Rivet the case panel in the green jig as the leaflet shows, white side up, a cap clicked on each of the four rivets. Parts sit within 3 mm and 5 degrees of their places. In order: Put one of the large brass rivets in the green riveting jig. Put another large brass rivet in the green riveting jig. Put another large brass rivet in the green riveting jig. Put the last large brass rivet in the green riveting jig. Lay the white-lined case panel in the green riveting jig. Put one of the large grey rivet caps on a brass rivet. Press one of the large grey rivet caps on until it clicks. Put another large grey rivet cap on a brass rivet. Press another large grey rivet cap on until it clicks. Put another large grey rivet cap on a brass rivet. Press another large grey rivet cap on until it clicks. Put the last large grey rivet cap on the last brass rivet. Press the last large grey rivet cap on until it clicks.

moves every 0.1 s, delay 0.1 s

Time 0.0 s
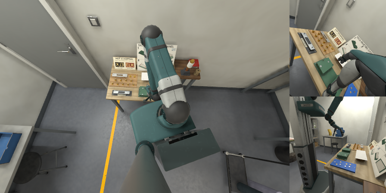C569 R508721337499600500470500595096t515488623i521606624m504606625e508591351 E483569

hold
B500500498
B500500492
B500500484
B500500475
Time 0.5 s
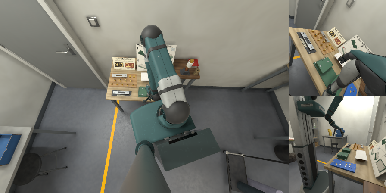C569 R508721337500600500470500595096t515488623i521606624m504606625e507591351 E483569

B500500467
B500500460
R501500500 B500500453
B500500446
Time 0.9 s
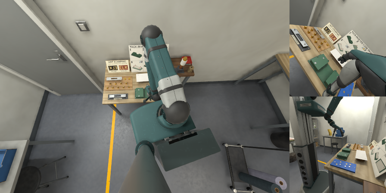C569 R508721337500600500470500595096t515488623i521606624m504606625e506591351 E483569

B500500440
B500500434
B500500429
B500500426
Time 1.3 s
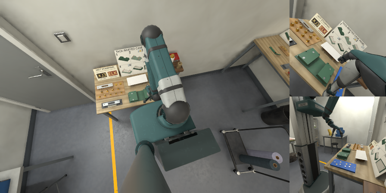C569 R509721337500600500470500595096t515488623i521606624m504606625e506591351 E483569

B500500423
B500500419
B500500416
B500500415
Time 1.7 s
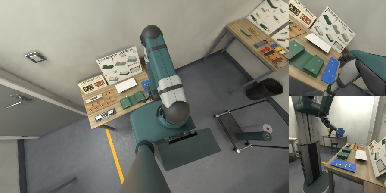C569 R509721337500600500470500595096t515488623i521606624m504606625e505591351 E483569

B500500415
B500500416
B500500416
B500500419
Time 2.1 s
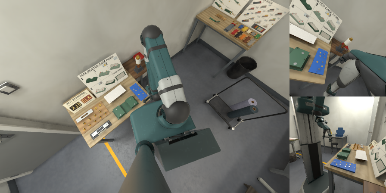C569 R509721337500600500470500595096t515488623i521606624m504606625e505591351 E483569

B500500422
B500500425
B500500429
B500500434
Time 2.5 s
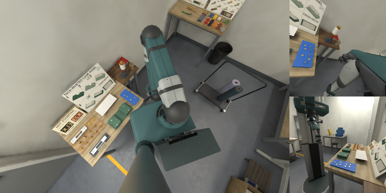C569 R508721337500600500470500595096t515488623i521606624m504606625e505591351 E483569

B500500440
B500500446
B500500453
B500500460
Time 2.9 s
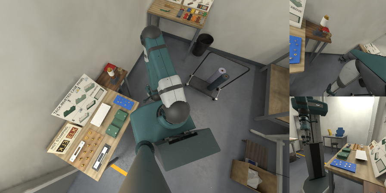C569 R508721337500600500470500595096t515488623i521606624m504606625e506591351 E483569

B500500467
B500500475
B500500483
R499500500 B500500492
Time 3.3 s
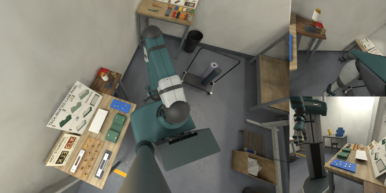C569 R508721337500600500470500595096t515488623i521606624m504606625e507591351 E483569

B495500502
B484500515
B469499529
B455498542
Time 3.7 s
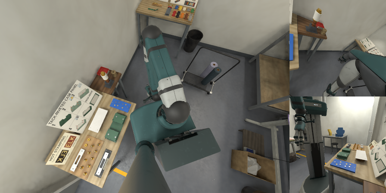C570 R508722336500600499470501595096t515488623i521606624m504606625e509591352 E483569

B446498549
B443497551
R500500500 B444497550
B451498543
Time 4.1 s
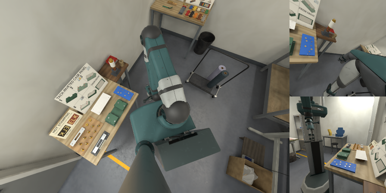C569 R508721337499600500470500595096t515488623i521606624m504606625e509591355 E483569

B462499532
B477499520
R500501503
R500501504
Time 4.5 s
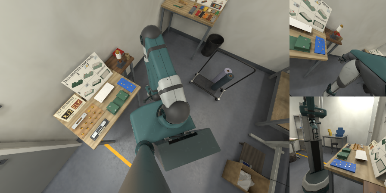C569 R508721338499600500470500595096t515488623i521606624m504606625e507591353 E483569

hold
hold
hold
R500501499
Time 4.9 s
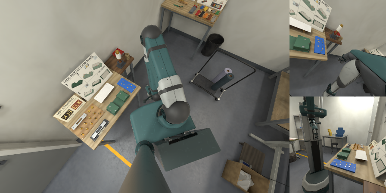C569 R508721337499600500470500595096t515488623i521606624m504606625e508591352 E483569

R500506501e500506500
R500513501e500513500
R500520500e500520500
R500525500e500526501
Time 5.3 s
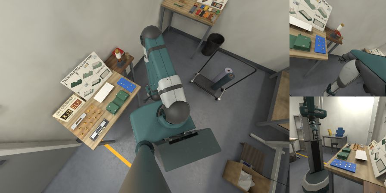C569 R508722337499600500470500595096t515488623i521606624m504606625e508591352 E483569

R500525500e500526501
R500523500e500524501
R500520500e500520500
R500520500e500520500
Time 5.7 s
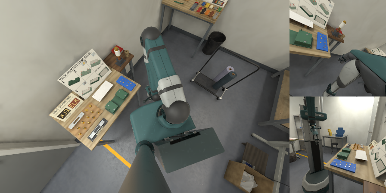C569 R508724337499600500470500595096t515488623i521606624m504606625e508592352 E483569

R500519500e500519500
R500518500e500518500
R500517500e500517500
R500517500e500517500
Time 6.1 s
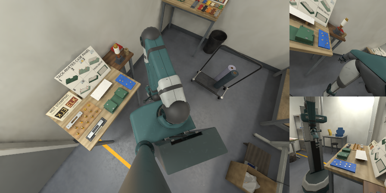C569 R508724337499600500470500595096t515488623i521606624m504606625e507593352 E483569

R500516500e501516499
R500511500e501510498
hold
hold
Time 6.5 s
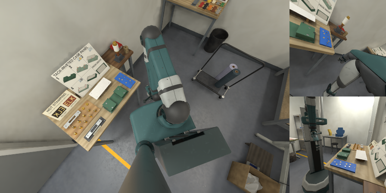C569 R508722337499600500470500595096t515488623i521606624m504606625e508591352 E483569

hold
hold
R500501500
E504499
E524494
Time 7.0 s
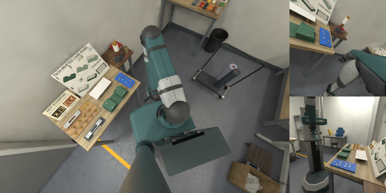C569 R508722337499600500470500595096t515488623i521606624m504606625e508591352 E483569

E554485
E586477
E604471
E603472
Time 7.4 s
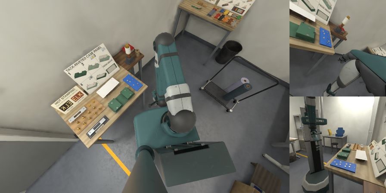C567 R527723334499600500487500599096t515488623i521606624m504606625e529592348 E493566

E581478
hold
hold
hold
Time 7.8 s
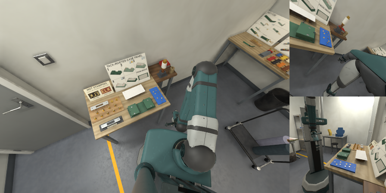C561 R563725316499600500524500597096t515488623i521606624m504606625e570594328 E515560

hold
hold
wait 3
Ri498500500m500487500
Ri496500500m500461491
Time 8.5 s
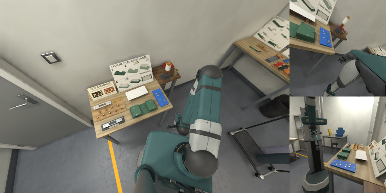C560 R565725314499600500527500596096t515488623i521606624m504606625e572595326 E516560

Ri495500500m501444468
Rm502454454
Ri498500500m502477460
hold
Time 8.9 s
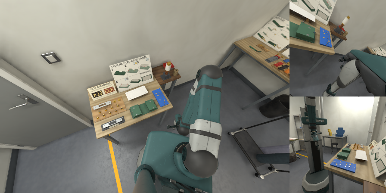C560 R565725314499600500527500596072t515488623i516604624m505546587e572595326 E516560

hold
hold
R500502507502502502500t500509501i500491501
R499504516504505504500t500511501i500489501
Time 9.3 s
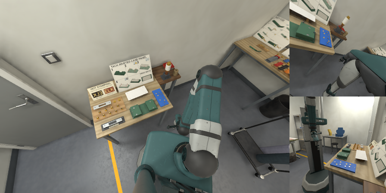C560 R565725314499600500527500596071t515488623i516605624m506543575e572595326 E516560

R497506525507508507500t500513501i500487500
R496507531508509508500t500511496i499487490
R496507534509510509500t500512490i500486484
R497507535510510510500t501513483i501489484
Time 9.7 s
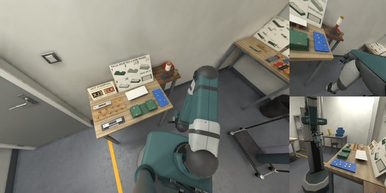C560 R563728326489599511538494592044t515505623i515585620m506543575e570597327 E516560

R497508535510510510500t500509486i501490491
R496508535509510511500t500511491i501489497
R496508534509510511500t500511497i501488500
R496508533509509511500t501510499i500495500
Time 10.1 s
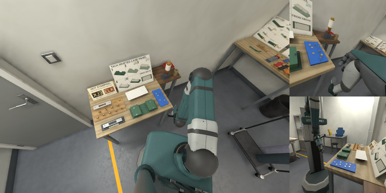C560 R561731342477594527553489584023t516519607i517571607m506543575e566601329 E516560

R497507534509509511500t501507500i500498500
R497507534509509512500t500501499i501496498m500500498
R497508533509508512500t500497500i500498500m500500499
R497508533509508512500t500501500
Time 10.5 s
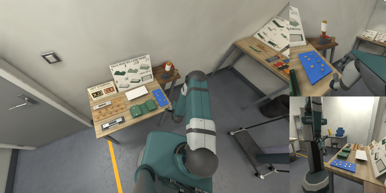C560 R559734357466584542566489575013t517526606i518565607m506543574e564607330 E516560

R497507531508507512500t501503500m500500501
R498506529508507511500t501503499i501496499
R499505522506505509500t501510496i502489495m500500498
R499503514504503506500t500501500i500501500m500501500
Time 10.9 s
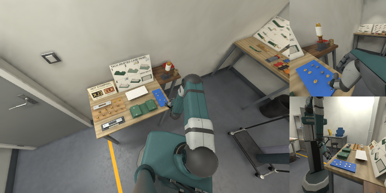C560 R557736370457572555574493566010t517528606i518563607m506543574e562615331 E516560

R500501507m500500501
R500501502501501501500i499506503
hold
R500500500500500500500
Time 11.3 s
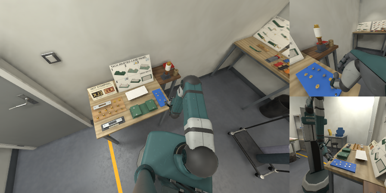C560 R557737373456568558576495565009t517530606i518565608m506543574e561617331 E516560

hold
R499500501498498497500t500503499i500497498m500500499
R497501501497495494500t500501500i500499500m500501500
R494502502495492491500t501504499i501496499m500500499
R493503503494490489500t501507497i501493497m500500497
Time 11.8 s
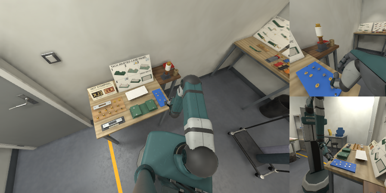C560 R556737373457572555574493567008t517531606i518563607m506543574e560616331 E516560

R492503505493489488500t500499500i500500501m499500500
R492503504493489488500t499498501i499503501m500500501
R492503503493489488500i499504502
R492503504493488488500t500499501m500500501
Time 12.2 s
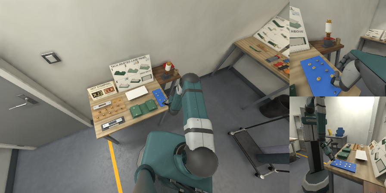C560 R553739374463583541561488578005t518532605i518562607m506543573e558613331 E516560

R492504504493488488500
R492504504494488489500
R491503504494488489500
R491503504494487489500
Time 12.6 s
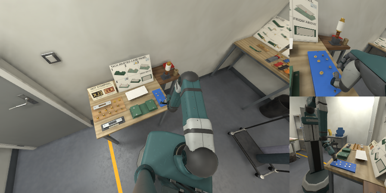C560 R550741375472592527544487589007t518531606i518563608m506543574e555610331 E516560

R492503504494487489500
R492503504494487489500
R491503503494487490500
R491503503495487490500
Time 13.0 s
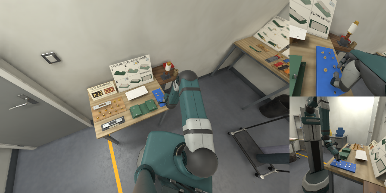C560 R547743377484598515524489597007t518531606i518563608m506543574e552608331 E516560

R492503504495487491500
R493503504495488491500
R494502503496490493500
R496501501498494496500
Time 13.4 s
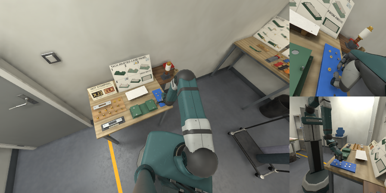C560 R545745378496600505504495600007t518531606i518563608m506543574e549607331 E516560

R498500501499497498500
hold
hold
hold
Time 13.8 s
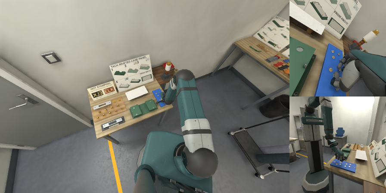C560 R544745378500600503497497600007t518531606i518563608m506543574e549607331 E516560

R495506501500499500500
R491511503500498500500
R492512502
R497510501
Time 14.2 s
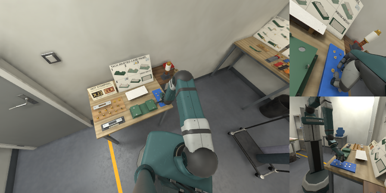C560 R542747379500600503496497600007t518531606i518563608m506543574e547609331 E516560

R500505500
hold
hold
hold
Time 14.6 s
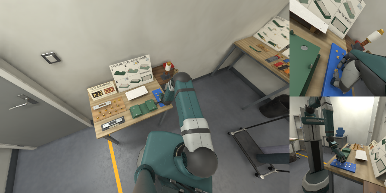C560 R541750379500600503496497600007t518531606i518563608m506543574e547612332 E516560

R500501500
R500502500
R500502500
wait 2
Rt500505500i501495500
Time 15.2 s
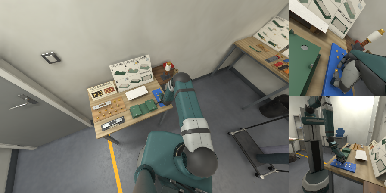C560 R541750379500600503496497600007t518532606i518563608m506543574e547612332 E516560

hold
hold
Ri500495500
Rt500498500i500499500
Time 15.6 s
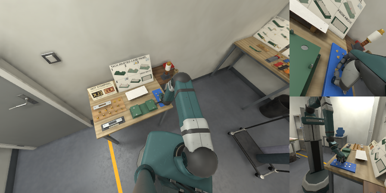C560 R541750379500600503496497600001t518535606i519559608m506543574e547612332 E516560

Rt500500499i500497499m500500498
Rm500500497
Rt501503499i501497499m500500497
Rm500500497
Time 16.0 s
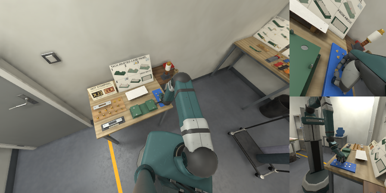C560 R541750379500600503496497600001t517534606i518557607m506543572e547612332 E516560

Rm500500497
Ri500497499m500500497
R500495500m500500497
R500484500m500500497
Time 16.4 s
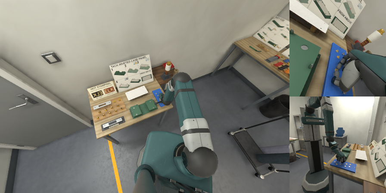C560 R541750379500600503496497600001t518534606i519557608m506543568e547612332 E516560

R493474497500498500500
R480470492500495500500t500504498i501496498m500501498
R466477488500493500500
R455489484500490500500
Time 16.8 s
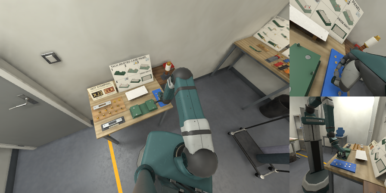C560 R535740377500600503491497600001t518534606i519557608m506544565e544603331 E516560

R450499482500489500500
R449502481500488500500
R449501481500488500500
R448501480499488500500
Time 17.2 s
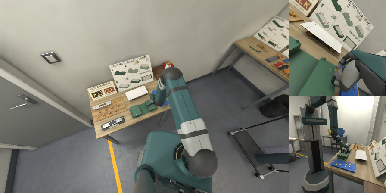C560 R515739369500600503475497597001t518534606i519557608m506544565e532600328 E516560

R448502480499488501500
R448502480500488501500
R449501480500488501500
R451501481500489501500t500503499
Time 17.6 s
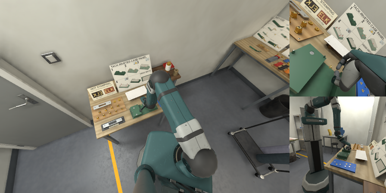C560 R494739361499600503458497591000t518537605i519555607m506544565e518600323 E516560

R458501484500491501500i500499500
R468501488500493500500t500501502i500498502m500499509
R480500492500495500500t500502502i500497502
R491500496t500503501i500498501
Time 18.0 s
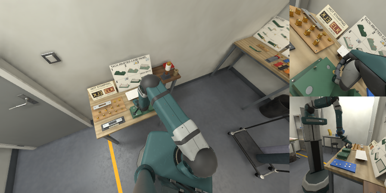C560 R479740355499600503447497585000t518538606i519553607m506543570e507601318 E516560

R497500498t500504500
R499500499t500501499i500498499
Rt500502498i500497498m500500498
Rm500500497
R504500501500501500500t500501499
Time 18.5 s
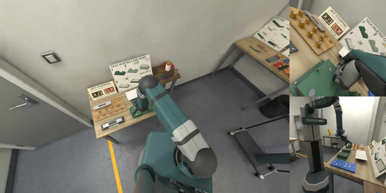C560 R478740355498600503446497584000t518540606i519552608m506543573e506602317 E516560

R513500504500503500500t500498500i500503500m500499500
R525500507500505500500t500493500i499509500m500500502
R537500511500508500500t500492502i498511500
R545499514500510500500t500493501i499508500m500500502
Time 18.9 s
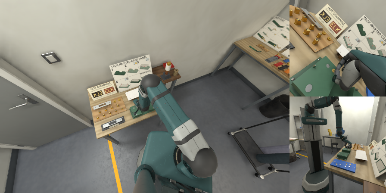C560 R483740356499600503450497586000t518538606i519554608m506543572e509601319 E516560

R549499516500512500500m500500502
R550500515500512500500
R551500515500512500500i500501500
R551500516500511499500
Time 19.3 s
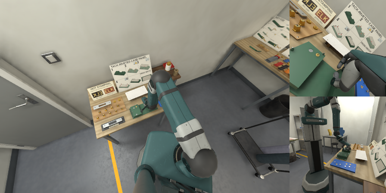C560 R502740362499600503465497593007t517531607i518562608m506543574e521601325 E516560

R551500516500511499500
R550500515500512500500
R550500515500512500500
R550499515500511500500
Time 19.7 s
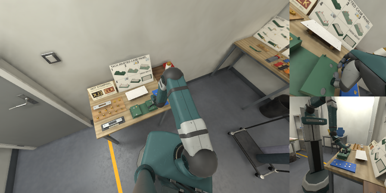C560 R523740369499600503481497598007t518531607i518563608m506543575e534601329 E516560

R548499514500510499500
R543500512500509499500
R533500509500507500500
R522500506500505500500
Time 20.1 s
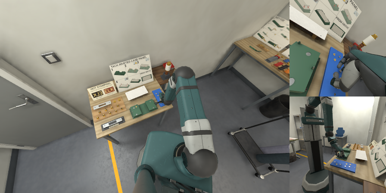C560 R542740375500600503496497600007t518531607i518563608m506543575e547601330 E516560

hold
hold
R501499500
hold
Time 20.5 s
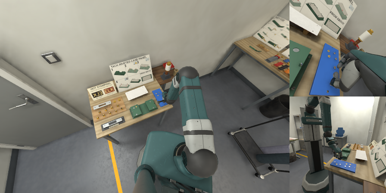C560 R547740376500600503501497600007t518531607i518563608m506543575e551601330 E516560

R497499499500499500500t500499500i500501500
R488497497500497500500
R477495493500495500500
R463497489500492500500
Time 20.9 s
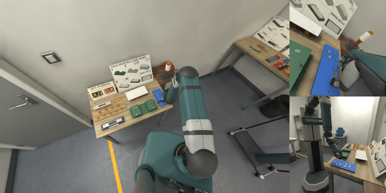C560 R545739376500600503499497600008t517530607i518564608m506543575e549600330 E516560

R453499487501489500500
R449500486500488500500
R447501486500488500500
R447501485500488500500
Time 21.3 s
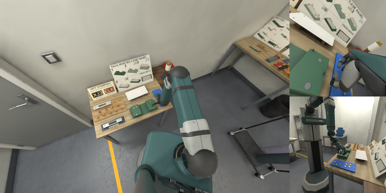C560 R528738370500600503484497599009t517530607i518564608m506543575e538599329 E516560

R447501484500488500500
R447500485500488501500
R447501485500488501500
R449501486500489500500
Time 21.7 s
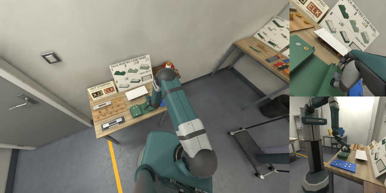C560 R506739364499600503467497594009t517530607i518564608m506543575e523600325 E516560

R456500487500490500500
R466500489500493500500
R476500492500495501500
R484500495500497501500
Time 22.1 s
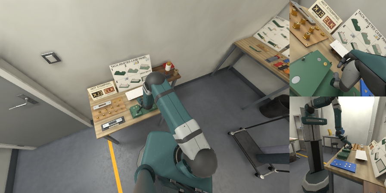C560 R488739359499600503453497588009t517530607i518564608m506543575e512600321 E516560

R491500497
R495500498500499500500
hold
R500500500
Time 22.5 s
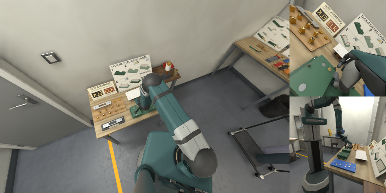C560 R483739358498600503451497587009t517530607i518564608m506543575e509601319 E516560

hold
hold
R495503498500499500500
R490506496500498500500
R491509497
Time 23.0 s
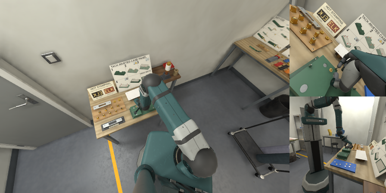C560 R482740357498600503450497586009t517530607i518564608m506543575e509601319 E516560

R495510499500499500500
R499509499
R500507500
hold
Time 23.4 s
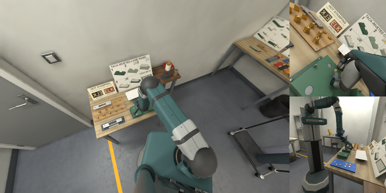C560 R480744357499600503448497586009t517530607i518564608m506543575e507605319 E516560

hold
Rt500499500
hold
hold
R500501500
R500502500
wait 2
Rt500505500i500495500
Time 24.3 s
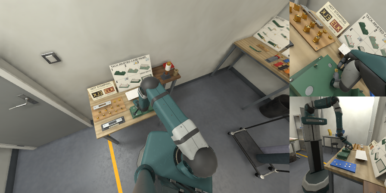C560 R480744357498600503449497586009t517530606i518564608m506543575e507606319 E516560

hold
Ri500495500
Ri500495500
hold
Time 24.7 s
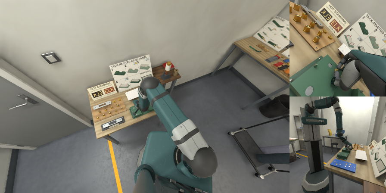C560 R480744357498600503449497586002t517534606i518559607m506543575e507606319 E516560

Rt500497501i500496501
Rt500499500i500499500m500500499
Rt501502499i501498499m500500497
hold
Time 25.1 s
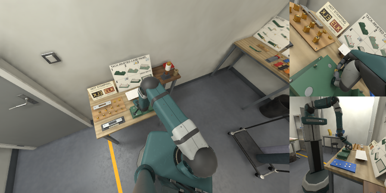C560 R480744357498600503449497586002t517533606i519556608m506543574e507606319 E516560

Rt501504499i501497499m500500497
Rm500500497
Rt500503499m500500497
Rm500500497
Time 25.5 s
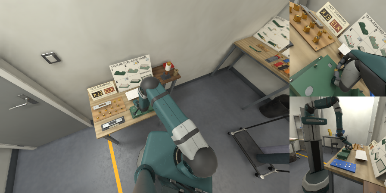C560 R480744357498600503449497586001t518534606i519557608m506543570e507606319 E516560

R499498499
R498491498m500500497
R493490496500498500500
R486496493500496500500
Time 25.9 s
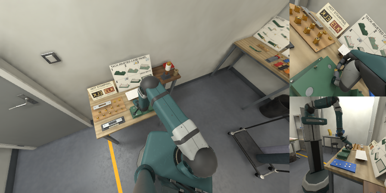C560 R479742356498600503448497585001t518534606i519557608m506543567e507604319 E516560

R485504493500496500500m500501498
R491508497
R498507499
hold
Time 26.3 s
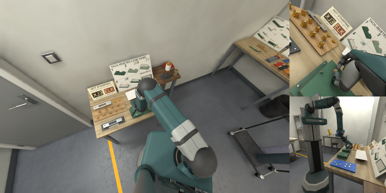C560 R475744354499600503445497583002t518534606i519557608m506544564e504605317 E516560

hold
Ri500497499
Rt500501500i500499500
R500500500t500499500i500501500
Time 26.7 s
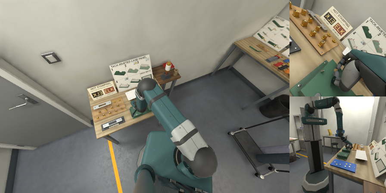C560 R475744354498600503445497583002t518534606i519557608m506544564e504606317 E516560

Rt500496500i500504500
Rt500495500i500505500
hold
hold
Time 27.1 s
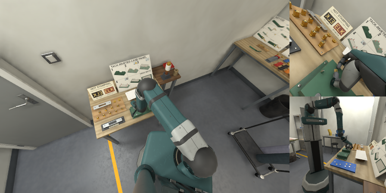C560 R475744354498600503445497583007t518530606i519560608m506544564e504606317 E516560

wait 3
R503500501500501500500t500499500
R506500502
R508500501500502500500
R508500500
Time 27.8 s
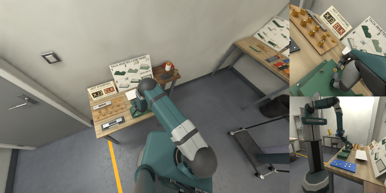C560 R476744355498600503445497584010t518528606i519561608m506544564e505606317 E516560

R507500497t500501500
R506500495
R503500495
R499500495
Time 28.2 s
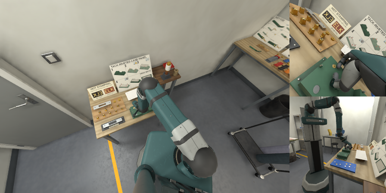C560 R479744354498600503447497584009t518529606i519561608m506544564e506605318 E516560

R498500496500499500500
R498500497
hold
hold
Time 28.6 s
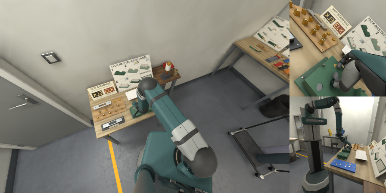C560 R478744352498600503446497584009t518529606i519561608m506544564e505605318 E516560

Rt500501500
hold
R500499501
R504492503500501500500
R511484506500503500500
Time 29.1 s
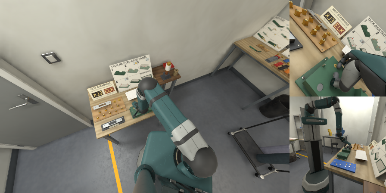C560 R478744352498600503446497584008t518530606i519561608m506544564e505605317 E516560

R523484514500506500500i499502500m500499504
R534490522500509500500m500499507
R541495526500511500500m500499507
R543498527500511500500t500501500m500500505
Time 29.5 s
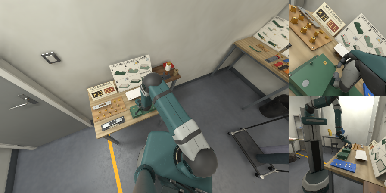C560 R487738358498600503453497588008t518530606i518563608m506543568e511600320 E516560

R543500528500511499500m500500503
R544500528500510499500
R544500528500510500500m500500501
R544500527500511500500
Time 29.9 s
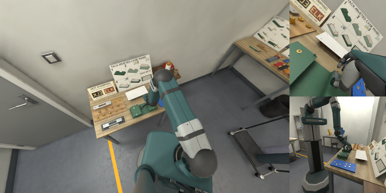C560 R504738369499600503467497595007t518531606i518563608m506543573e523600326 E516560

R544500527500510500500
R544500527500510500500
R544500527500509500500m500500501
R543500527501509499500
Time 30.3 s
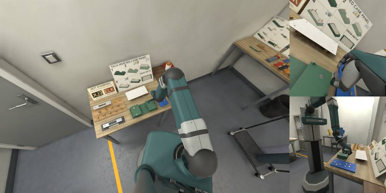C560 R522738381499600503483497598007t518531606i518563608m506543574e535601329 E516560

R540505525501508500500
R534511520500507500500
R521516512
R508516505
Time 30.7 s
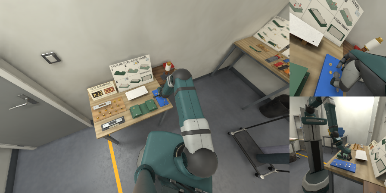C560 R538741391499600503495497600007t518531606i518563608m506543574e545606331 E516560

R502510500
R501504499
hold
hold
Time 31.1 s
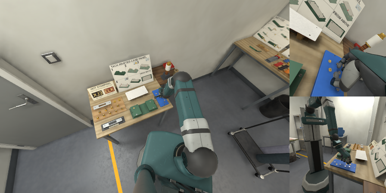C560 R540745392500600503495497600007t518531606i518563608m506543574e547611332 E516560

R495502501500499500500
R489505502500498500500
R491509501
R495511500500499500500
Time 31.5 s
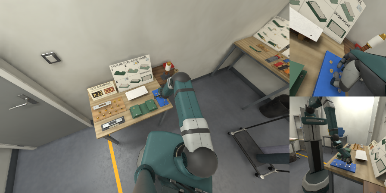C560 R538746393500600503494497600007t518531606i518563608m506543574e545612332 E516560

R498509500
R499507499
R500504500
hold
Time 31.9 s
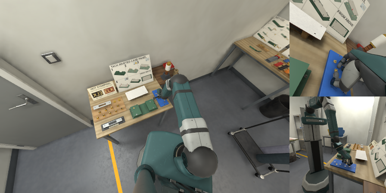C560 R537750393500600503493497600007t518531606i518563608m506543574e545616332 E516560

R500501500
Ri499500500
Rt500504500i500495500
hold
Rt500504500i501495500
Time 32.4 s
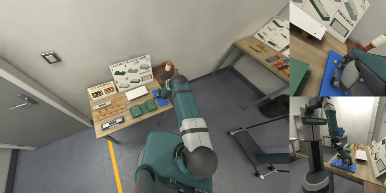C560 R537750393500600503493497600004t518533606i518561608m507543574e545616332 E516560

Ri501495500
Rt500500501i500498500
Rt500499499i500499499m500500499
Rt500501498i500498498m500500497
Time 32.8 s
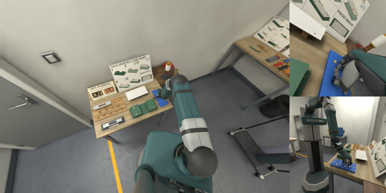C560 R537750393500600503493497600001t518535607i519558608m507543574e545616332 E516560

hold
Rt500503499i500497499m500500497
Rm500500497
Rm500500497
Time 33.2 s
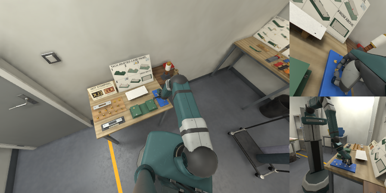C560 R537750393500600503493497600001t518534606i518557607m507543571e545616332 E516560

R501499500m500500497
R500490500
R499479499m500500497
R491471491500498500500
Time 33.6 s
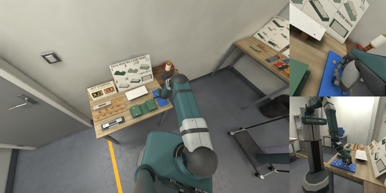C560 R537748393500600503493497600001t517534606i518557608m507543568e545615331 E516560

R482471481500496500500
R473482473500494500500t501503499m500501498
R467495466500492500500
R465501463500492500500
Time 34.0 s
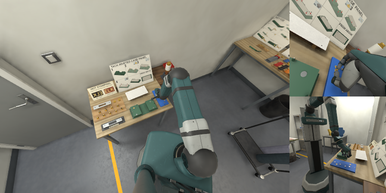C560 R528738384500600503486497599001t518534606i518557608m507544565e540602330 E516560

R464501463500491500500
R464502463499491500500
R463502462499490500500
R463501462500490500500
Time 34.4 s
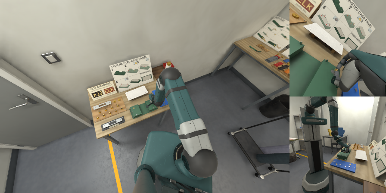C560 R514739368500600503473497596001t518535606i518557608m507544564e530600328 E516560

R463501463500490501500
R462501463500489501500
R463502462500488500500
R465502464499489500500
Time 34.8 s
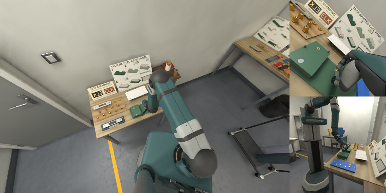C560 R499739352499600503458496591001t518535606i518557608m507544564e518599323 E516560

R467501466499490500500
R474500474500492500500
R482500482500494500500
R490501490
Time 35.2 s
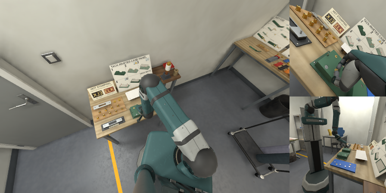C560 R487740340499600503446497584001t518535606i518557608m507544564e507600318 E516560

hold
R498500499
R499500499500500500500
hold
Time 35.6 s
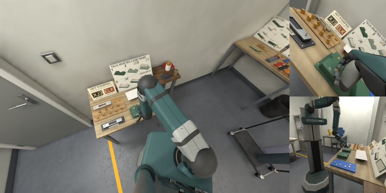C560 R485740338498600502445497583001t518535606i518557608m507544564e504600316 E516560

hold
R493504499500498500500
R488508497500497500500
R491510497
R496510499
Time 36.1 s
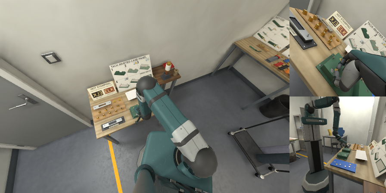C560 R483742337499600502443497582001t518535606i518557608m507544564e503602315 E516560

hold
R500502499
hold
R500500500
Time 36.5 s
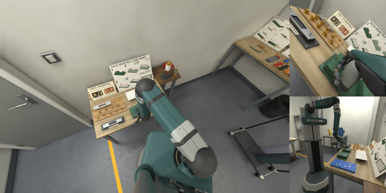C560 R482744337498600502442497582001t518535606i518557608m507544564e502604315 E516560

Rt500502499
Rt500501500i500499500
Rt500499500i500501500
Rt500497500i500504500
Rt500495501
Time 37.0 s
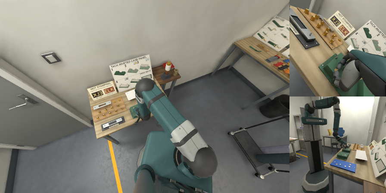C560 R482744337498600502442497582002t518534606i518557608m507544564e502604315 E516560

Rt500497500i499504500m500499504
Rm500500506
Rm500500506
Ri500501500m500500504
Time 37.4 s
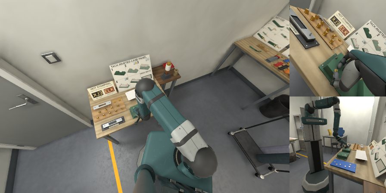C560 R482744337498600502442497582007t518531606i518562608m507543568e502604315 E516560

Rm500500503
hold
hold
R501493500
R503487501
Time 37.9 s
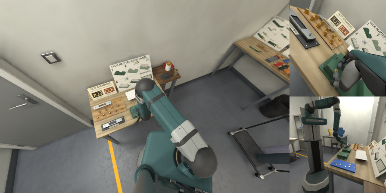C560 R482744337498600502442497582008t518531606i518563608m507544572e502604315 E516560

R508488503500502500500
R512493504500503500500m500500501
R509498503500502500500m500500502
hold
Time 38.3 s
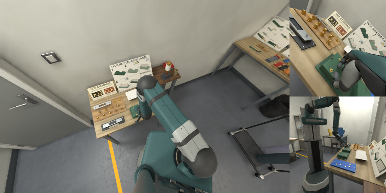C560 R485740338498600503444497583008t518531606i518563608m507544572e504600316 E516560

hold
hold
R506496506500502500500
R513493514500505500500
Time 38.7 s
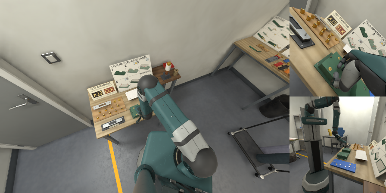C560 R485740339498600503445497583008t518531606i518563608m507544574e505600316 E516560

R521495525500508500500
R528498534500510500500
R533500539500511500500
R534500540500511500500
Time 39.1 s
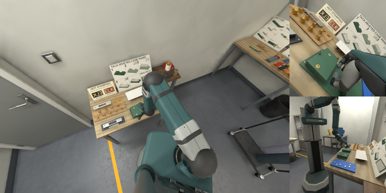C560 R493738348499600503454497589008t518531606i518563608m507544574e512598320 E516560

R535500539500511500500
R535499539500510500500
R535499540500509500500
R535500540501509500500
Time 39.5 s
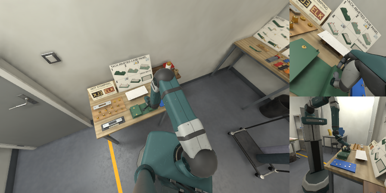C560 R507738365499600502469497595008t518531606i518563608m507544574e524599326 E516560

R535500539501509500500
R535499539500508500500
R535499539500508500500
R534501538500507500500
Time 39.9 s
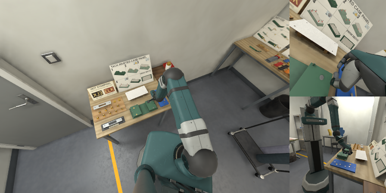C560 R521738382499600503482497598008t518531606i518563608m507544574e535602329 E516560

R532505536501507500500
R528510530501505500500
R517515518500503500500
R507517506
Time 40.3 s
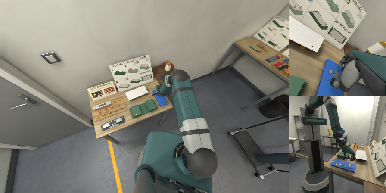C560 R533740397500600503491497600008t518531606i518563608m507544574e543608331 E516560

R502511501
R501504500501500500500
hold
hold
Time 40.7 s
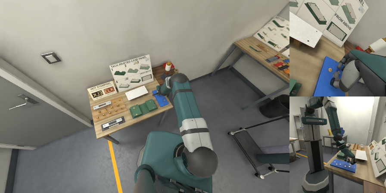C560 R535745399500600503492497600008t518531606i518563608m507544574e544614331 E516560

R494502500500499500500
R489506501500498500500
R491509501
R496510500500499500500
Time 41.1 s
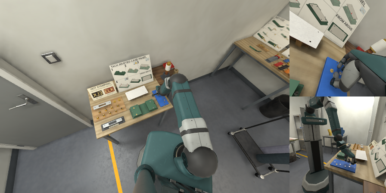C560 R533746399500600503491497600008t518531606i518563608m507544574e543615331 E516560

R499509500
R500507500
hold
R500501500
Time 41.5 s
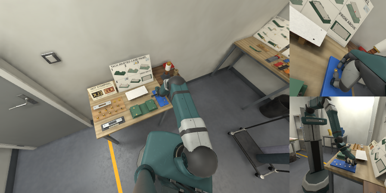C560 R532750399500600503490497599008t518531606i518563608m507544574e542619331 E516560

hold
hold
Rt499505500i500495500
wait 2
Ri500495500
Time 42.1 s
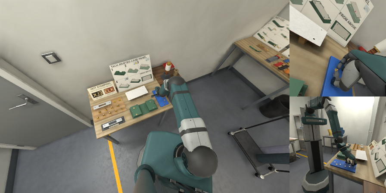C560 R532750399500600503490497599003t517534606i518559608m507544574e542619331 E516560

hold
Rt501498500i500499500
Rt501501498i500498498m500500497
hold
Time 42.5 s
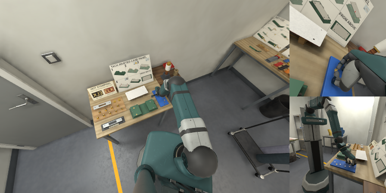C560 R532750399500600503490497599001t517534606i518557608m507544574e542619331 E516560

Rt500504499i500497499m500500497
Rt500503499m500500497
Rm500500497
Rm500500497
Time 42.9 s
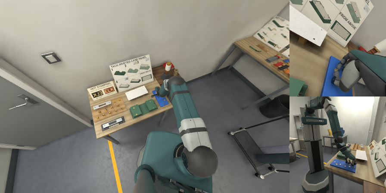C560 R532750399500600503490497599001t518534606i518557608m507544570e542619331 E516560

Rm500500497
R500495500
R500484500m500500497
R499474493
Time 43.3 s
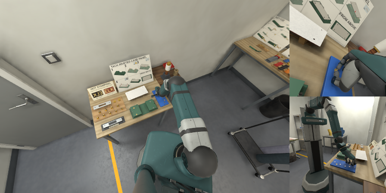C560 R532750399500600503490497599001t518534606i518557608m507544567e542618331 E516560

R497471479500499500500
R495478464500498500500
R494490454500498500500
R494499449499497500500
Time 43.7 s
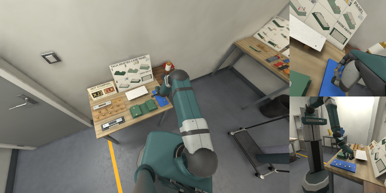C560 R531739391500600504489496599001t518534606i518557608m507544565e541605331 E516560

R493503447499497500500t500504499i501496498m500501500
R493503448500497500500
R493503449500497500500
R494502457499497500500
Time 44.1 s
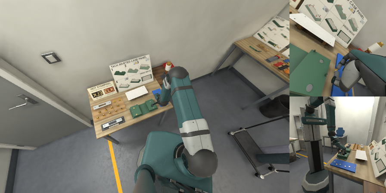C560 R528739369500600504485496599001t518534606i519557608m507545565e538600329 E516560

R495502468499498500500
R497501481
R498501492
hold
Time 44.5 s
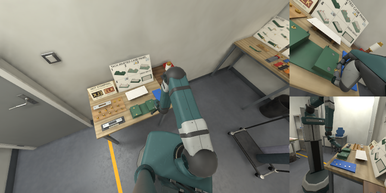C560 R527740355499600503482497598001t517534607i519557608m507545565e535600329 E516560

hold
hold
R494502501500498500500
R490504502500497500500
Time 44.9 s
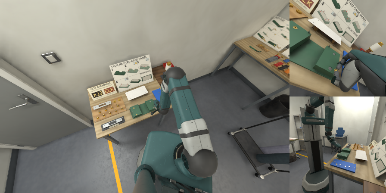C560 R526740354499600503482497598001t517534607i519557608m507545565e535600329 E516560

R490507502
R494509501500499500500
R497508501500499500500
R499506500
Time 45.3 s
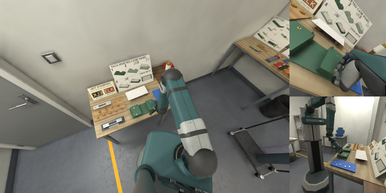C560 R523743355499600503479497598001t517534607i519557608m507545565e533603329 E516560

hold
R500501500
hold
hold
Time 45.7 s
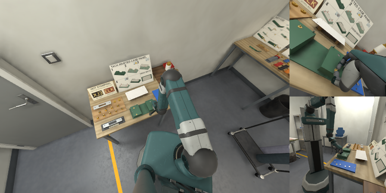C560 R523744355499600503478497598001t517534607i519557608m507545565e532604329 E516560

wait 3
Rt500502499i500498499
Rt499500500i500499500
Rt500498500i500502500
Rt500495500i500505500
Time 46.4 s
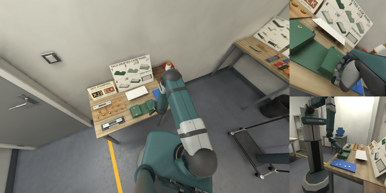C560 R523744355499600503478497598002t517534607i519557608m507545565e532604329 E516560

Rt500495501
Rt500497500
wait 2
Rt500501500
hold
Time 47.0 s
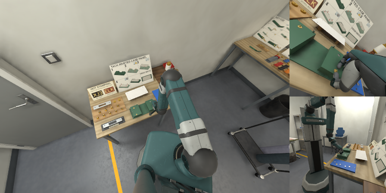C560 R523744355499600503478497598008t517530606i519561608m507545565e532604329 E516560

hold
R502491501500502501500t500498500i499504500m500499504
R504482501501504502500i498505500m500499507
R509484502502509505500i499503500m499499507
R514492503503513508500m499500505
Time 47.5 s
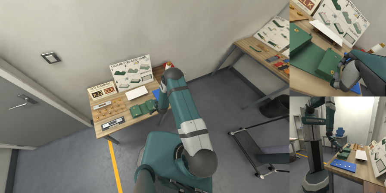C560 R524740355497600504482495598010t517529606i517565608m507544570e533601328 E516560

R516497503503515510500
R516499503504515510500m500500502
R516500503504515511500
R517500503504515511500
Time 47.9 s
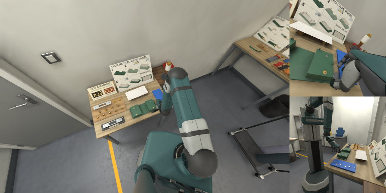C560 R529738357484598511505490599011t517529606i517566608m506543573e538602330 E516560

R517500504504515511500
R517501503504515511500
R517501503505514511500
R517501503505514511500
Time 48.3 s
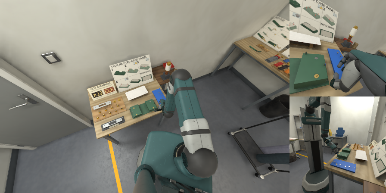C560 R536738359472593521529487595011t517529606i517566608m506543574e544606331 E516560

R517501504505514511500
R518500504505514511500
R517501503505514512500
R517501503506514512500
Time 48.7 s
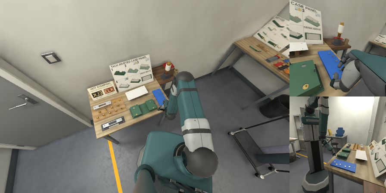C560 R542738361462586535550487586011t517529606i517566608m506543574e550610332 E516560

R517502503506513512500
R517502504506513512500
R517505503506512512500
R516509503506511510500
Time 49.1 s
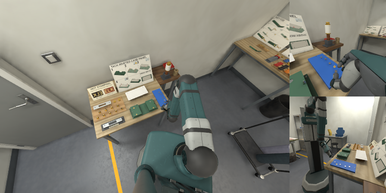C560 R549738363456575550568492573011t517529606i517566608m506543574e555616332 E516560

R510515502504507506500
R505518501502503503500
R502513500
hold
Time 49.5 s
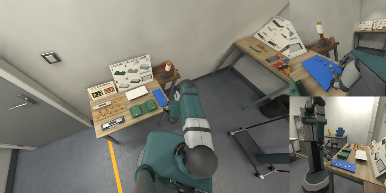C560 R552744364454568557574494567011t517529606i517566608m506543574e558625331 E516560

hold
hold
R498501508500499500500
R496502516
R496504518500498500500
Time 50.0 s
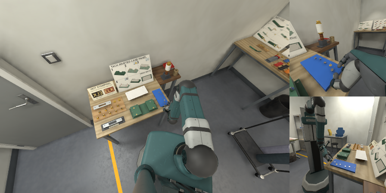C560 R552745365454568557574494567011t517529606i517566608m506543574e558627331 E516560

R497506515
R498507509
R499507503
R500505500
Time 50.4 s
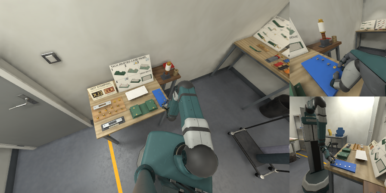C560 R550747372453568556573494568011t517529606i517566608m506543574e557628331 E516560

hold
hold
hold
Rt501505500i501495500
hold
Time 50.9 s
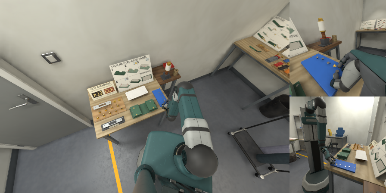C560 R550749372453568556573494568011t517529606i517566608m506543574e557629331 E516560

Rt500504500i500495500
Ri501495500
Rt500501500
Rt500498500i500499500
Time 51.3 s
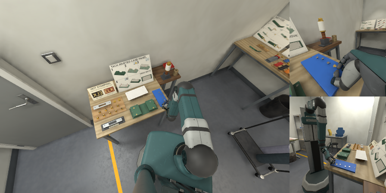C560 R550749372453568556573494568003t518534606i519559608m506543574e557629331 E516560

Rt500500499i500497499m500500499
Rt500503500i500499500m500500501
Rt500501499i500498499m500501500
Rt500501499i500498499m500500498
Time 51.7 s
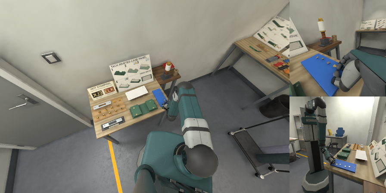C560 R550749372453568556573494568001t518534606i519557608m506543574e557629331 E516560

Rt500501499i500497499m500500497
Rm500500497
Rm500500497
Rm500500497
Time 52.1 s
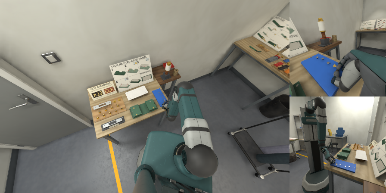C560 R550749372453568556573494568001t518534606i518556608m506544571e557629331 E516560

hold
R500496500
R500489499
R498487495500499500500
R493492486
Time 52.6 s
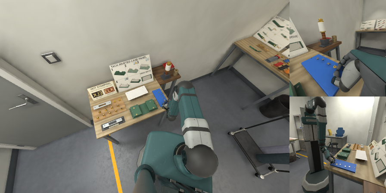C560 R550746371453568556573494568001t518534606i518556608m506544568e557627331 E516560

R491500484500498500500
R494508490
R498511497
R499509500
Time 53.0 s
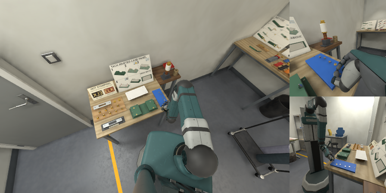C560 R548746366452568555571494570001t518534606i518556608m506544568e555627331 E516560

R500506500
hold
hold
hold
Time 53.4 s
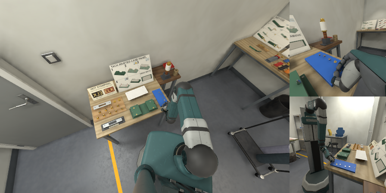C560 R548749366452568555571494570001t518534606i518556608m506544568e555630331 E516560

hold
Rt500501500i500499500
Rt500499500i500501500
Rt500496500i500503500
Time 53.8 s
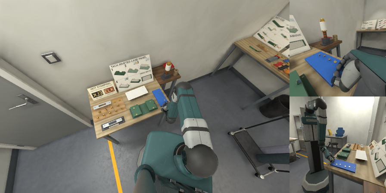C560 R548749366452568555571494570001t518534606i518556608m506544568e555630331 E516560

Rt500494500i499506500
Rt500495501i499508500m500500502
Rt500498500
Rm500500502
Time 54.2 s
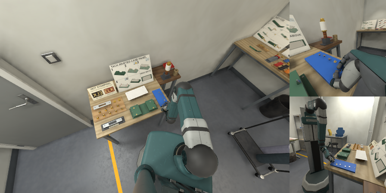C560 R548749366452568555571494570009t518529606i518562608m506544569e555630331 E516560

Rm500500504
hold
Rm500500503
hold
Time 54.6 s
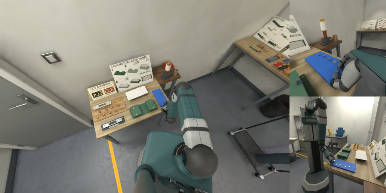C560 R548749366452568555571494570011t518528606i517565608m506543573e555630331 E516560

hold
R500492501499499498500t499502500i500498499
R501485502498497495500t500506498i501493497m500500498
R503487505495495491500t500503499i501497498m500501500
R504493506493493488500t501507497i501494497m500500498
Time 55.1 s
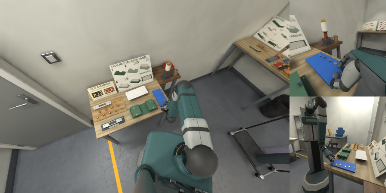C560 R548746367453570553570492571008t517530606i518563607m506543574e555626331 E516560

R504496508493491486500t500499501i500500501m500500501
R503498508493490486500t500503499i500496499m500500498
R503499508492490486500t499496502i499504502m500500502
R504499508492489486500
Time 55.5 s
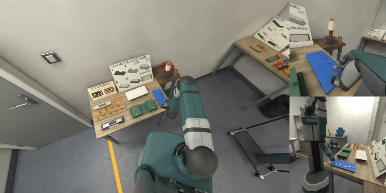C560 R550744369462583541558487580003t518534605i518559606m506543573e556618332 E516560

R504499508493489487500t500497502
R504499508493489487500
R504500508493488487500
R504500508492488487500
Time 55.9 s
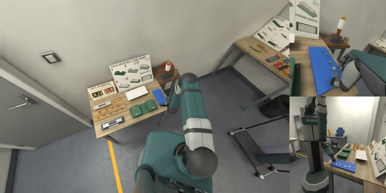C560 R552745372475593526542487590007t518531607i518563607m506543574e556612332 E516560

R504501507492488488500
R504500508493488489500
R504500508493488489500
R503500507493488490500
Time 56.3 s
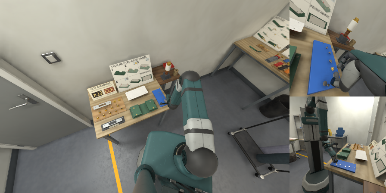C560 R554745375489599512523491597007t518531607i518563607m506543574e557608331 E516560

R502500506495490492500
R502499504497493495500
hold
hold
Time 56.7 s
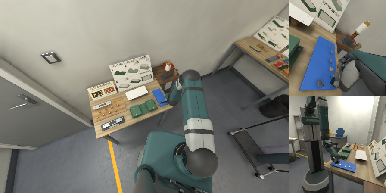C560 R556745377500600504508496600007t518531607i518563607m506543574e556607331 E516560

R500500500500500500500
hold
R499501501
R495503503500499500500
R491506505500498500500
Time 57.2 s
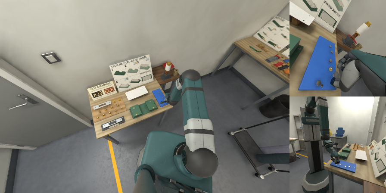C560 R555745377500600503507497600007t518531607i518563607m506543574e556607331 E516560

R492509504500498500500
R496511502
R499509501
R500506500
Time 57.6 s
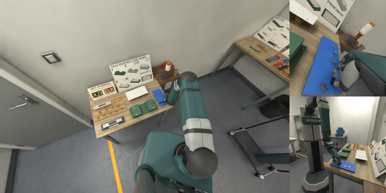C560 R553749379500600503505497600007t518531607i518563607m506543574e555610331 E516560

R500504500
hold
R500501500t500499500
hold
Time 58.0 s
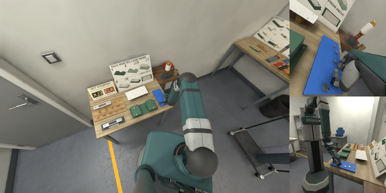C560 R553750379500600503505497600007t518532606i518563607m506543574e554612332 E516560

Rt500505500i500496500
Rt500504501
Ri500495500
Rt500502500i500495500
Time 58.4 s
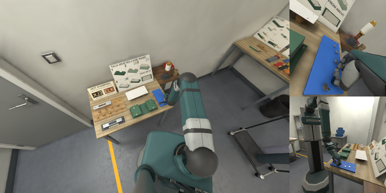C560 R553750379500600503505497600002t517535606i518560607m506543574e554612332 E516560

hold
Rt500497500i500499500
Rt500500499i500498499m500500498
Rt501501498i501498498m500500497
Rt501503499i501497499m500500497
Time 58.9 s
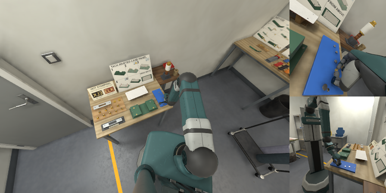C560 R553750379500600503505497600001t517534606i518557608m506543574e554612332 E516560

Rm500500497
Rm500500497
Rt500503499i500496499m500500497
Rm500500497
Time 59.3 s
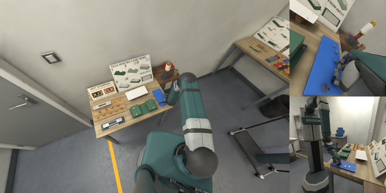C560 R553750379500600503505497600001t518534606i519557608m507544570e554612332 E516560

R500499500
R500490500m500500497
R498478500500499500500
R486472497500497500500t500502499i500498498m500501499
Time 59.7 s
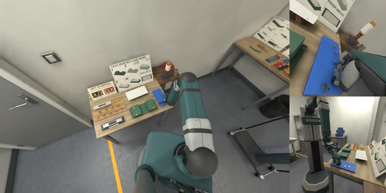C560 R553749379500600503505497600001t518534606i518557608m507544567e554611331 E516560

R471473493500494500500m500500501
R458484491500491500500m500500502
R451496489499489500500i500498499
R448503488499488500500
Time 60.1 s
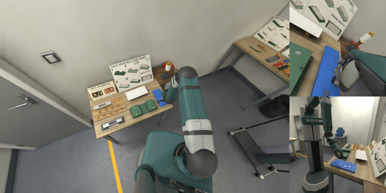C560 R542739377500600504496496600001t518534606i518557607m507544566e548600330 E516560

R450503489500489500500
R460502491500491501500
R471501494500494501500
R484501497
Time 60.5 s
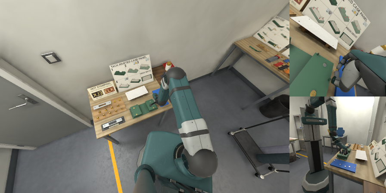C560 R523740372500600503481497598001t518534606i518557608m507544567e535601329 E516560

hold
hold
hold
R494502500500498500500
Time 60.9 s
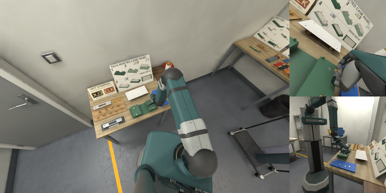C560 R519740371499600503479497598001t518534606i518557608m507544567e532601328 E516560

R489504501500497500500
R490507501
R494508500500499500500
R497508500
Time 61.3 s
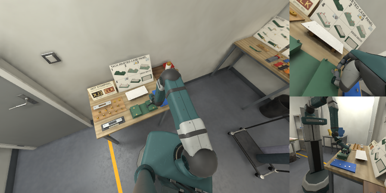C560 R516742371499600503476497597001t518534606i518557608m507544567e531603328 E516560

R499506500
R500503500
hold
hold
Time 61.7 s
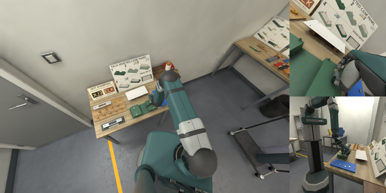C560 R515744371499600503475497597001t518534606i518557608m507544567e530606328 E516560

Rt500501499m500500501
Rt500501500i500499500m500500501
Rt500499500i500501500m500500499
Rt500496500i500503500m500500499
Ri500504500
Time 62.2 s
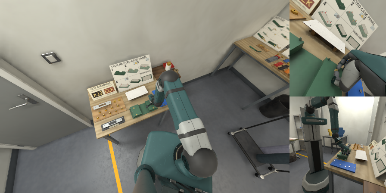C560 R515744371499600503475497597001t518534606i518557608m507544568e530606328 E516560

Rt500498500i499505500m500500503
Rm500500505
Rm500500506
hold
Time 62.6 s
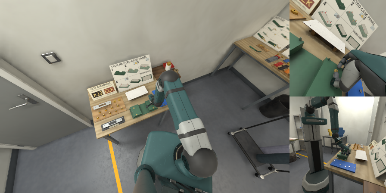C560 R515744371499600503475497597007t518531606i518562608m507544570e530606328 E516560

hold
R500492500m499500501
R497484499500499500500
R488479493500497500500m500500501
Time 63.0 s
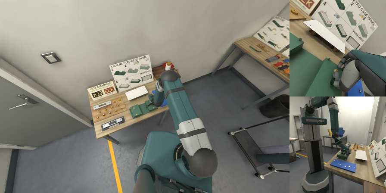C560 R515743371499600503475497597007t518531606i518563608m506543573e530604328 E516560

R478478487500495500500
R472481484500493500500
R471485484500493500500
R477490487499494500500
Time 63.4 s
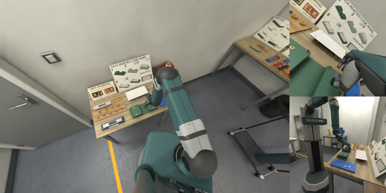C560 R507734367499600503469496595007t518531606i518563608m506543574e525596325 E516560

R483493491499496500500
R491496495
R496499498
hold
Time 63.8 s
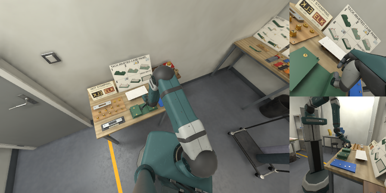C560 R500731363499600503463497593007t518531606i518563608m507543574e520592322 E516560

hold
hold
Rt500495506i499508505m499501505
Rt500476515i497529509m498511522
Rt499451512i499550505m497546540
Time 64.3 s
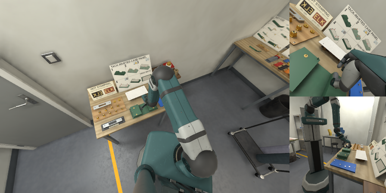C560 R500731363499600502463497593013t518528610i517568611m506544577e520592322 E516560

Rt495443496i503550497m498577530
Rt497460489i506535491m500575509
Rt498478486i505519491
Rt501492492
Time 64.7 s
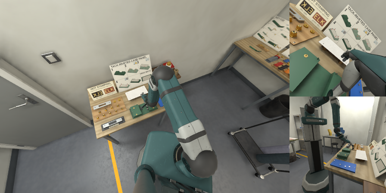C560 R500731363499600502463497593096t514469612i520624610m504622613e520592322 E516560

hold
R499500501t501502502i500495504m500494505
R494500508501499500500t500511509i500488510m500488510
R488502518502498500500t500511509m500488510
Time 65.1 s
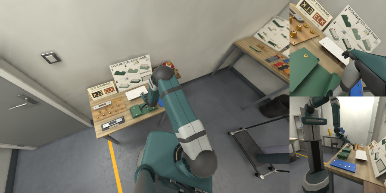C560 R499731363499600503463497593096t515466608i521626609m504627611e520592322 E516560

R481504530502498501500t500510507i500494505m500495504
R475504538503498501500t500504503
R472504542504498501500t500501500i500495502m500497501
R471504542504498501500t500494496i500498501m500498501
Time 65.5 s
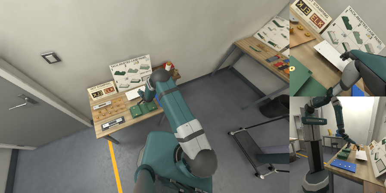C560 R490733377498600506460494591096t515477617i521618616m504619618e518597323 E516560

R472504540503498501500t500499499i500499501
R474504538503498501500t500505503i500499501m500498501
R480503530503499501500t500518507i500490503m500494501
R487502520503499501500t500502501i501500500m499500500
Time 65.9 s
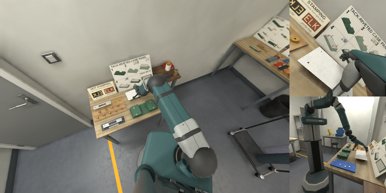C560 R479735394497599510457490590096t515478617i521615618m504616619e515608324 E516560

R493500510t500496498i500503499m500502500
Rt500492497
hold
R500500500
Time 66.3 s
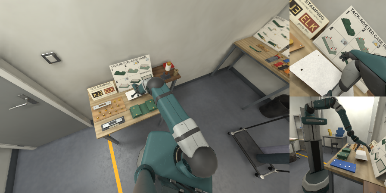C560 R476735398496599512457488589096t515478617i521616618m504616619e515613324 E516560

R500501500
R501508499
R501514498
R501517499
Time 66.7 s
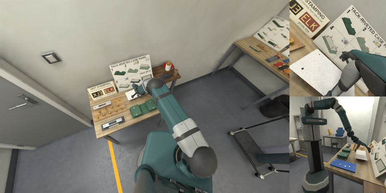C560 R476737398496599512457488589096t515477617i521616618m504617619e515614324 E516560

R500516499
R500512499
R500508500
R501504500
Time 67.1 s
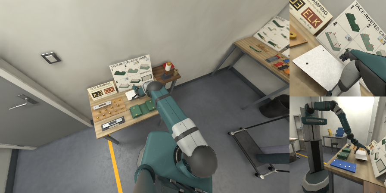C560 R476743397496599512457488589096t515477617i521616618m504617619e515620324 E516560

hold
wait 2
Rt500505503i500496503m500495503
hold
Ri500495503m500495503
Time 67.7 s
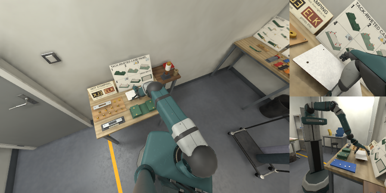C560 R477744397496599512457488589096t515478618i521615619m504616620e515621324 E516560

Ri500494504m500495503
Ri500494503m500495502
Rt500505503i500494503m500495502
Ri500495502m500495501
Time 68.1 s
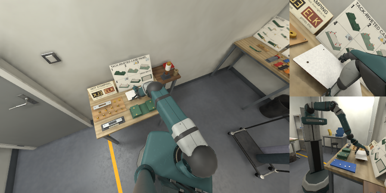C560 R477744397496599512457488589096t515482620i521608623m504609624e515621324 E516560

Rt500505503m500496501
Rt500502501i501500500m500494501
Rt500503501m500499500
Rt500509503i500497501m500499500
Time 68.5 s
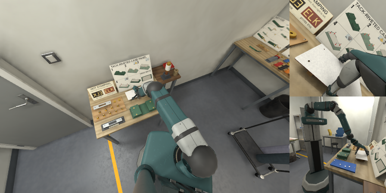C560 R476744397496599512457488589096t515483621i521606624m504604625e515621324 E516560

Rt500512504i499494502m500498500
Rm500496501
Rt501510503
Rt501508503
R500501500i500493502m500495500
hold
R500497500
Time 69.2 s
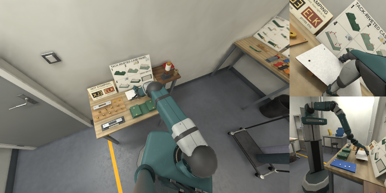C560 R476744397496599512457488589096t515486622i521606624m504605625e515621324 E516560

R500491500
R502483495
R507479486
R511482476
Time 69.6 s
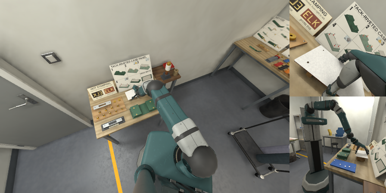C560 R477740396496599512457488589096t516486623i521606624m504604625e515616324 E516560

R515491467499501501500t499508502m500496501
R516498462
R517501461
R517502461
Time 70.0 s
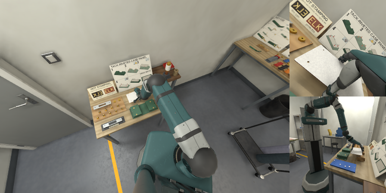C560 R482735384495599512458487590096t515487623i521605624m504604625e515605323 E516560

R517502461499501501500
R516501463
R514501468
R511501474
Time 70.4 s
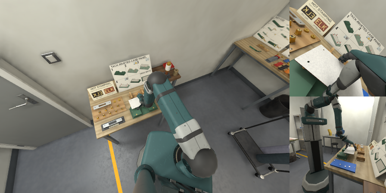C560 R490736367494599511459487590096t515487623i521605624m504604625e515601322 E516560

R508501482
R505501489
hold
R500500499
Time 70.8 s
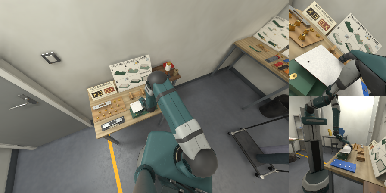C560 R493736359494599511459487590096t515487623i521605624m504604625e515600322 E516560

hold
hold
R502503496
R504506492500501501500
R505508490
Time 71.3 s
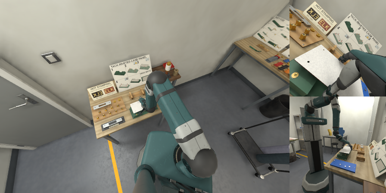C560 R494737358494599511459488590096t515487623i521605624m504604625e515600322 E516560

R505509489
R504508491
R503505494
R502502496
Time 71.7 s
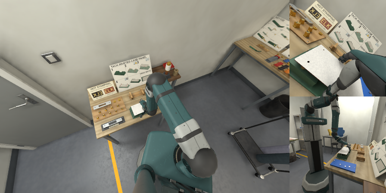C560 R495740354493599511459487591096t515487623i521605624m504604625e515603323 E516560

hold
R500500500
Rt499506502i500494502
hold
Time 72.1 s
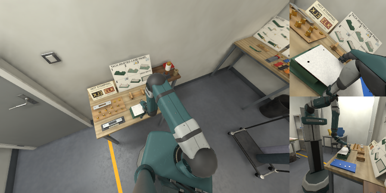C560 R496741353493599511459487591096t515487623i521605624m504604625e515604323 E516560

R500502500
R500504500
R500505500
R500505500
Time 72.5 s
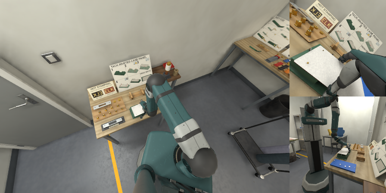C560 R496742353493599511459487591096t514485622i521605624m504604625e515605323 E516560

R500505500
R500505500
R500505500
hold
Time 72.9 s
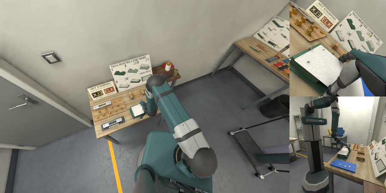C560 R496743353493599511459487591096t514485622i521605624m504604626e514606323 E516560

hold
hold
Rt501509503m500497500
Rt501505502i500497501m500499500
Rt500501500i500499500m500499500
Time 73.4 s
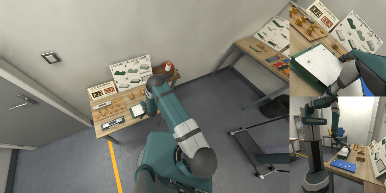C560 R496744353493599511459487591096t514485622i521605624m504604625e514607323 E516560

Rt500498499i500502499m500502500
Rt500495498i500504498m500504499
Rt500493496i500510494m500512494
Rt499492494i500509494
Rt500495496i500506496
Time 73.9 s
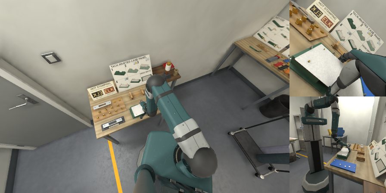C560 R496744353493599511459488591096t514479619i521610622m504609624e514607323 E516560

Rt501500500
hold
Rt501502500
hold
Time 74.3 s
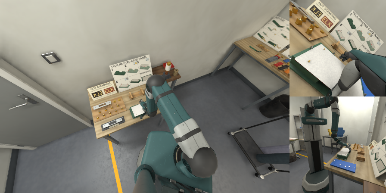C560 R496744353493599511459487591096t514476617i521616618m504616620e514607323 E516560

hold
hold
hold
R501498500
R500492500
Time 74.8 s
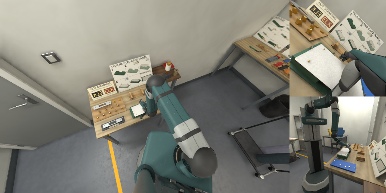C560 R496744353493599511459487591096t515477617i521616618m504616619e514607323 E516560

R502485501
R506477502499501499500
R513473505497503498500
R521476509495505497500
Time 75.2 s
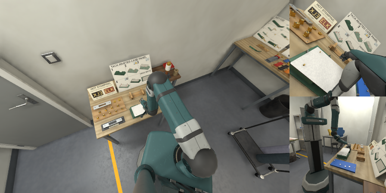C560 R498737354494599510460488591096t515477617i521616618m504616619e516601323 E516560

R525482511495505497500
R521488509496504497500
R514493506497503498500
R507496503
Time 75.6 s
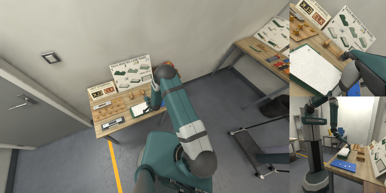C560 R506730357498600504466496594096t515477617i521616618m504616619e522591323 E516560

hold
R501500500
hold
Rt500500501
Rt500502502i498498502m500488502
Rt500506504i496494504m500451493
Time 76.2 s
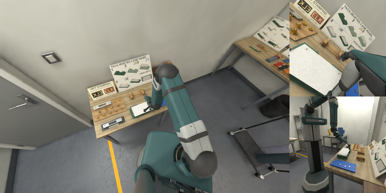C560 R507729358499600503467497594096t515477617i521616618m504616619e524590323 E516560

Rt500509505i495491505m501434470
Rt500509504i496491504m502446456
Rm502475463
Rm501493482
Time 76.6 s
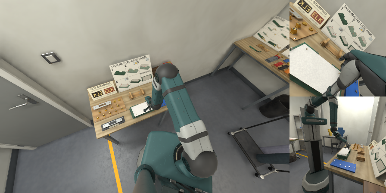C560 R507729358499600503467497594079t515485622i516608623m505551593e524590323 E516560

Rm500498494
hold
Rm500500499
Rt500504501i500496501
R507502501500502500500t501515501i500482498
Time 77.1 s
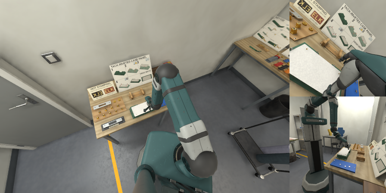C560 R507729358499600503467497594071t515488623i515606624m506543575e524590323 E516560

R518504503500504500500t501516499i500483497
R531506504500507500500t500513495i500485490
R542508506500510500500t500511489i501487485
R548509507500512500500t500511485i501489488
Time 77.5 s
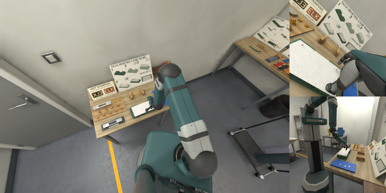C560 R515731359499600503472497596045t516505622i515586620m506544574e528591325 E516560

R551510507500512500500t501512487i501490493
R552510507500512500500t501513492i501491498
R552510507500512500500t501510497i501494499
R549512507500512500500t501510499i501495500
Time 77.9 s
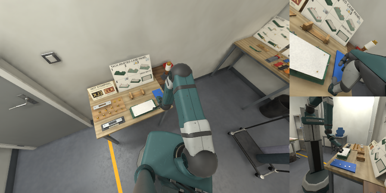C560 R535735362499600503490497599023t516519607i517572608m506544574e542595329 E516560

R544517506500510500500
R531520504500507499500t500500499i501494498m500500499
R515520501t500499500i500497500m501500500
R504514500t500500501m500500501
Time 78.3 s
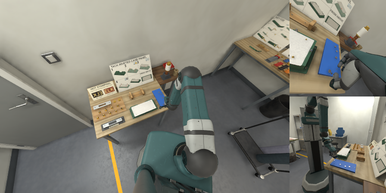C560 R551742364500600503504497600012t517528606i518566607m506544574e554602330 E516560

Rt500503501m500500501
Rt500507497i501493497m500500498
Rt500500499i500499500m500500499
Rt501499500i500501500
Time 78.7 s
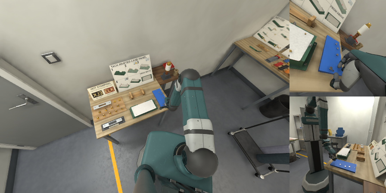C560 R553745364500600503505497600008t517530606i518563607m506543574e555605331 E516560

R496501501500499500500t500498502i499504502m500500501
R491504504500498500500
R490507504500498500500
R493510502500498500500
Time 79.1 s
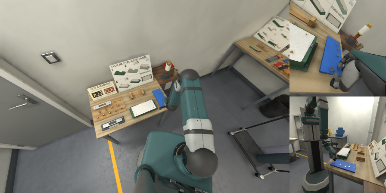C560 R551746365500600503503497600010t518529607i518564608m506543574e553606331 E516560

R497510501
R499508501
hold
R500501500
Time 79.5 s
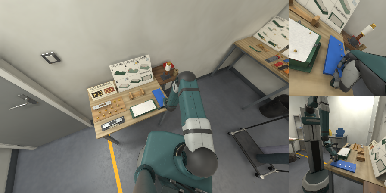C560 R549750366500600503502497600010t517530607i517565608m506543574e552610332 E516560

hold
hold
Rt501505500i501495500
hold
Rt500504500i501495500
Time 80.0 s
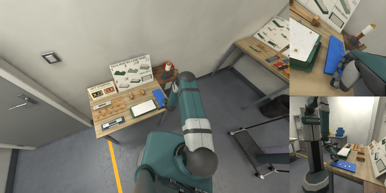C560 R549750366500600503502497600006t518532607i518562608m506543574e552610332 E516560

Ri501495500
Ri500495500
Rt500497499i500499499
Rt500499499i500499499m500500498
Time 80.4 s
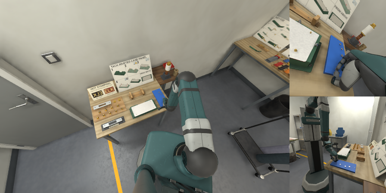C560 R549750366500600503502497600002t518534607i519557608m506543574e552610332 E516560

Ri500500499m500500497
Rt500502499i500498499m500500497
Rm500500497
Rm500500497
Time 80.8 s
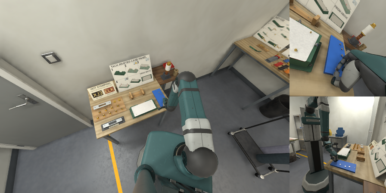C560 R549750366500600503502497600002t518533606i519557607m507543571e552610332 E516560

Rt500501500
hold
R500497500i500498500
R500488500
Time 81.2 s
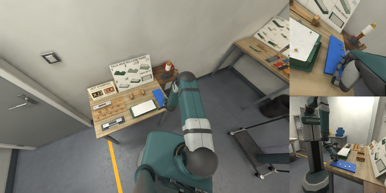C560 R549750366500600503502497600001t518534606i519557607m507544568e552610332 E516560

R497478499500499500500
R486473497500497500500t500502500i500497499
R474474496500494500500
R461485494500491500500
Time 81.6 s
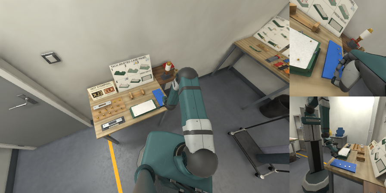C560 R545741365500600503499497600001t518534606i518556608m507543568e550603331 E516560

R454496493500489500500
R450501493500488500500
R449502493499488500500
R449501492499488500500
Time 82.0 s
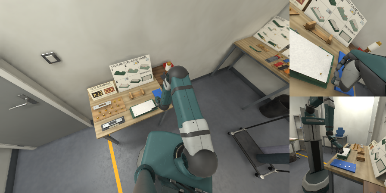C560 R526739362500600503482497598001t517534607i519556608m507543568e538599329 E516560

R449501492500488500500
R448501493501488501500
R449501492500489501500
R449501492500489501500
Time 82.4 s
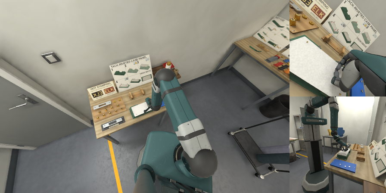C560 R505739359499600503465497594001t517534607i519556608m507543568e524600326 E516560

R450501492500489500500
R452501492500490500500
R458501493500491500500
R468500494500494500500
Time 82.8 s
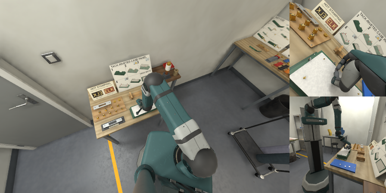C560 R485740356499600503451497587001t517534607i519556608m507543568e511601320 E516560

R478500496500496501500
R489500497
hold
hold
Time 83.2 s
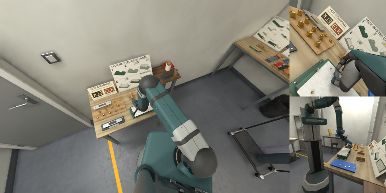C560 R478740355498600503447497585001t517534607i519556608m507543568e506602318 E516560

hold
R493503499500498500500
R488506498
R491508498500498500500
R497507499
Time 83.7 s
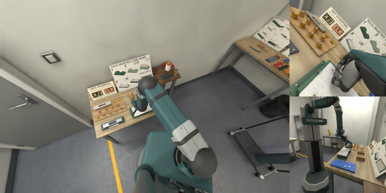C560 R475741354498600503445497584001t517534607i519556608m507543568e504603317 E516560

R500505499
hold
hold
hold
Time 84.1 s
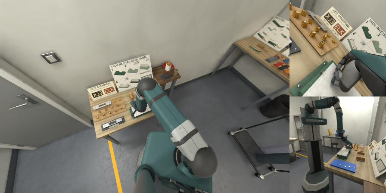C560 R474743354498600503444497583001t517534607i519556608m507543568e504605317 E516560

hold
Rt500501499i500499499
Rt500501500i500499500
Rt500498500i500502500
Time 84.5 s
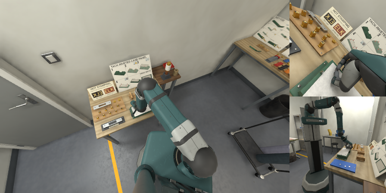C560 R474743354498600503445497583001t517534607i519556608m507543568e504605317 E516560

Rt500496500i500504500
Rt500494500i499508500m500500501
Rt500496500i499507500m500500503
Rt500499500i499504500m500500504
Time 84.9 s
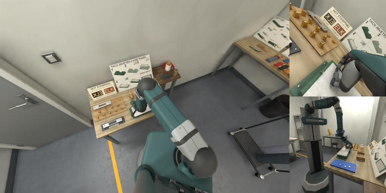C560 R474743354498600503445497583007t517530607i518561608m507543569e504605317 E516560

Rm500500504
hold
Rt500501500m500500502
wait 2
R500498500
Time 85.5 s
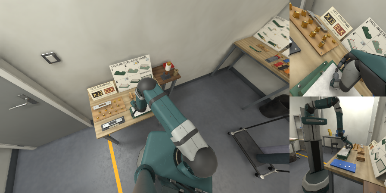C560 R475743354498600503445497583010t517529607i517565608m507543574e504605317 E516560

R500495499
R500494499
R500494499
R500496499
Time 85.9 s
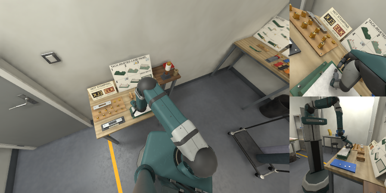C560 R474742354498600503444497583010t517529607i517565608m507543574e504604317 E516560

hold
hold
Rt500503500i500496500
Rt500505500i501495500
Ri501495500
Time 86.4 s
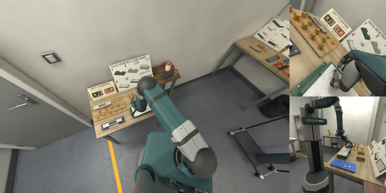C560 R474741354498600503444497583009t517530607i518564608m507543574e504603316 E516560

Ri501494500
Ri500495500
Rt500501500i500495500
Rt500502500i500494500
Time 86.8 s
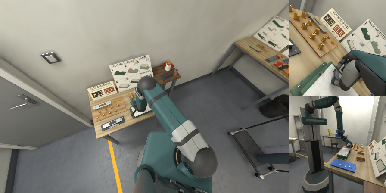C560 R474741354498600503444497583001t517535607i519557608m507543574e504603316 E516560

Rt500503499i501495499
Rt500504499
hold
Rt500504500
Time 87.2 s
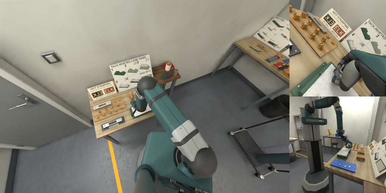C560 R474741354498600503444497583000t517537606i519551608m507543574e504603316 E516560

Rt500504500
Rt500504500
Rt500500499i500498499
Rt501501499i501497499m500500498
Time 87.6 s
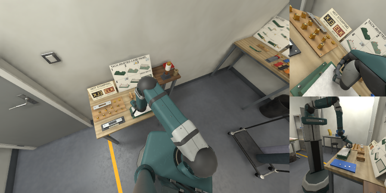C560 R474741354498600503444497583000t517540607i519552608m507543574e504603316 E516560

R501502500m500500497
R501504500i500497499m500500497
R500506500t500502499m500500497
R500507500t500504498i500497498
R500508500t502512493i502490493m500500498
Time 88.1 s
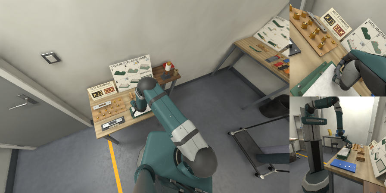C560 R474742354498600503445497583000t517539606i519550607m507543571e504604317 E516560

R500510500t503519488i504484488m500500497
R500510500t504521487i504482487
Rm500500497
Rm500500497
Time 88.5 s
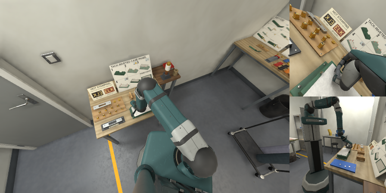C560 R474743355498600503445496583000t517540605i520550606m507543567e503605317 E516560

Rm500500497
Rm500501498
Rm500501498
R502507500t504520488i504483488
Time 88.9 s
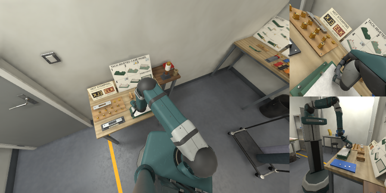C560 R473742355497600503445496583000t517540605i520550606m507544564e503605317 E516560

R503499501t502512493i502491493m500500502
R507490504499501499500t501499499i499505499m500499504
R520487515500505500500t501490502i498514501m499499509
R534490524500509500500t500488503m499500506
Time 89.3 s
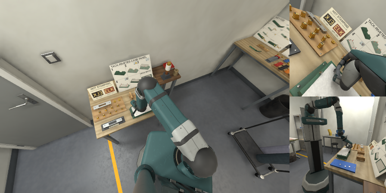C560 R476741354498600503445497584000t517541605i519551606m507544565e505602317 E516560

R541496528500510500500m500500503
R543499529500511500500t500496500m500500502
R543500529500511500500m500500502
R544500529500510500500m500500502
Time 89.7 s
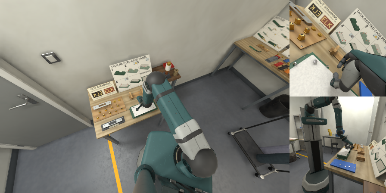C560 R490738365498600503458497591009t517529607i518564608m506543571e515600322 E516560

R544500530500510500500m500500502
R543500529500510500500
R543499530500510500500
R544500529500509500500
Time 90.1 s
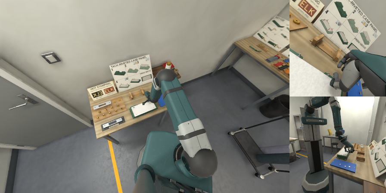C560 R508738378499600503472497596009t518529607i518564608m506543574e527602327 E516560

R544500529501509500500
R544500529501509500500
R543500529500509500500
R542501528500508500500
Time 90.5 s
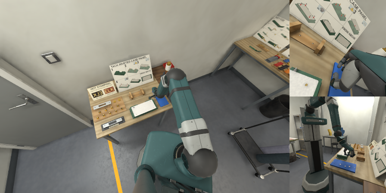C560 R526738390499600503486497599009t518529607i518564608m506543574e538604330 E516560

R539505526500507499500
R533511521500506500500
R520516512
R508516504501501500500
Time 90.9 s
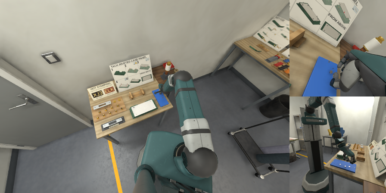C560 R541741401500600502497498600009t518529607i518564608m506543574e547610331 E516560

R502510500
hold
R500500500
hold
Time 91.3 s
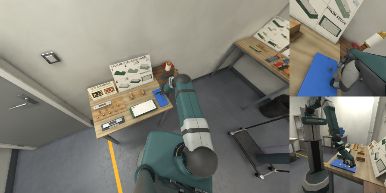C560 R543745402500600503498497600010t518529607i518564608m506543574e549615332 E516560

R499500500
R494503501500499500500
R490506501500498500500
R492509501
R496510500500499500500
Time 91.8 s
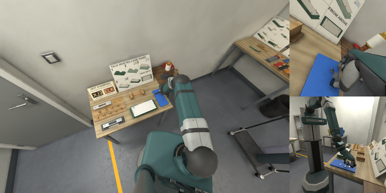C560 R541746402500600503496497600010t518529607i518564608m506543574e547616332 E516560

R498509500
R499506500
hold
hold
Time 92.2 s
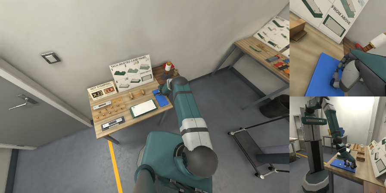C560 R540750403500600503495497600009t518529607i518564607m506543574e547620332 E516560

Ri500501501
hold
Rt500505500i500496501
hold
Ri500495501
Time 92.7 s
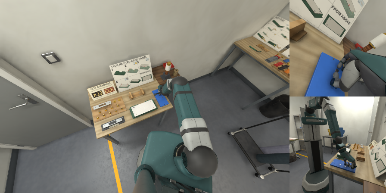C560 R540750403500600503495497600007t518531607i518562608m506543574e547620332 E516560

Rt500502500i501495500
Rt500502500i501495500
Rt500497499i500499499
Rt500499499i500499499m500500498
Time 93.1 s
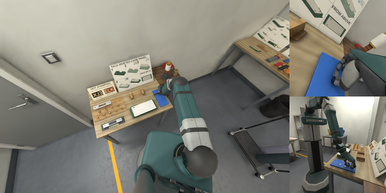C560 R540750403500600503495497600002t518534607i519558608m506543574e547620332 E516560

Rm500500497
Rt500503499i500498500m500500497
Rm500500497
hold
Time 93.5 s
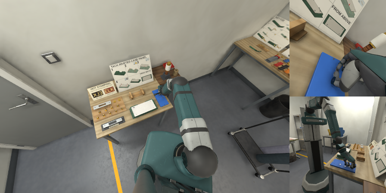C560 R540750403500600503495497600002t518533606i518557608m506543571e547620332 E516560

Rm500500498
Ri500498499
R500498500
R500490500
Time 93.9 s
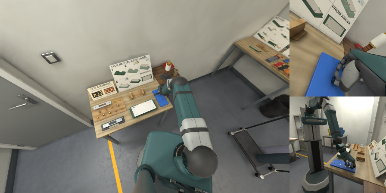C560 R540750403500600503495497600001t518534606i518557608m506543569e547620332 E516560

R500480498
R497473488500499500500
R493473477
R490483465500498500500
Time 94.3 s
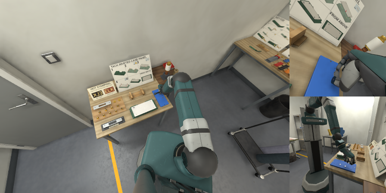C560 R539741399500600504495496600001t518534606i518557608m506543569e546612331 E516560

R488495457499497500500
R486501453499496500500
R486502453499496500500
R486503453500496500500
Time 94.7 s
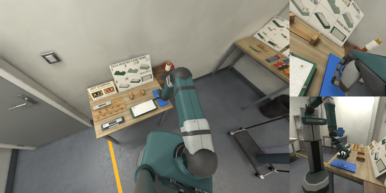C560 R534739381500600503490497599001t518534606i518557608m506543569e543602330 E516560

R486503453500496500500
R487502456499496500500
R488502460499496500500
R490502469500497500500
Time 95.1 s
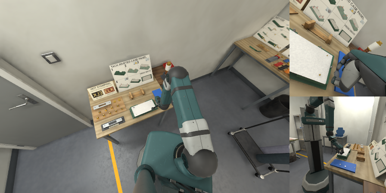C560 R529739362500600503484497599001t518534606i518557608m506543569e538600329 E516560

R493501479500497500500
R496501490
hold
hold
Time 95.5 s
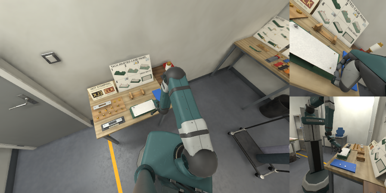C560 R526740354500600504481496598001t518534606i518557608m506543569e535600329 E516560

R499500500
R494501500499499500500
R489502501500498500500
R490504502500497500500
R493506501
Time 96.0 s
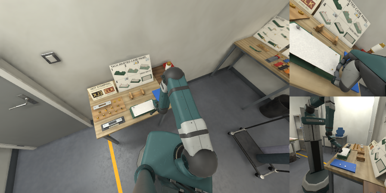C560 R524740354499600503479497598001t518534606i518557608m506543569e533600328 E516560

R496506500
R498505500
hold
R500501500
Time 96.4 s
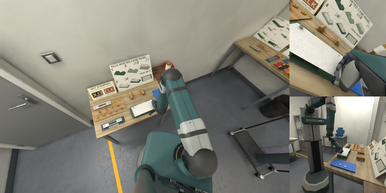C560 R522743355499600503478497597001t518534606i518557608m506543569e532603329 E516560

hold
hold
hold
Rt500501500i500499500
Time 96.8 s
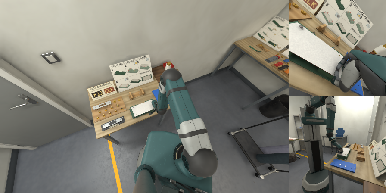C560 R522743355499600503478497597001t518534606i518557608m506543569e532603329 E516560

Rt500499500i500501500
Rt500496501i500503500
Rt500494501i499505499
Rt500494501i499507500m500500502
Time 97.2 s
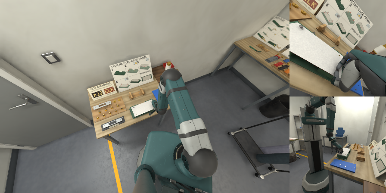C560 R522743355499600503478497597003t518533606i518558608m506543569e532603329 E516560

Rt500499500i499505500
Rt500501499i500502500m500500504
Rm500500504
hold
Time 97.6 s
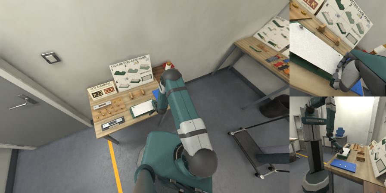C560 R522743355499600503478497597010t518529607i518565608m506543571e532603329 E516560

hold
hold
R500499500
R501497500
R501495500
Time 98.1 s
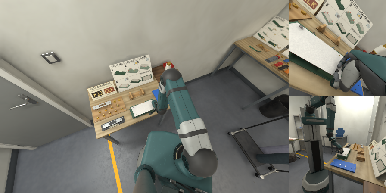C560 R522743355499600503478497597010t518529606i518565608m506543574e532603329 E516560

R501494499
R500495499
R500497500
hold
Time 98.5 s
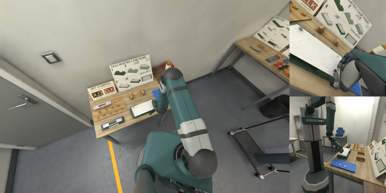C560 R522741355499600503478497597010t518529606i518565608m506543574e532601328 E516560

hold
Rt500505500i500495500
hold
Ri500495500
Ri501495500
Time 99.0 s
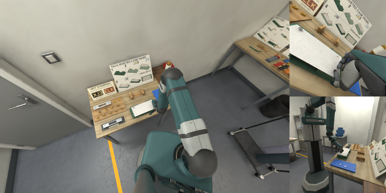C560 R522741355499600503478497597004t518533606i518561608m506543574e532601328 E516560

Rt500501500i501495500
Rt500502500i501495500
Rt500503500i500495500
Rt500503500i500495500
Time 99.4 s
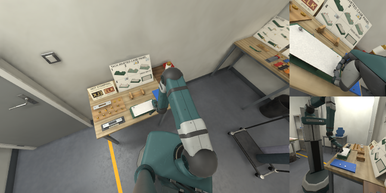C560 R522741355499600503478497597000t518535606i519555608m506543574e532601328 E516560

Rt500503500
Rt500503500
Rt500504500
Rt500504500
Rt500500499i500499499
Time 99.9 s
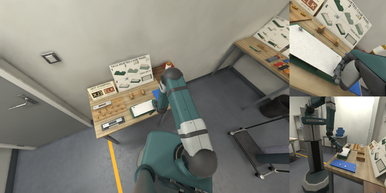C560 R522741355499600503478497597000t518539607i519551608m506543574e532601328 E516560

Rt501502498i501497498m500500498
Rm500500497
R500503500t500502499m500500497
R500505500m500500497
R500506500
R501507499t501505497i501495497
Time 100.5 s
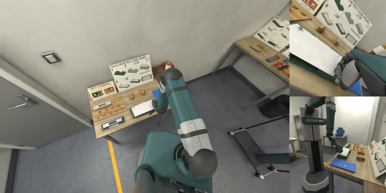C560 R522742355499600503478497597000t518540606i520551608m507543571e532602328 E516560

R501509499t502513492i502488492m500500498
R501510499t503520487i503483487m500500497
Ri503482488m500500497
Rm500500497
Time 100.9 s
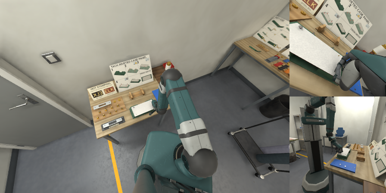C560 R522743355499600503478496597000t517540604i520550606m507543568e532603329 E516560

Rt504520488m500500497
Rm500501498
Rm500501498
Ri504483488
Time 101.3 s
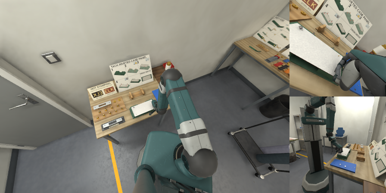C560 R522742355499600503478496597000t517540605i520550606m507544564e532603329 E516560

R502501500t503515491i503488491m500500501
R503492502t501503499i500500498m500499505
R514488514500504500500t501492502i499512501m500499509
R527488526500508500500t501489502i498514502m500500505
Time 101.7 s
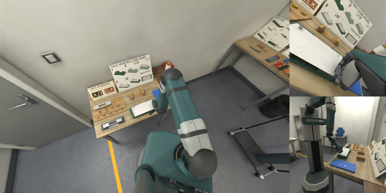C560 R523741355500600503478497598000t517540605i520550606m507544565e533601328 E516560

R535493533500509500500m500500502
R537498536500509500500i499505501m500500504
R537500536500509500500t500498500
R538500535500509500500
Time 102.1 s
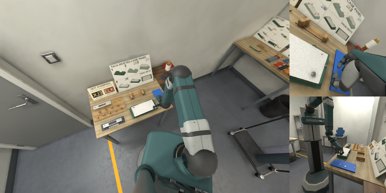C560 R535738368500600503490497599008t518530607i518564608m507543571e542599329 E516560

R536503533501508500500
R532509529501506500500
R522515519500504500500
R510517508
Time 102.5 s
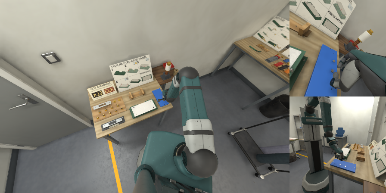C560 R549740382500600503502497600009t518530607i518564608m507543575e552603331 E516560

R503512501
R501505499
hold
hold
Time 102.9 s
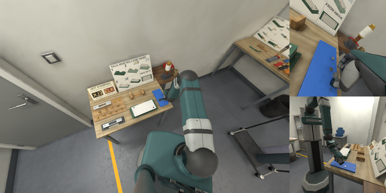C560 R552745384500600503504497600009t518530607i518564608m507543575e554608331 E516560

R495503502500499500500
R491506504500498500500
R492509503
R496510501500499500500
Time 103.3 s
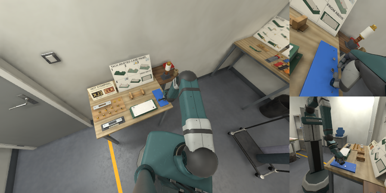C560 R550746385500600503502497600009t518530607i518564608m507543575e552609332 E516560

R499509501
R500507500
hold
hold
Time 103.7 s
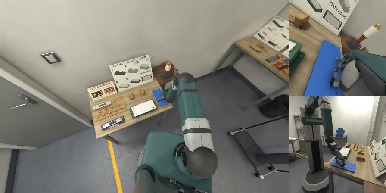C560 R549750385500600503501497600009t518530607i518564608m507543575e552613332 E516560

hold
Rt500505500i501495500
hold
Ri501495500
Ri500495500
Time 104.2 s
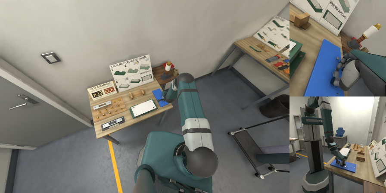C560 R549750385500600503501497600003t518534607i518560608m507543575e552613332 E516560

Rt500501500i500495500
Rt500498499i500499499
Rt500499498i500499498m500500498
Rm500500497
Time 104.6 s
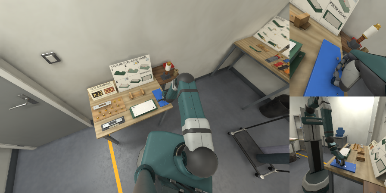C560 R549750385500600503501497600003t518533606i518557608m507543575e552613332 E516560

Rt500503499i500498499m500500497
R500500500i500498500m500500497
Rm500500497
R500498500
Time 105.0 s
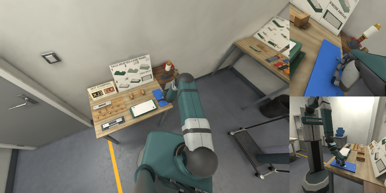C560 R549750385500600503501497600001t518534606i519557607m507543571e552613332 E516560

R500489500m500500498
R498478498
R488472491500497500500t500501500
R476473483500495500500
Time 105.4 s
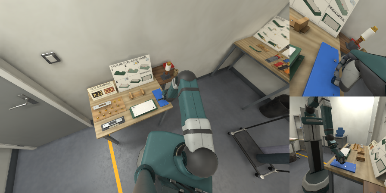C560 R548744384500600503501497600001t518534606i518557608m507543568e552609331 E516560

R466484475500493500500
R460496470500491500500
R457502468500490500500
R456502468499489500500
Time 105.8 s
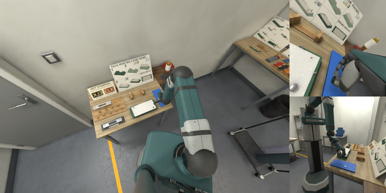C560 R534738373500600504489496599001t518534606i518557608m507543568e543600330 E516560

R455501469499489500500
R455501468500489500500
R455501468500488500500
R455502468500488500500
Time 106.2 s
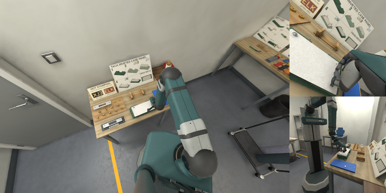C560 R516739360500600503473497596001t518534606i518557608m507543568e530599327 E516560

R455502468500488501500
R455501468500488501500
R457501469499487500500
R460501471499488500500
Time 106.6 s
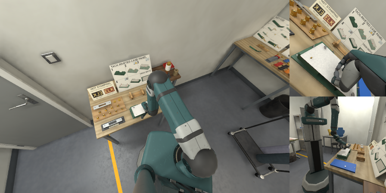C560 R497739347499600503456496590001t518534606i518557608m507543568e516600322 E516560

R468501477500491500500
R478500484500494501500
R488500491500497500500
hold
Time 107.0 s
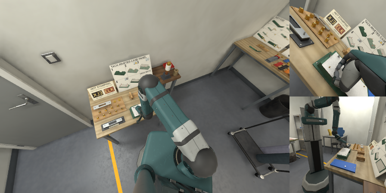C560 R486740338499600503445497584001t518534606i518557608m507543568e505600317 E516560

R498500499500500500500
hold
hold
R500500500500500500500
R498501499
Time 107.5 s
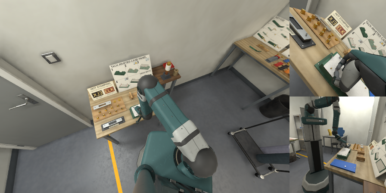C560 R485740338498600503445497583001t518534606i518557608m507543568e504600316 E516560

R493502499500498500500
R491504499
R493506498500498500500
R496507499
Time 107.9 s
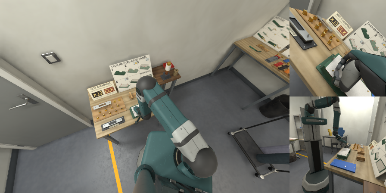C560 R483741338498600502443497582001t518534606i518557608m507543568e503601315 E516560

R498506500
R500503500
hold
hold
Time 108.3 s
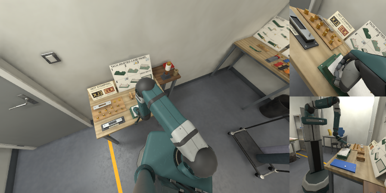C560 R482743338498600503442497582001t518534606i518557608m507543568e502603315 E516560

hold
hold
Ri500499500
Rt500499500i500501500
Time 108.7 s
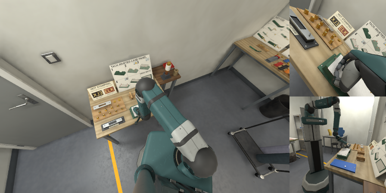C560 R482743337498600503442497582001t518534606i518557608m507543568e502603315 E516560

Rt500496500i500503500
Rt500494500i499505499
Ri499507499m500500503
Rt500499500i499505500m500500504
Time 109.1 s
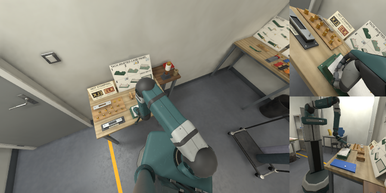C560 R482743337498600503442497582008t518529606i518561607m507543568e502603315 E516560

Rm499500505
hold
hold
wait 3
R500497499
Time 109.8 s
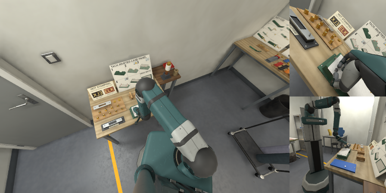C560 R482743337498600503442497582010t518529606i517565608m506543574e502603315 E516560

R500495499
R500494499
R500495499
R499497500
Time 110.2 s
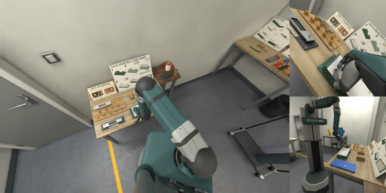C560 R482741337498600503442497582010t518529606i517565608m506543574e502602315 E516560

hold
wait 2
Rt500505500i501495500
hold
Ri501495500
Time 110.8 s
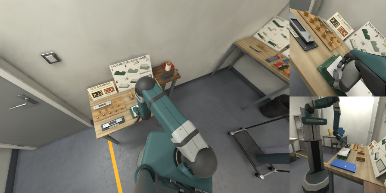C560 R482741337498600502442497582008t518530606i518564608m506543574e502601315 E516560

Ri500495500
Ri500495500
Rt500497500i500495500
Rt500496500i501495500
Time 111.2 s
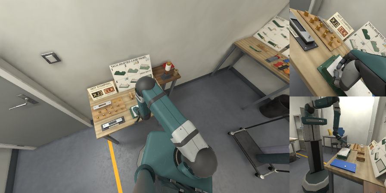C560 R482741337498600502442497582001t518535606i518558608m506543574e502601315 E516560

Ri501495499
Rt500503499i500498498
Rt501511496i501493495m500500498
Rt500504500i500498500m500500501
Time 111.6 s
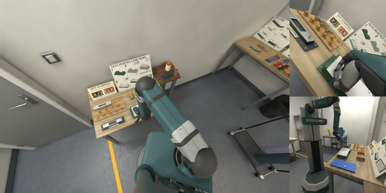C560 R482741337498600502442497582001t518532606i519553607m506543574e502601315 E516560

Rt500503502
Rt500501502
Rt500503501
Rt500505500
Rt500503499
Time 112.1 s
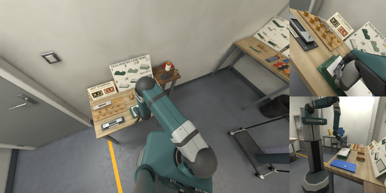C560 R482741337498600502442497582000t518538607i519551608m506543574e502601315 E516560

Rt500504498i501496498m500500497
Rt500501498i501497498
R501501500m500500497
R501504500m500500497
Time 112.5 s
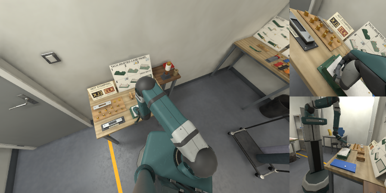C560 R482741337498600502442497582000t518540606i520551608m506543572e502601315 E516560

R500506500t500502499i500498499
R500506500m500501498
R500507500t501510496i501492496
R500509500t503517490i503485490m500501498
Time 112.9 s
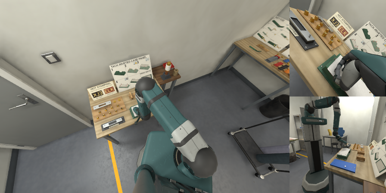C560 R482742337498600503442497582000t517539605i520551607m506543569e502602315 E516560

R501510500t504521487i504482487m500500497
hold
Rm500500497
hold
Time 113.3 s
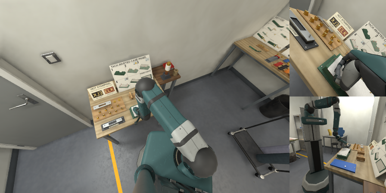C560 R481743338497600503442496582000t517540605i520550606m506544566e501603316 E516560

Rm500501498
R502504501t503518490i503485490
R504494502t502507496i501496496m500499503
R513488511500504499500t501495501i499509501m500497506
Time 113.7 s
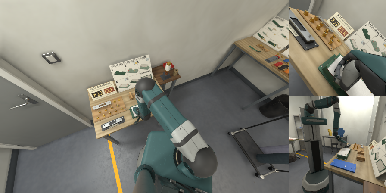C560 R481742338498600503442496582000t517540605i520550606m506545564e502603316 E516560

R526488524500509500500t501489502i498514501m500499506
R537493531500512500500t500488503m500500504
R540497534500512500500t500492502m500500502
R541499535500512500500t500497499m500500502
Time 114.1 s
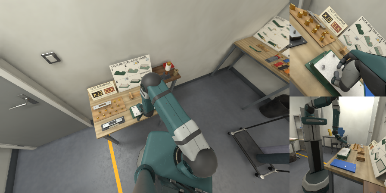C560 R491738346498600503451497587006t518532607i518562607m506543570e510598319 E516560

R542500536500512500500t500500499m500501504
R543500535500512500500
R543500535500511500500
R542500535500511500500
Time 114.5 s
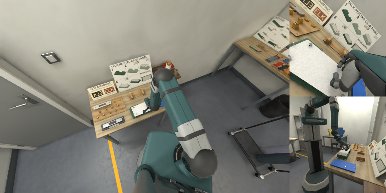C560 R508738360499600503468497595009t518530606i518564608m506543574e524599325 E516560

R542500535500510500500
R542499535501510500500
R542499534501510500500
R542500534500509500500
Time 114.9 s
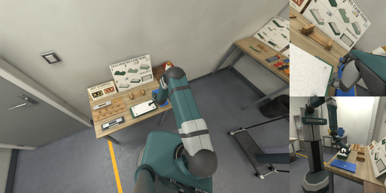C560 R525738375499600503483497599009t518530606i518564608m506544574e536600329 E516560

R543500535500509499500
R541502533500508499500
R537507530501507500500
R528513522501505500500
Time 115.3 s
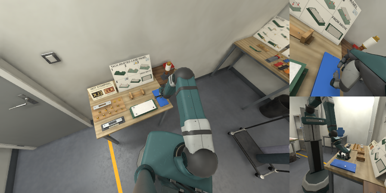C560 R541739390500600503496497600009t518530606i518564608m506544574e547603331 E516560

R514517511
R504515503
R501508499
R501502499500500500500
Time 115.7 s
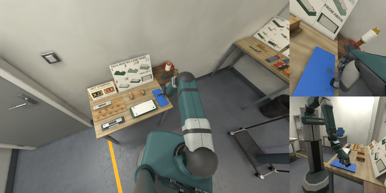C560 R548745396500600503501497600009t518530606i518564608m506544574e551612332 E516560

hold
hold
R495502501500499500500
R490505501500498500500
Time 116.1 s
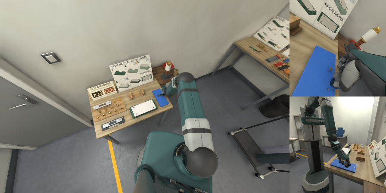C560 R549745396500600503501497600009t518530606i518564608m506544574e552612332 E516560

R491509501
R495510501
R498509500
R500506500
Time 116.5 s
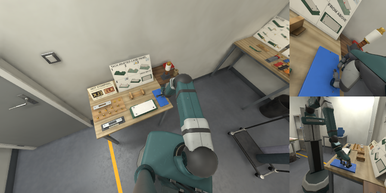C560 R546749396500600503499497600009t518530606i518564608m506544574e550615332 E516560

R500504500
hold
hold
Rt500505500i500495500
hold
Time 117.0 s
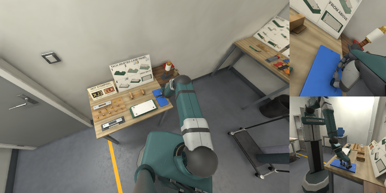C560 R545750396500600503499497600009t517530606i518564608m506544574e550617332 E516560

hold
Ri500495500
Rt500496500
R500500500i500495500
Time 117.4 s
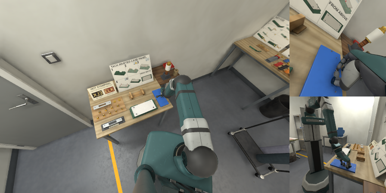C560 R545750396500600503499497600002t517534606i518559608m506544574e550617332 E516560

Rt500500499i500499499m500500499
Rm500500497
Rt500504499i500499499
Rm500500497
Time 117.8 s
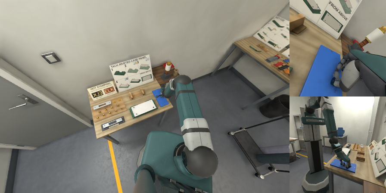C560 R545750396500600503499497600003t517532606i518557607m506544573e550617332 E516560

Rm500500497
Ri500498499m500500497
hold
R500499500
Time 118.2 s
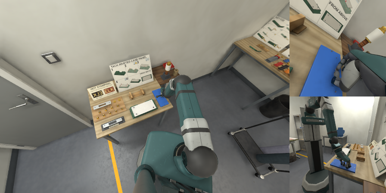C560 R545750396500600503499497600001t517534606i518557608m506544569e550617332 E516560

R500491500
R499482499
R494474494500499500500
R487472487500497500500
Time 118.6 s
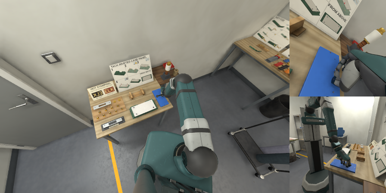C560 R545747396500600503499497600001t517534606i518557608m506544568e550613332 E516560

R477481479500495500500
R470494472500494500500
R466501469499493500500
R466503468499492500500
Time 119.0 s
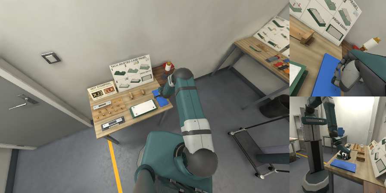C560 R537739388500600504493496600001t517534606i518557608m506544568e545603331 E516560

R467502470500492500500
R470502473500493500500
R476502479500495500500
R483501485500496500500
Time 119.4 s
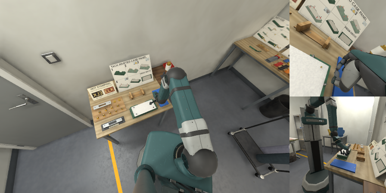C560 R524740375500600503482497598001t517534606i518557608m506544568e536601329 E516560

R490501492
hold
R499500500
hold
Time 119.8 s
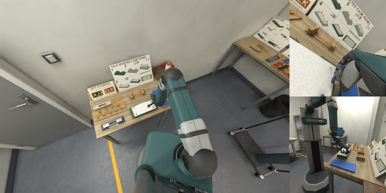C560 R519740371500600503478497597001t517534606i518557608m506544568e532601328 E516560

R499500500
R494501500500499500500
R490503501500498500500
R490505502
R494506501500499500500
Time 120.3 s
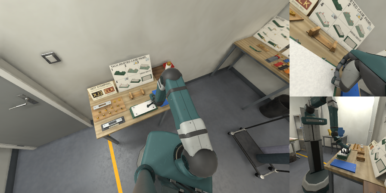C560 R517741371499600503476497597001t517534606i518557608m506544568e531602328 E516560

R497506500
R499505500
R500503500
R500501500
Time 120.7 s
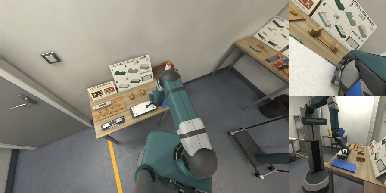C560 R515743372499600503475497597001t517534606i518557608m506544568e530604328 E516560

hold
hold
Ri500499499
Rt501500500i500499500
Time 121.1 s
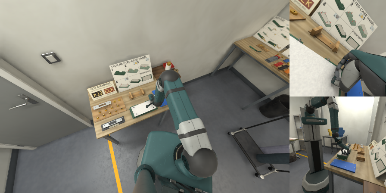C560 R515743372499600503475497597001t517534606i518557608m506544568e530605328 E516560

Rt500498500i500502500
Rt500495502i500504500
Rt499495501i499505500
Rt500497500i499505500m500500501
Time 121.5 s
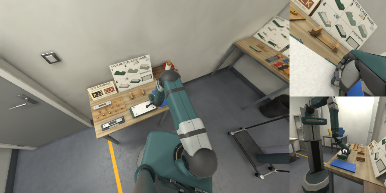C560 R515743372499600503475497597004t518532606i518559608m506544568e530605328 E516560

Rm500500503
Rm500500504
Ri500501500m500500504
hold
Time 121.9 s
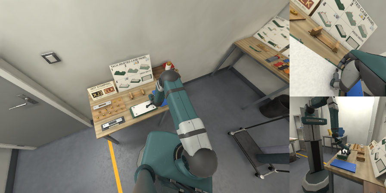C560 R515743372499600503475497597010t517529606i518564608m506544571e530605328 E516560

Rm500500502
hold
R500498500
R500495499
R500493499
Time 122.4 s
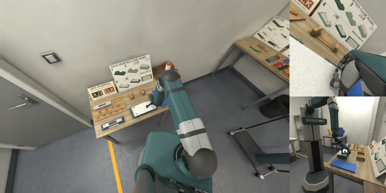C560 R515743372499600503475497597010t517529606i518565608m506544574e530605328 E516560

R500494499
R500497499
hold
hold
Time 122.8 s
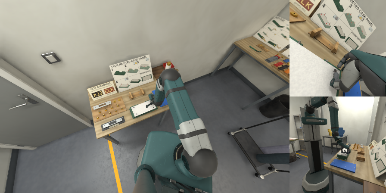C560 R515741371499600503475497597010t517529606i518565608m506544574e530602328 E516560

Rt500505500i500495500
R500499500
Ri501495500
Ri501495500
Rt500501500i501495500
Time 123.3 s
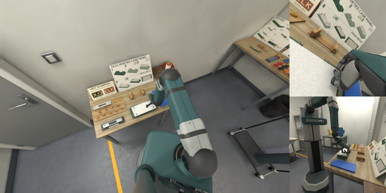C560 R515741371499600503475497597003t518534606i518560608m506544574e530602328 E516560

Rt500502500i500495500
Rt500503500i500495500
Rt500503500i500495500
Rt500503500
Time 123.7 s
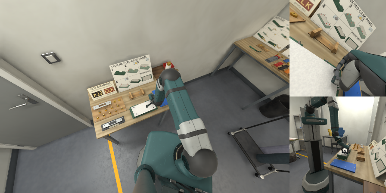C560 R515741371499600503475497597000t518536606i519554608m506544574e530602328 E516560

Rt500503500
Rt500504500
Rt500504500
Rt500500499i500499499
Rt501502498i501497498m500500498
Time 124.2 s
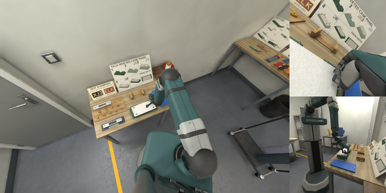C560 R515741371499600503475497597000t517539607i519552608m506544574e530602328 E516560

R500501500m500500497
R500503500t500502499m500500497
R500505500t500502499m500500497
R500506500m500500497
R500507500i500498499
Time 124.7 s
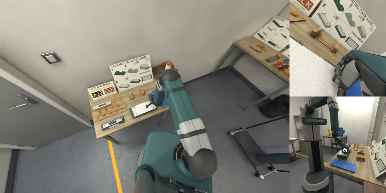C560 R515742372499600503475497597000t518540606i520551607m507544570e530603328 E516560

R500509499t501510495i501492495
R500510499t503517490i503485490m500500499
R500509500t504521487i504482487m500500497
hold
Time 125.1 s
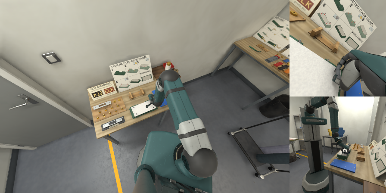C560 R515743372499600504476496597000t517540605i520550606m507544568e529604329 E516560

Rm500500497
Rm500500497
R501507500t504520488i504483488m500500498
R501500500t503512494i502492494m500500501
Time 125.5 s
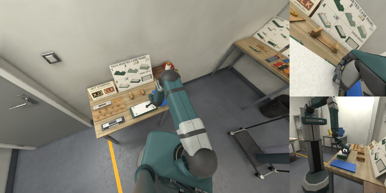C560 R514742372499600504476496597000t517540605i520550606m507544564e529604329 E516560

R501491498t501496500i499509500m500498504
R505481488t499484502i497521501m500500507
R510474476t499482503i497521502m500500505
R514478466500501500500t499486502m500500504
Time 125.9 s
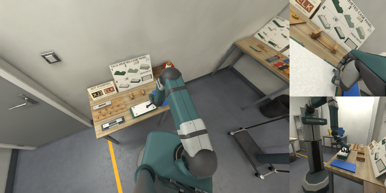C560 R516737368499600503475497597006t517532606i518563607m507543569e530599327 E516560

R516485462500502500500t500493500m500500504
R516489462i500502500
R515491464499502500500
R511493472
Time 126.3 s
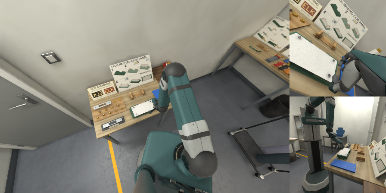C560 R522730352499600504477496597021t517522607i517572608m507543574e532591326 E516560

R508495480
R504498490
R502499497500500500500
hold
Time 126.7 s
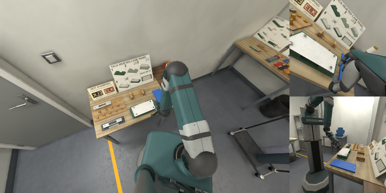C560 R525728345499600503479497598022t517521607i517573608m507543574e533589325 E516560

hold
hold
hold
hold
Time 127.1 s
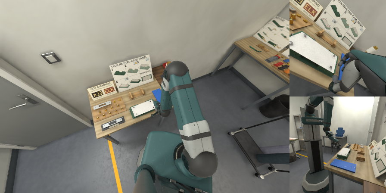C560 R525728345499600503479497598022t517521607i517573608m507543574e534589325 E516560

hold
hold
hold
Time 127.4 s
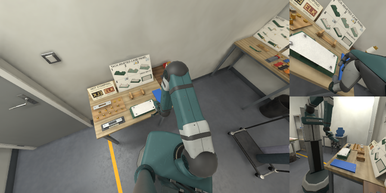C560 R525728345499600503479497598022t517521607i517573608m507543574e534589325 E516560

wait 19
R500500500
done
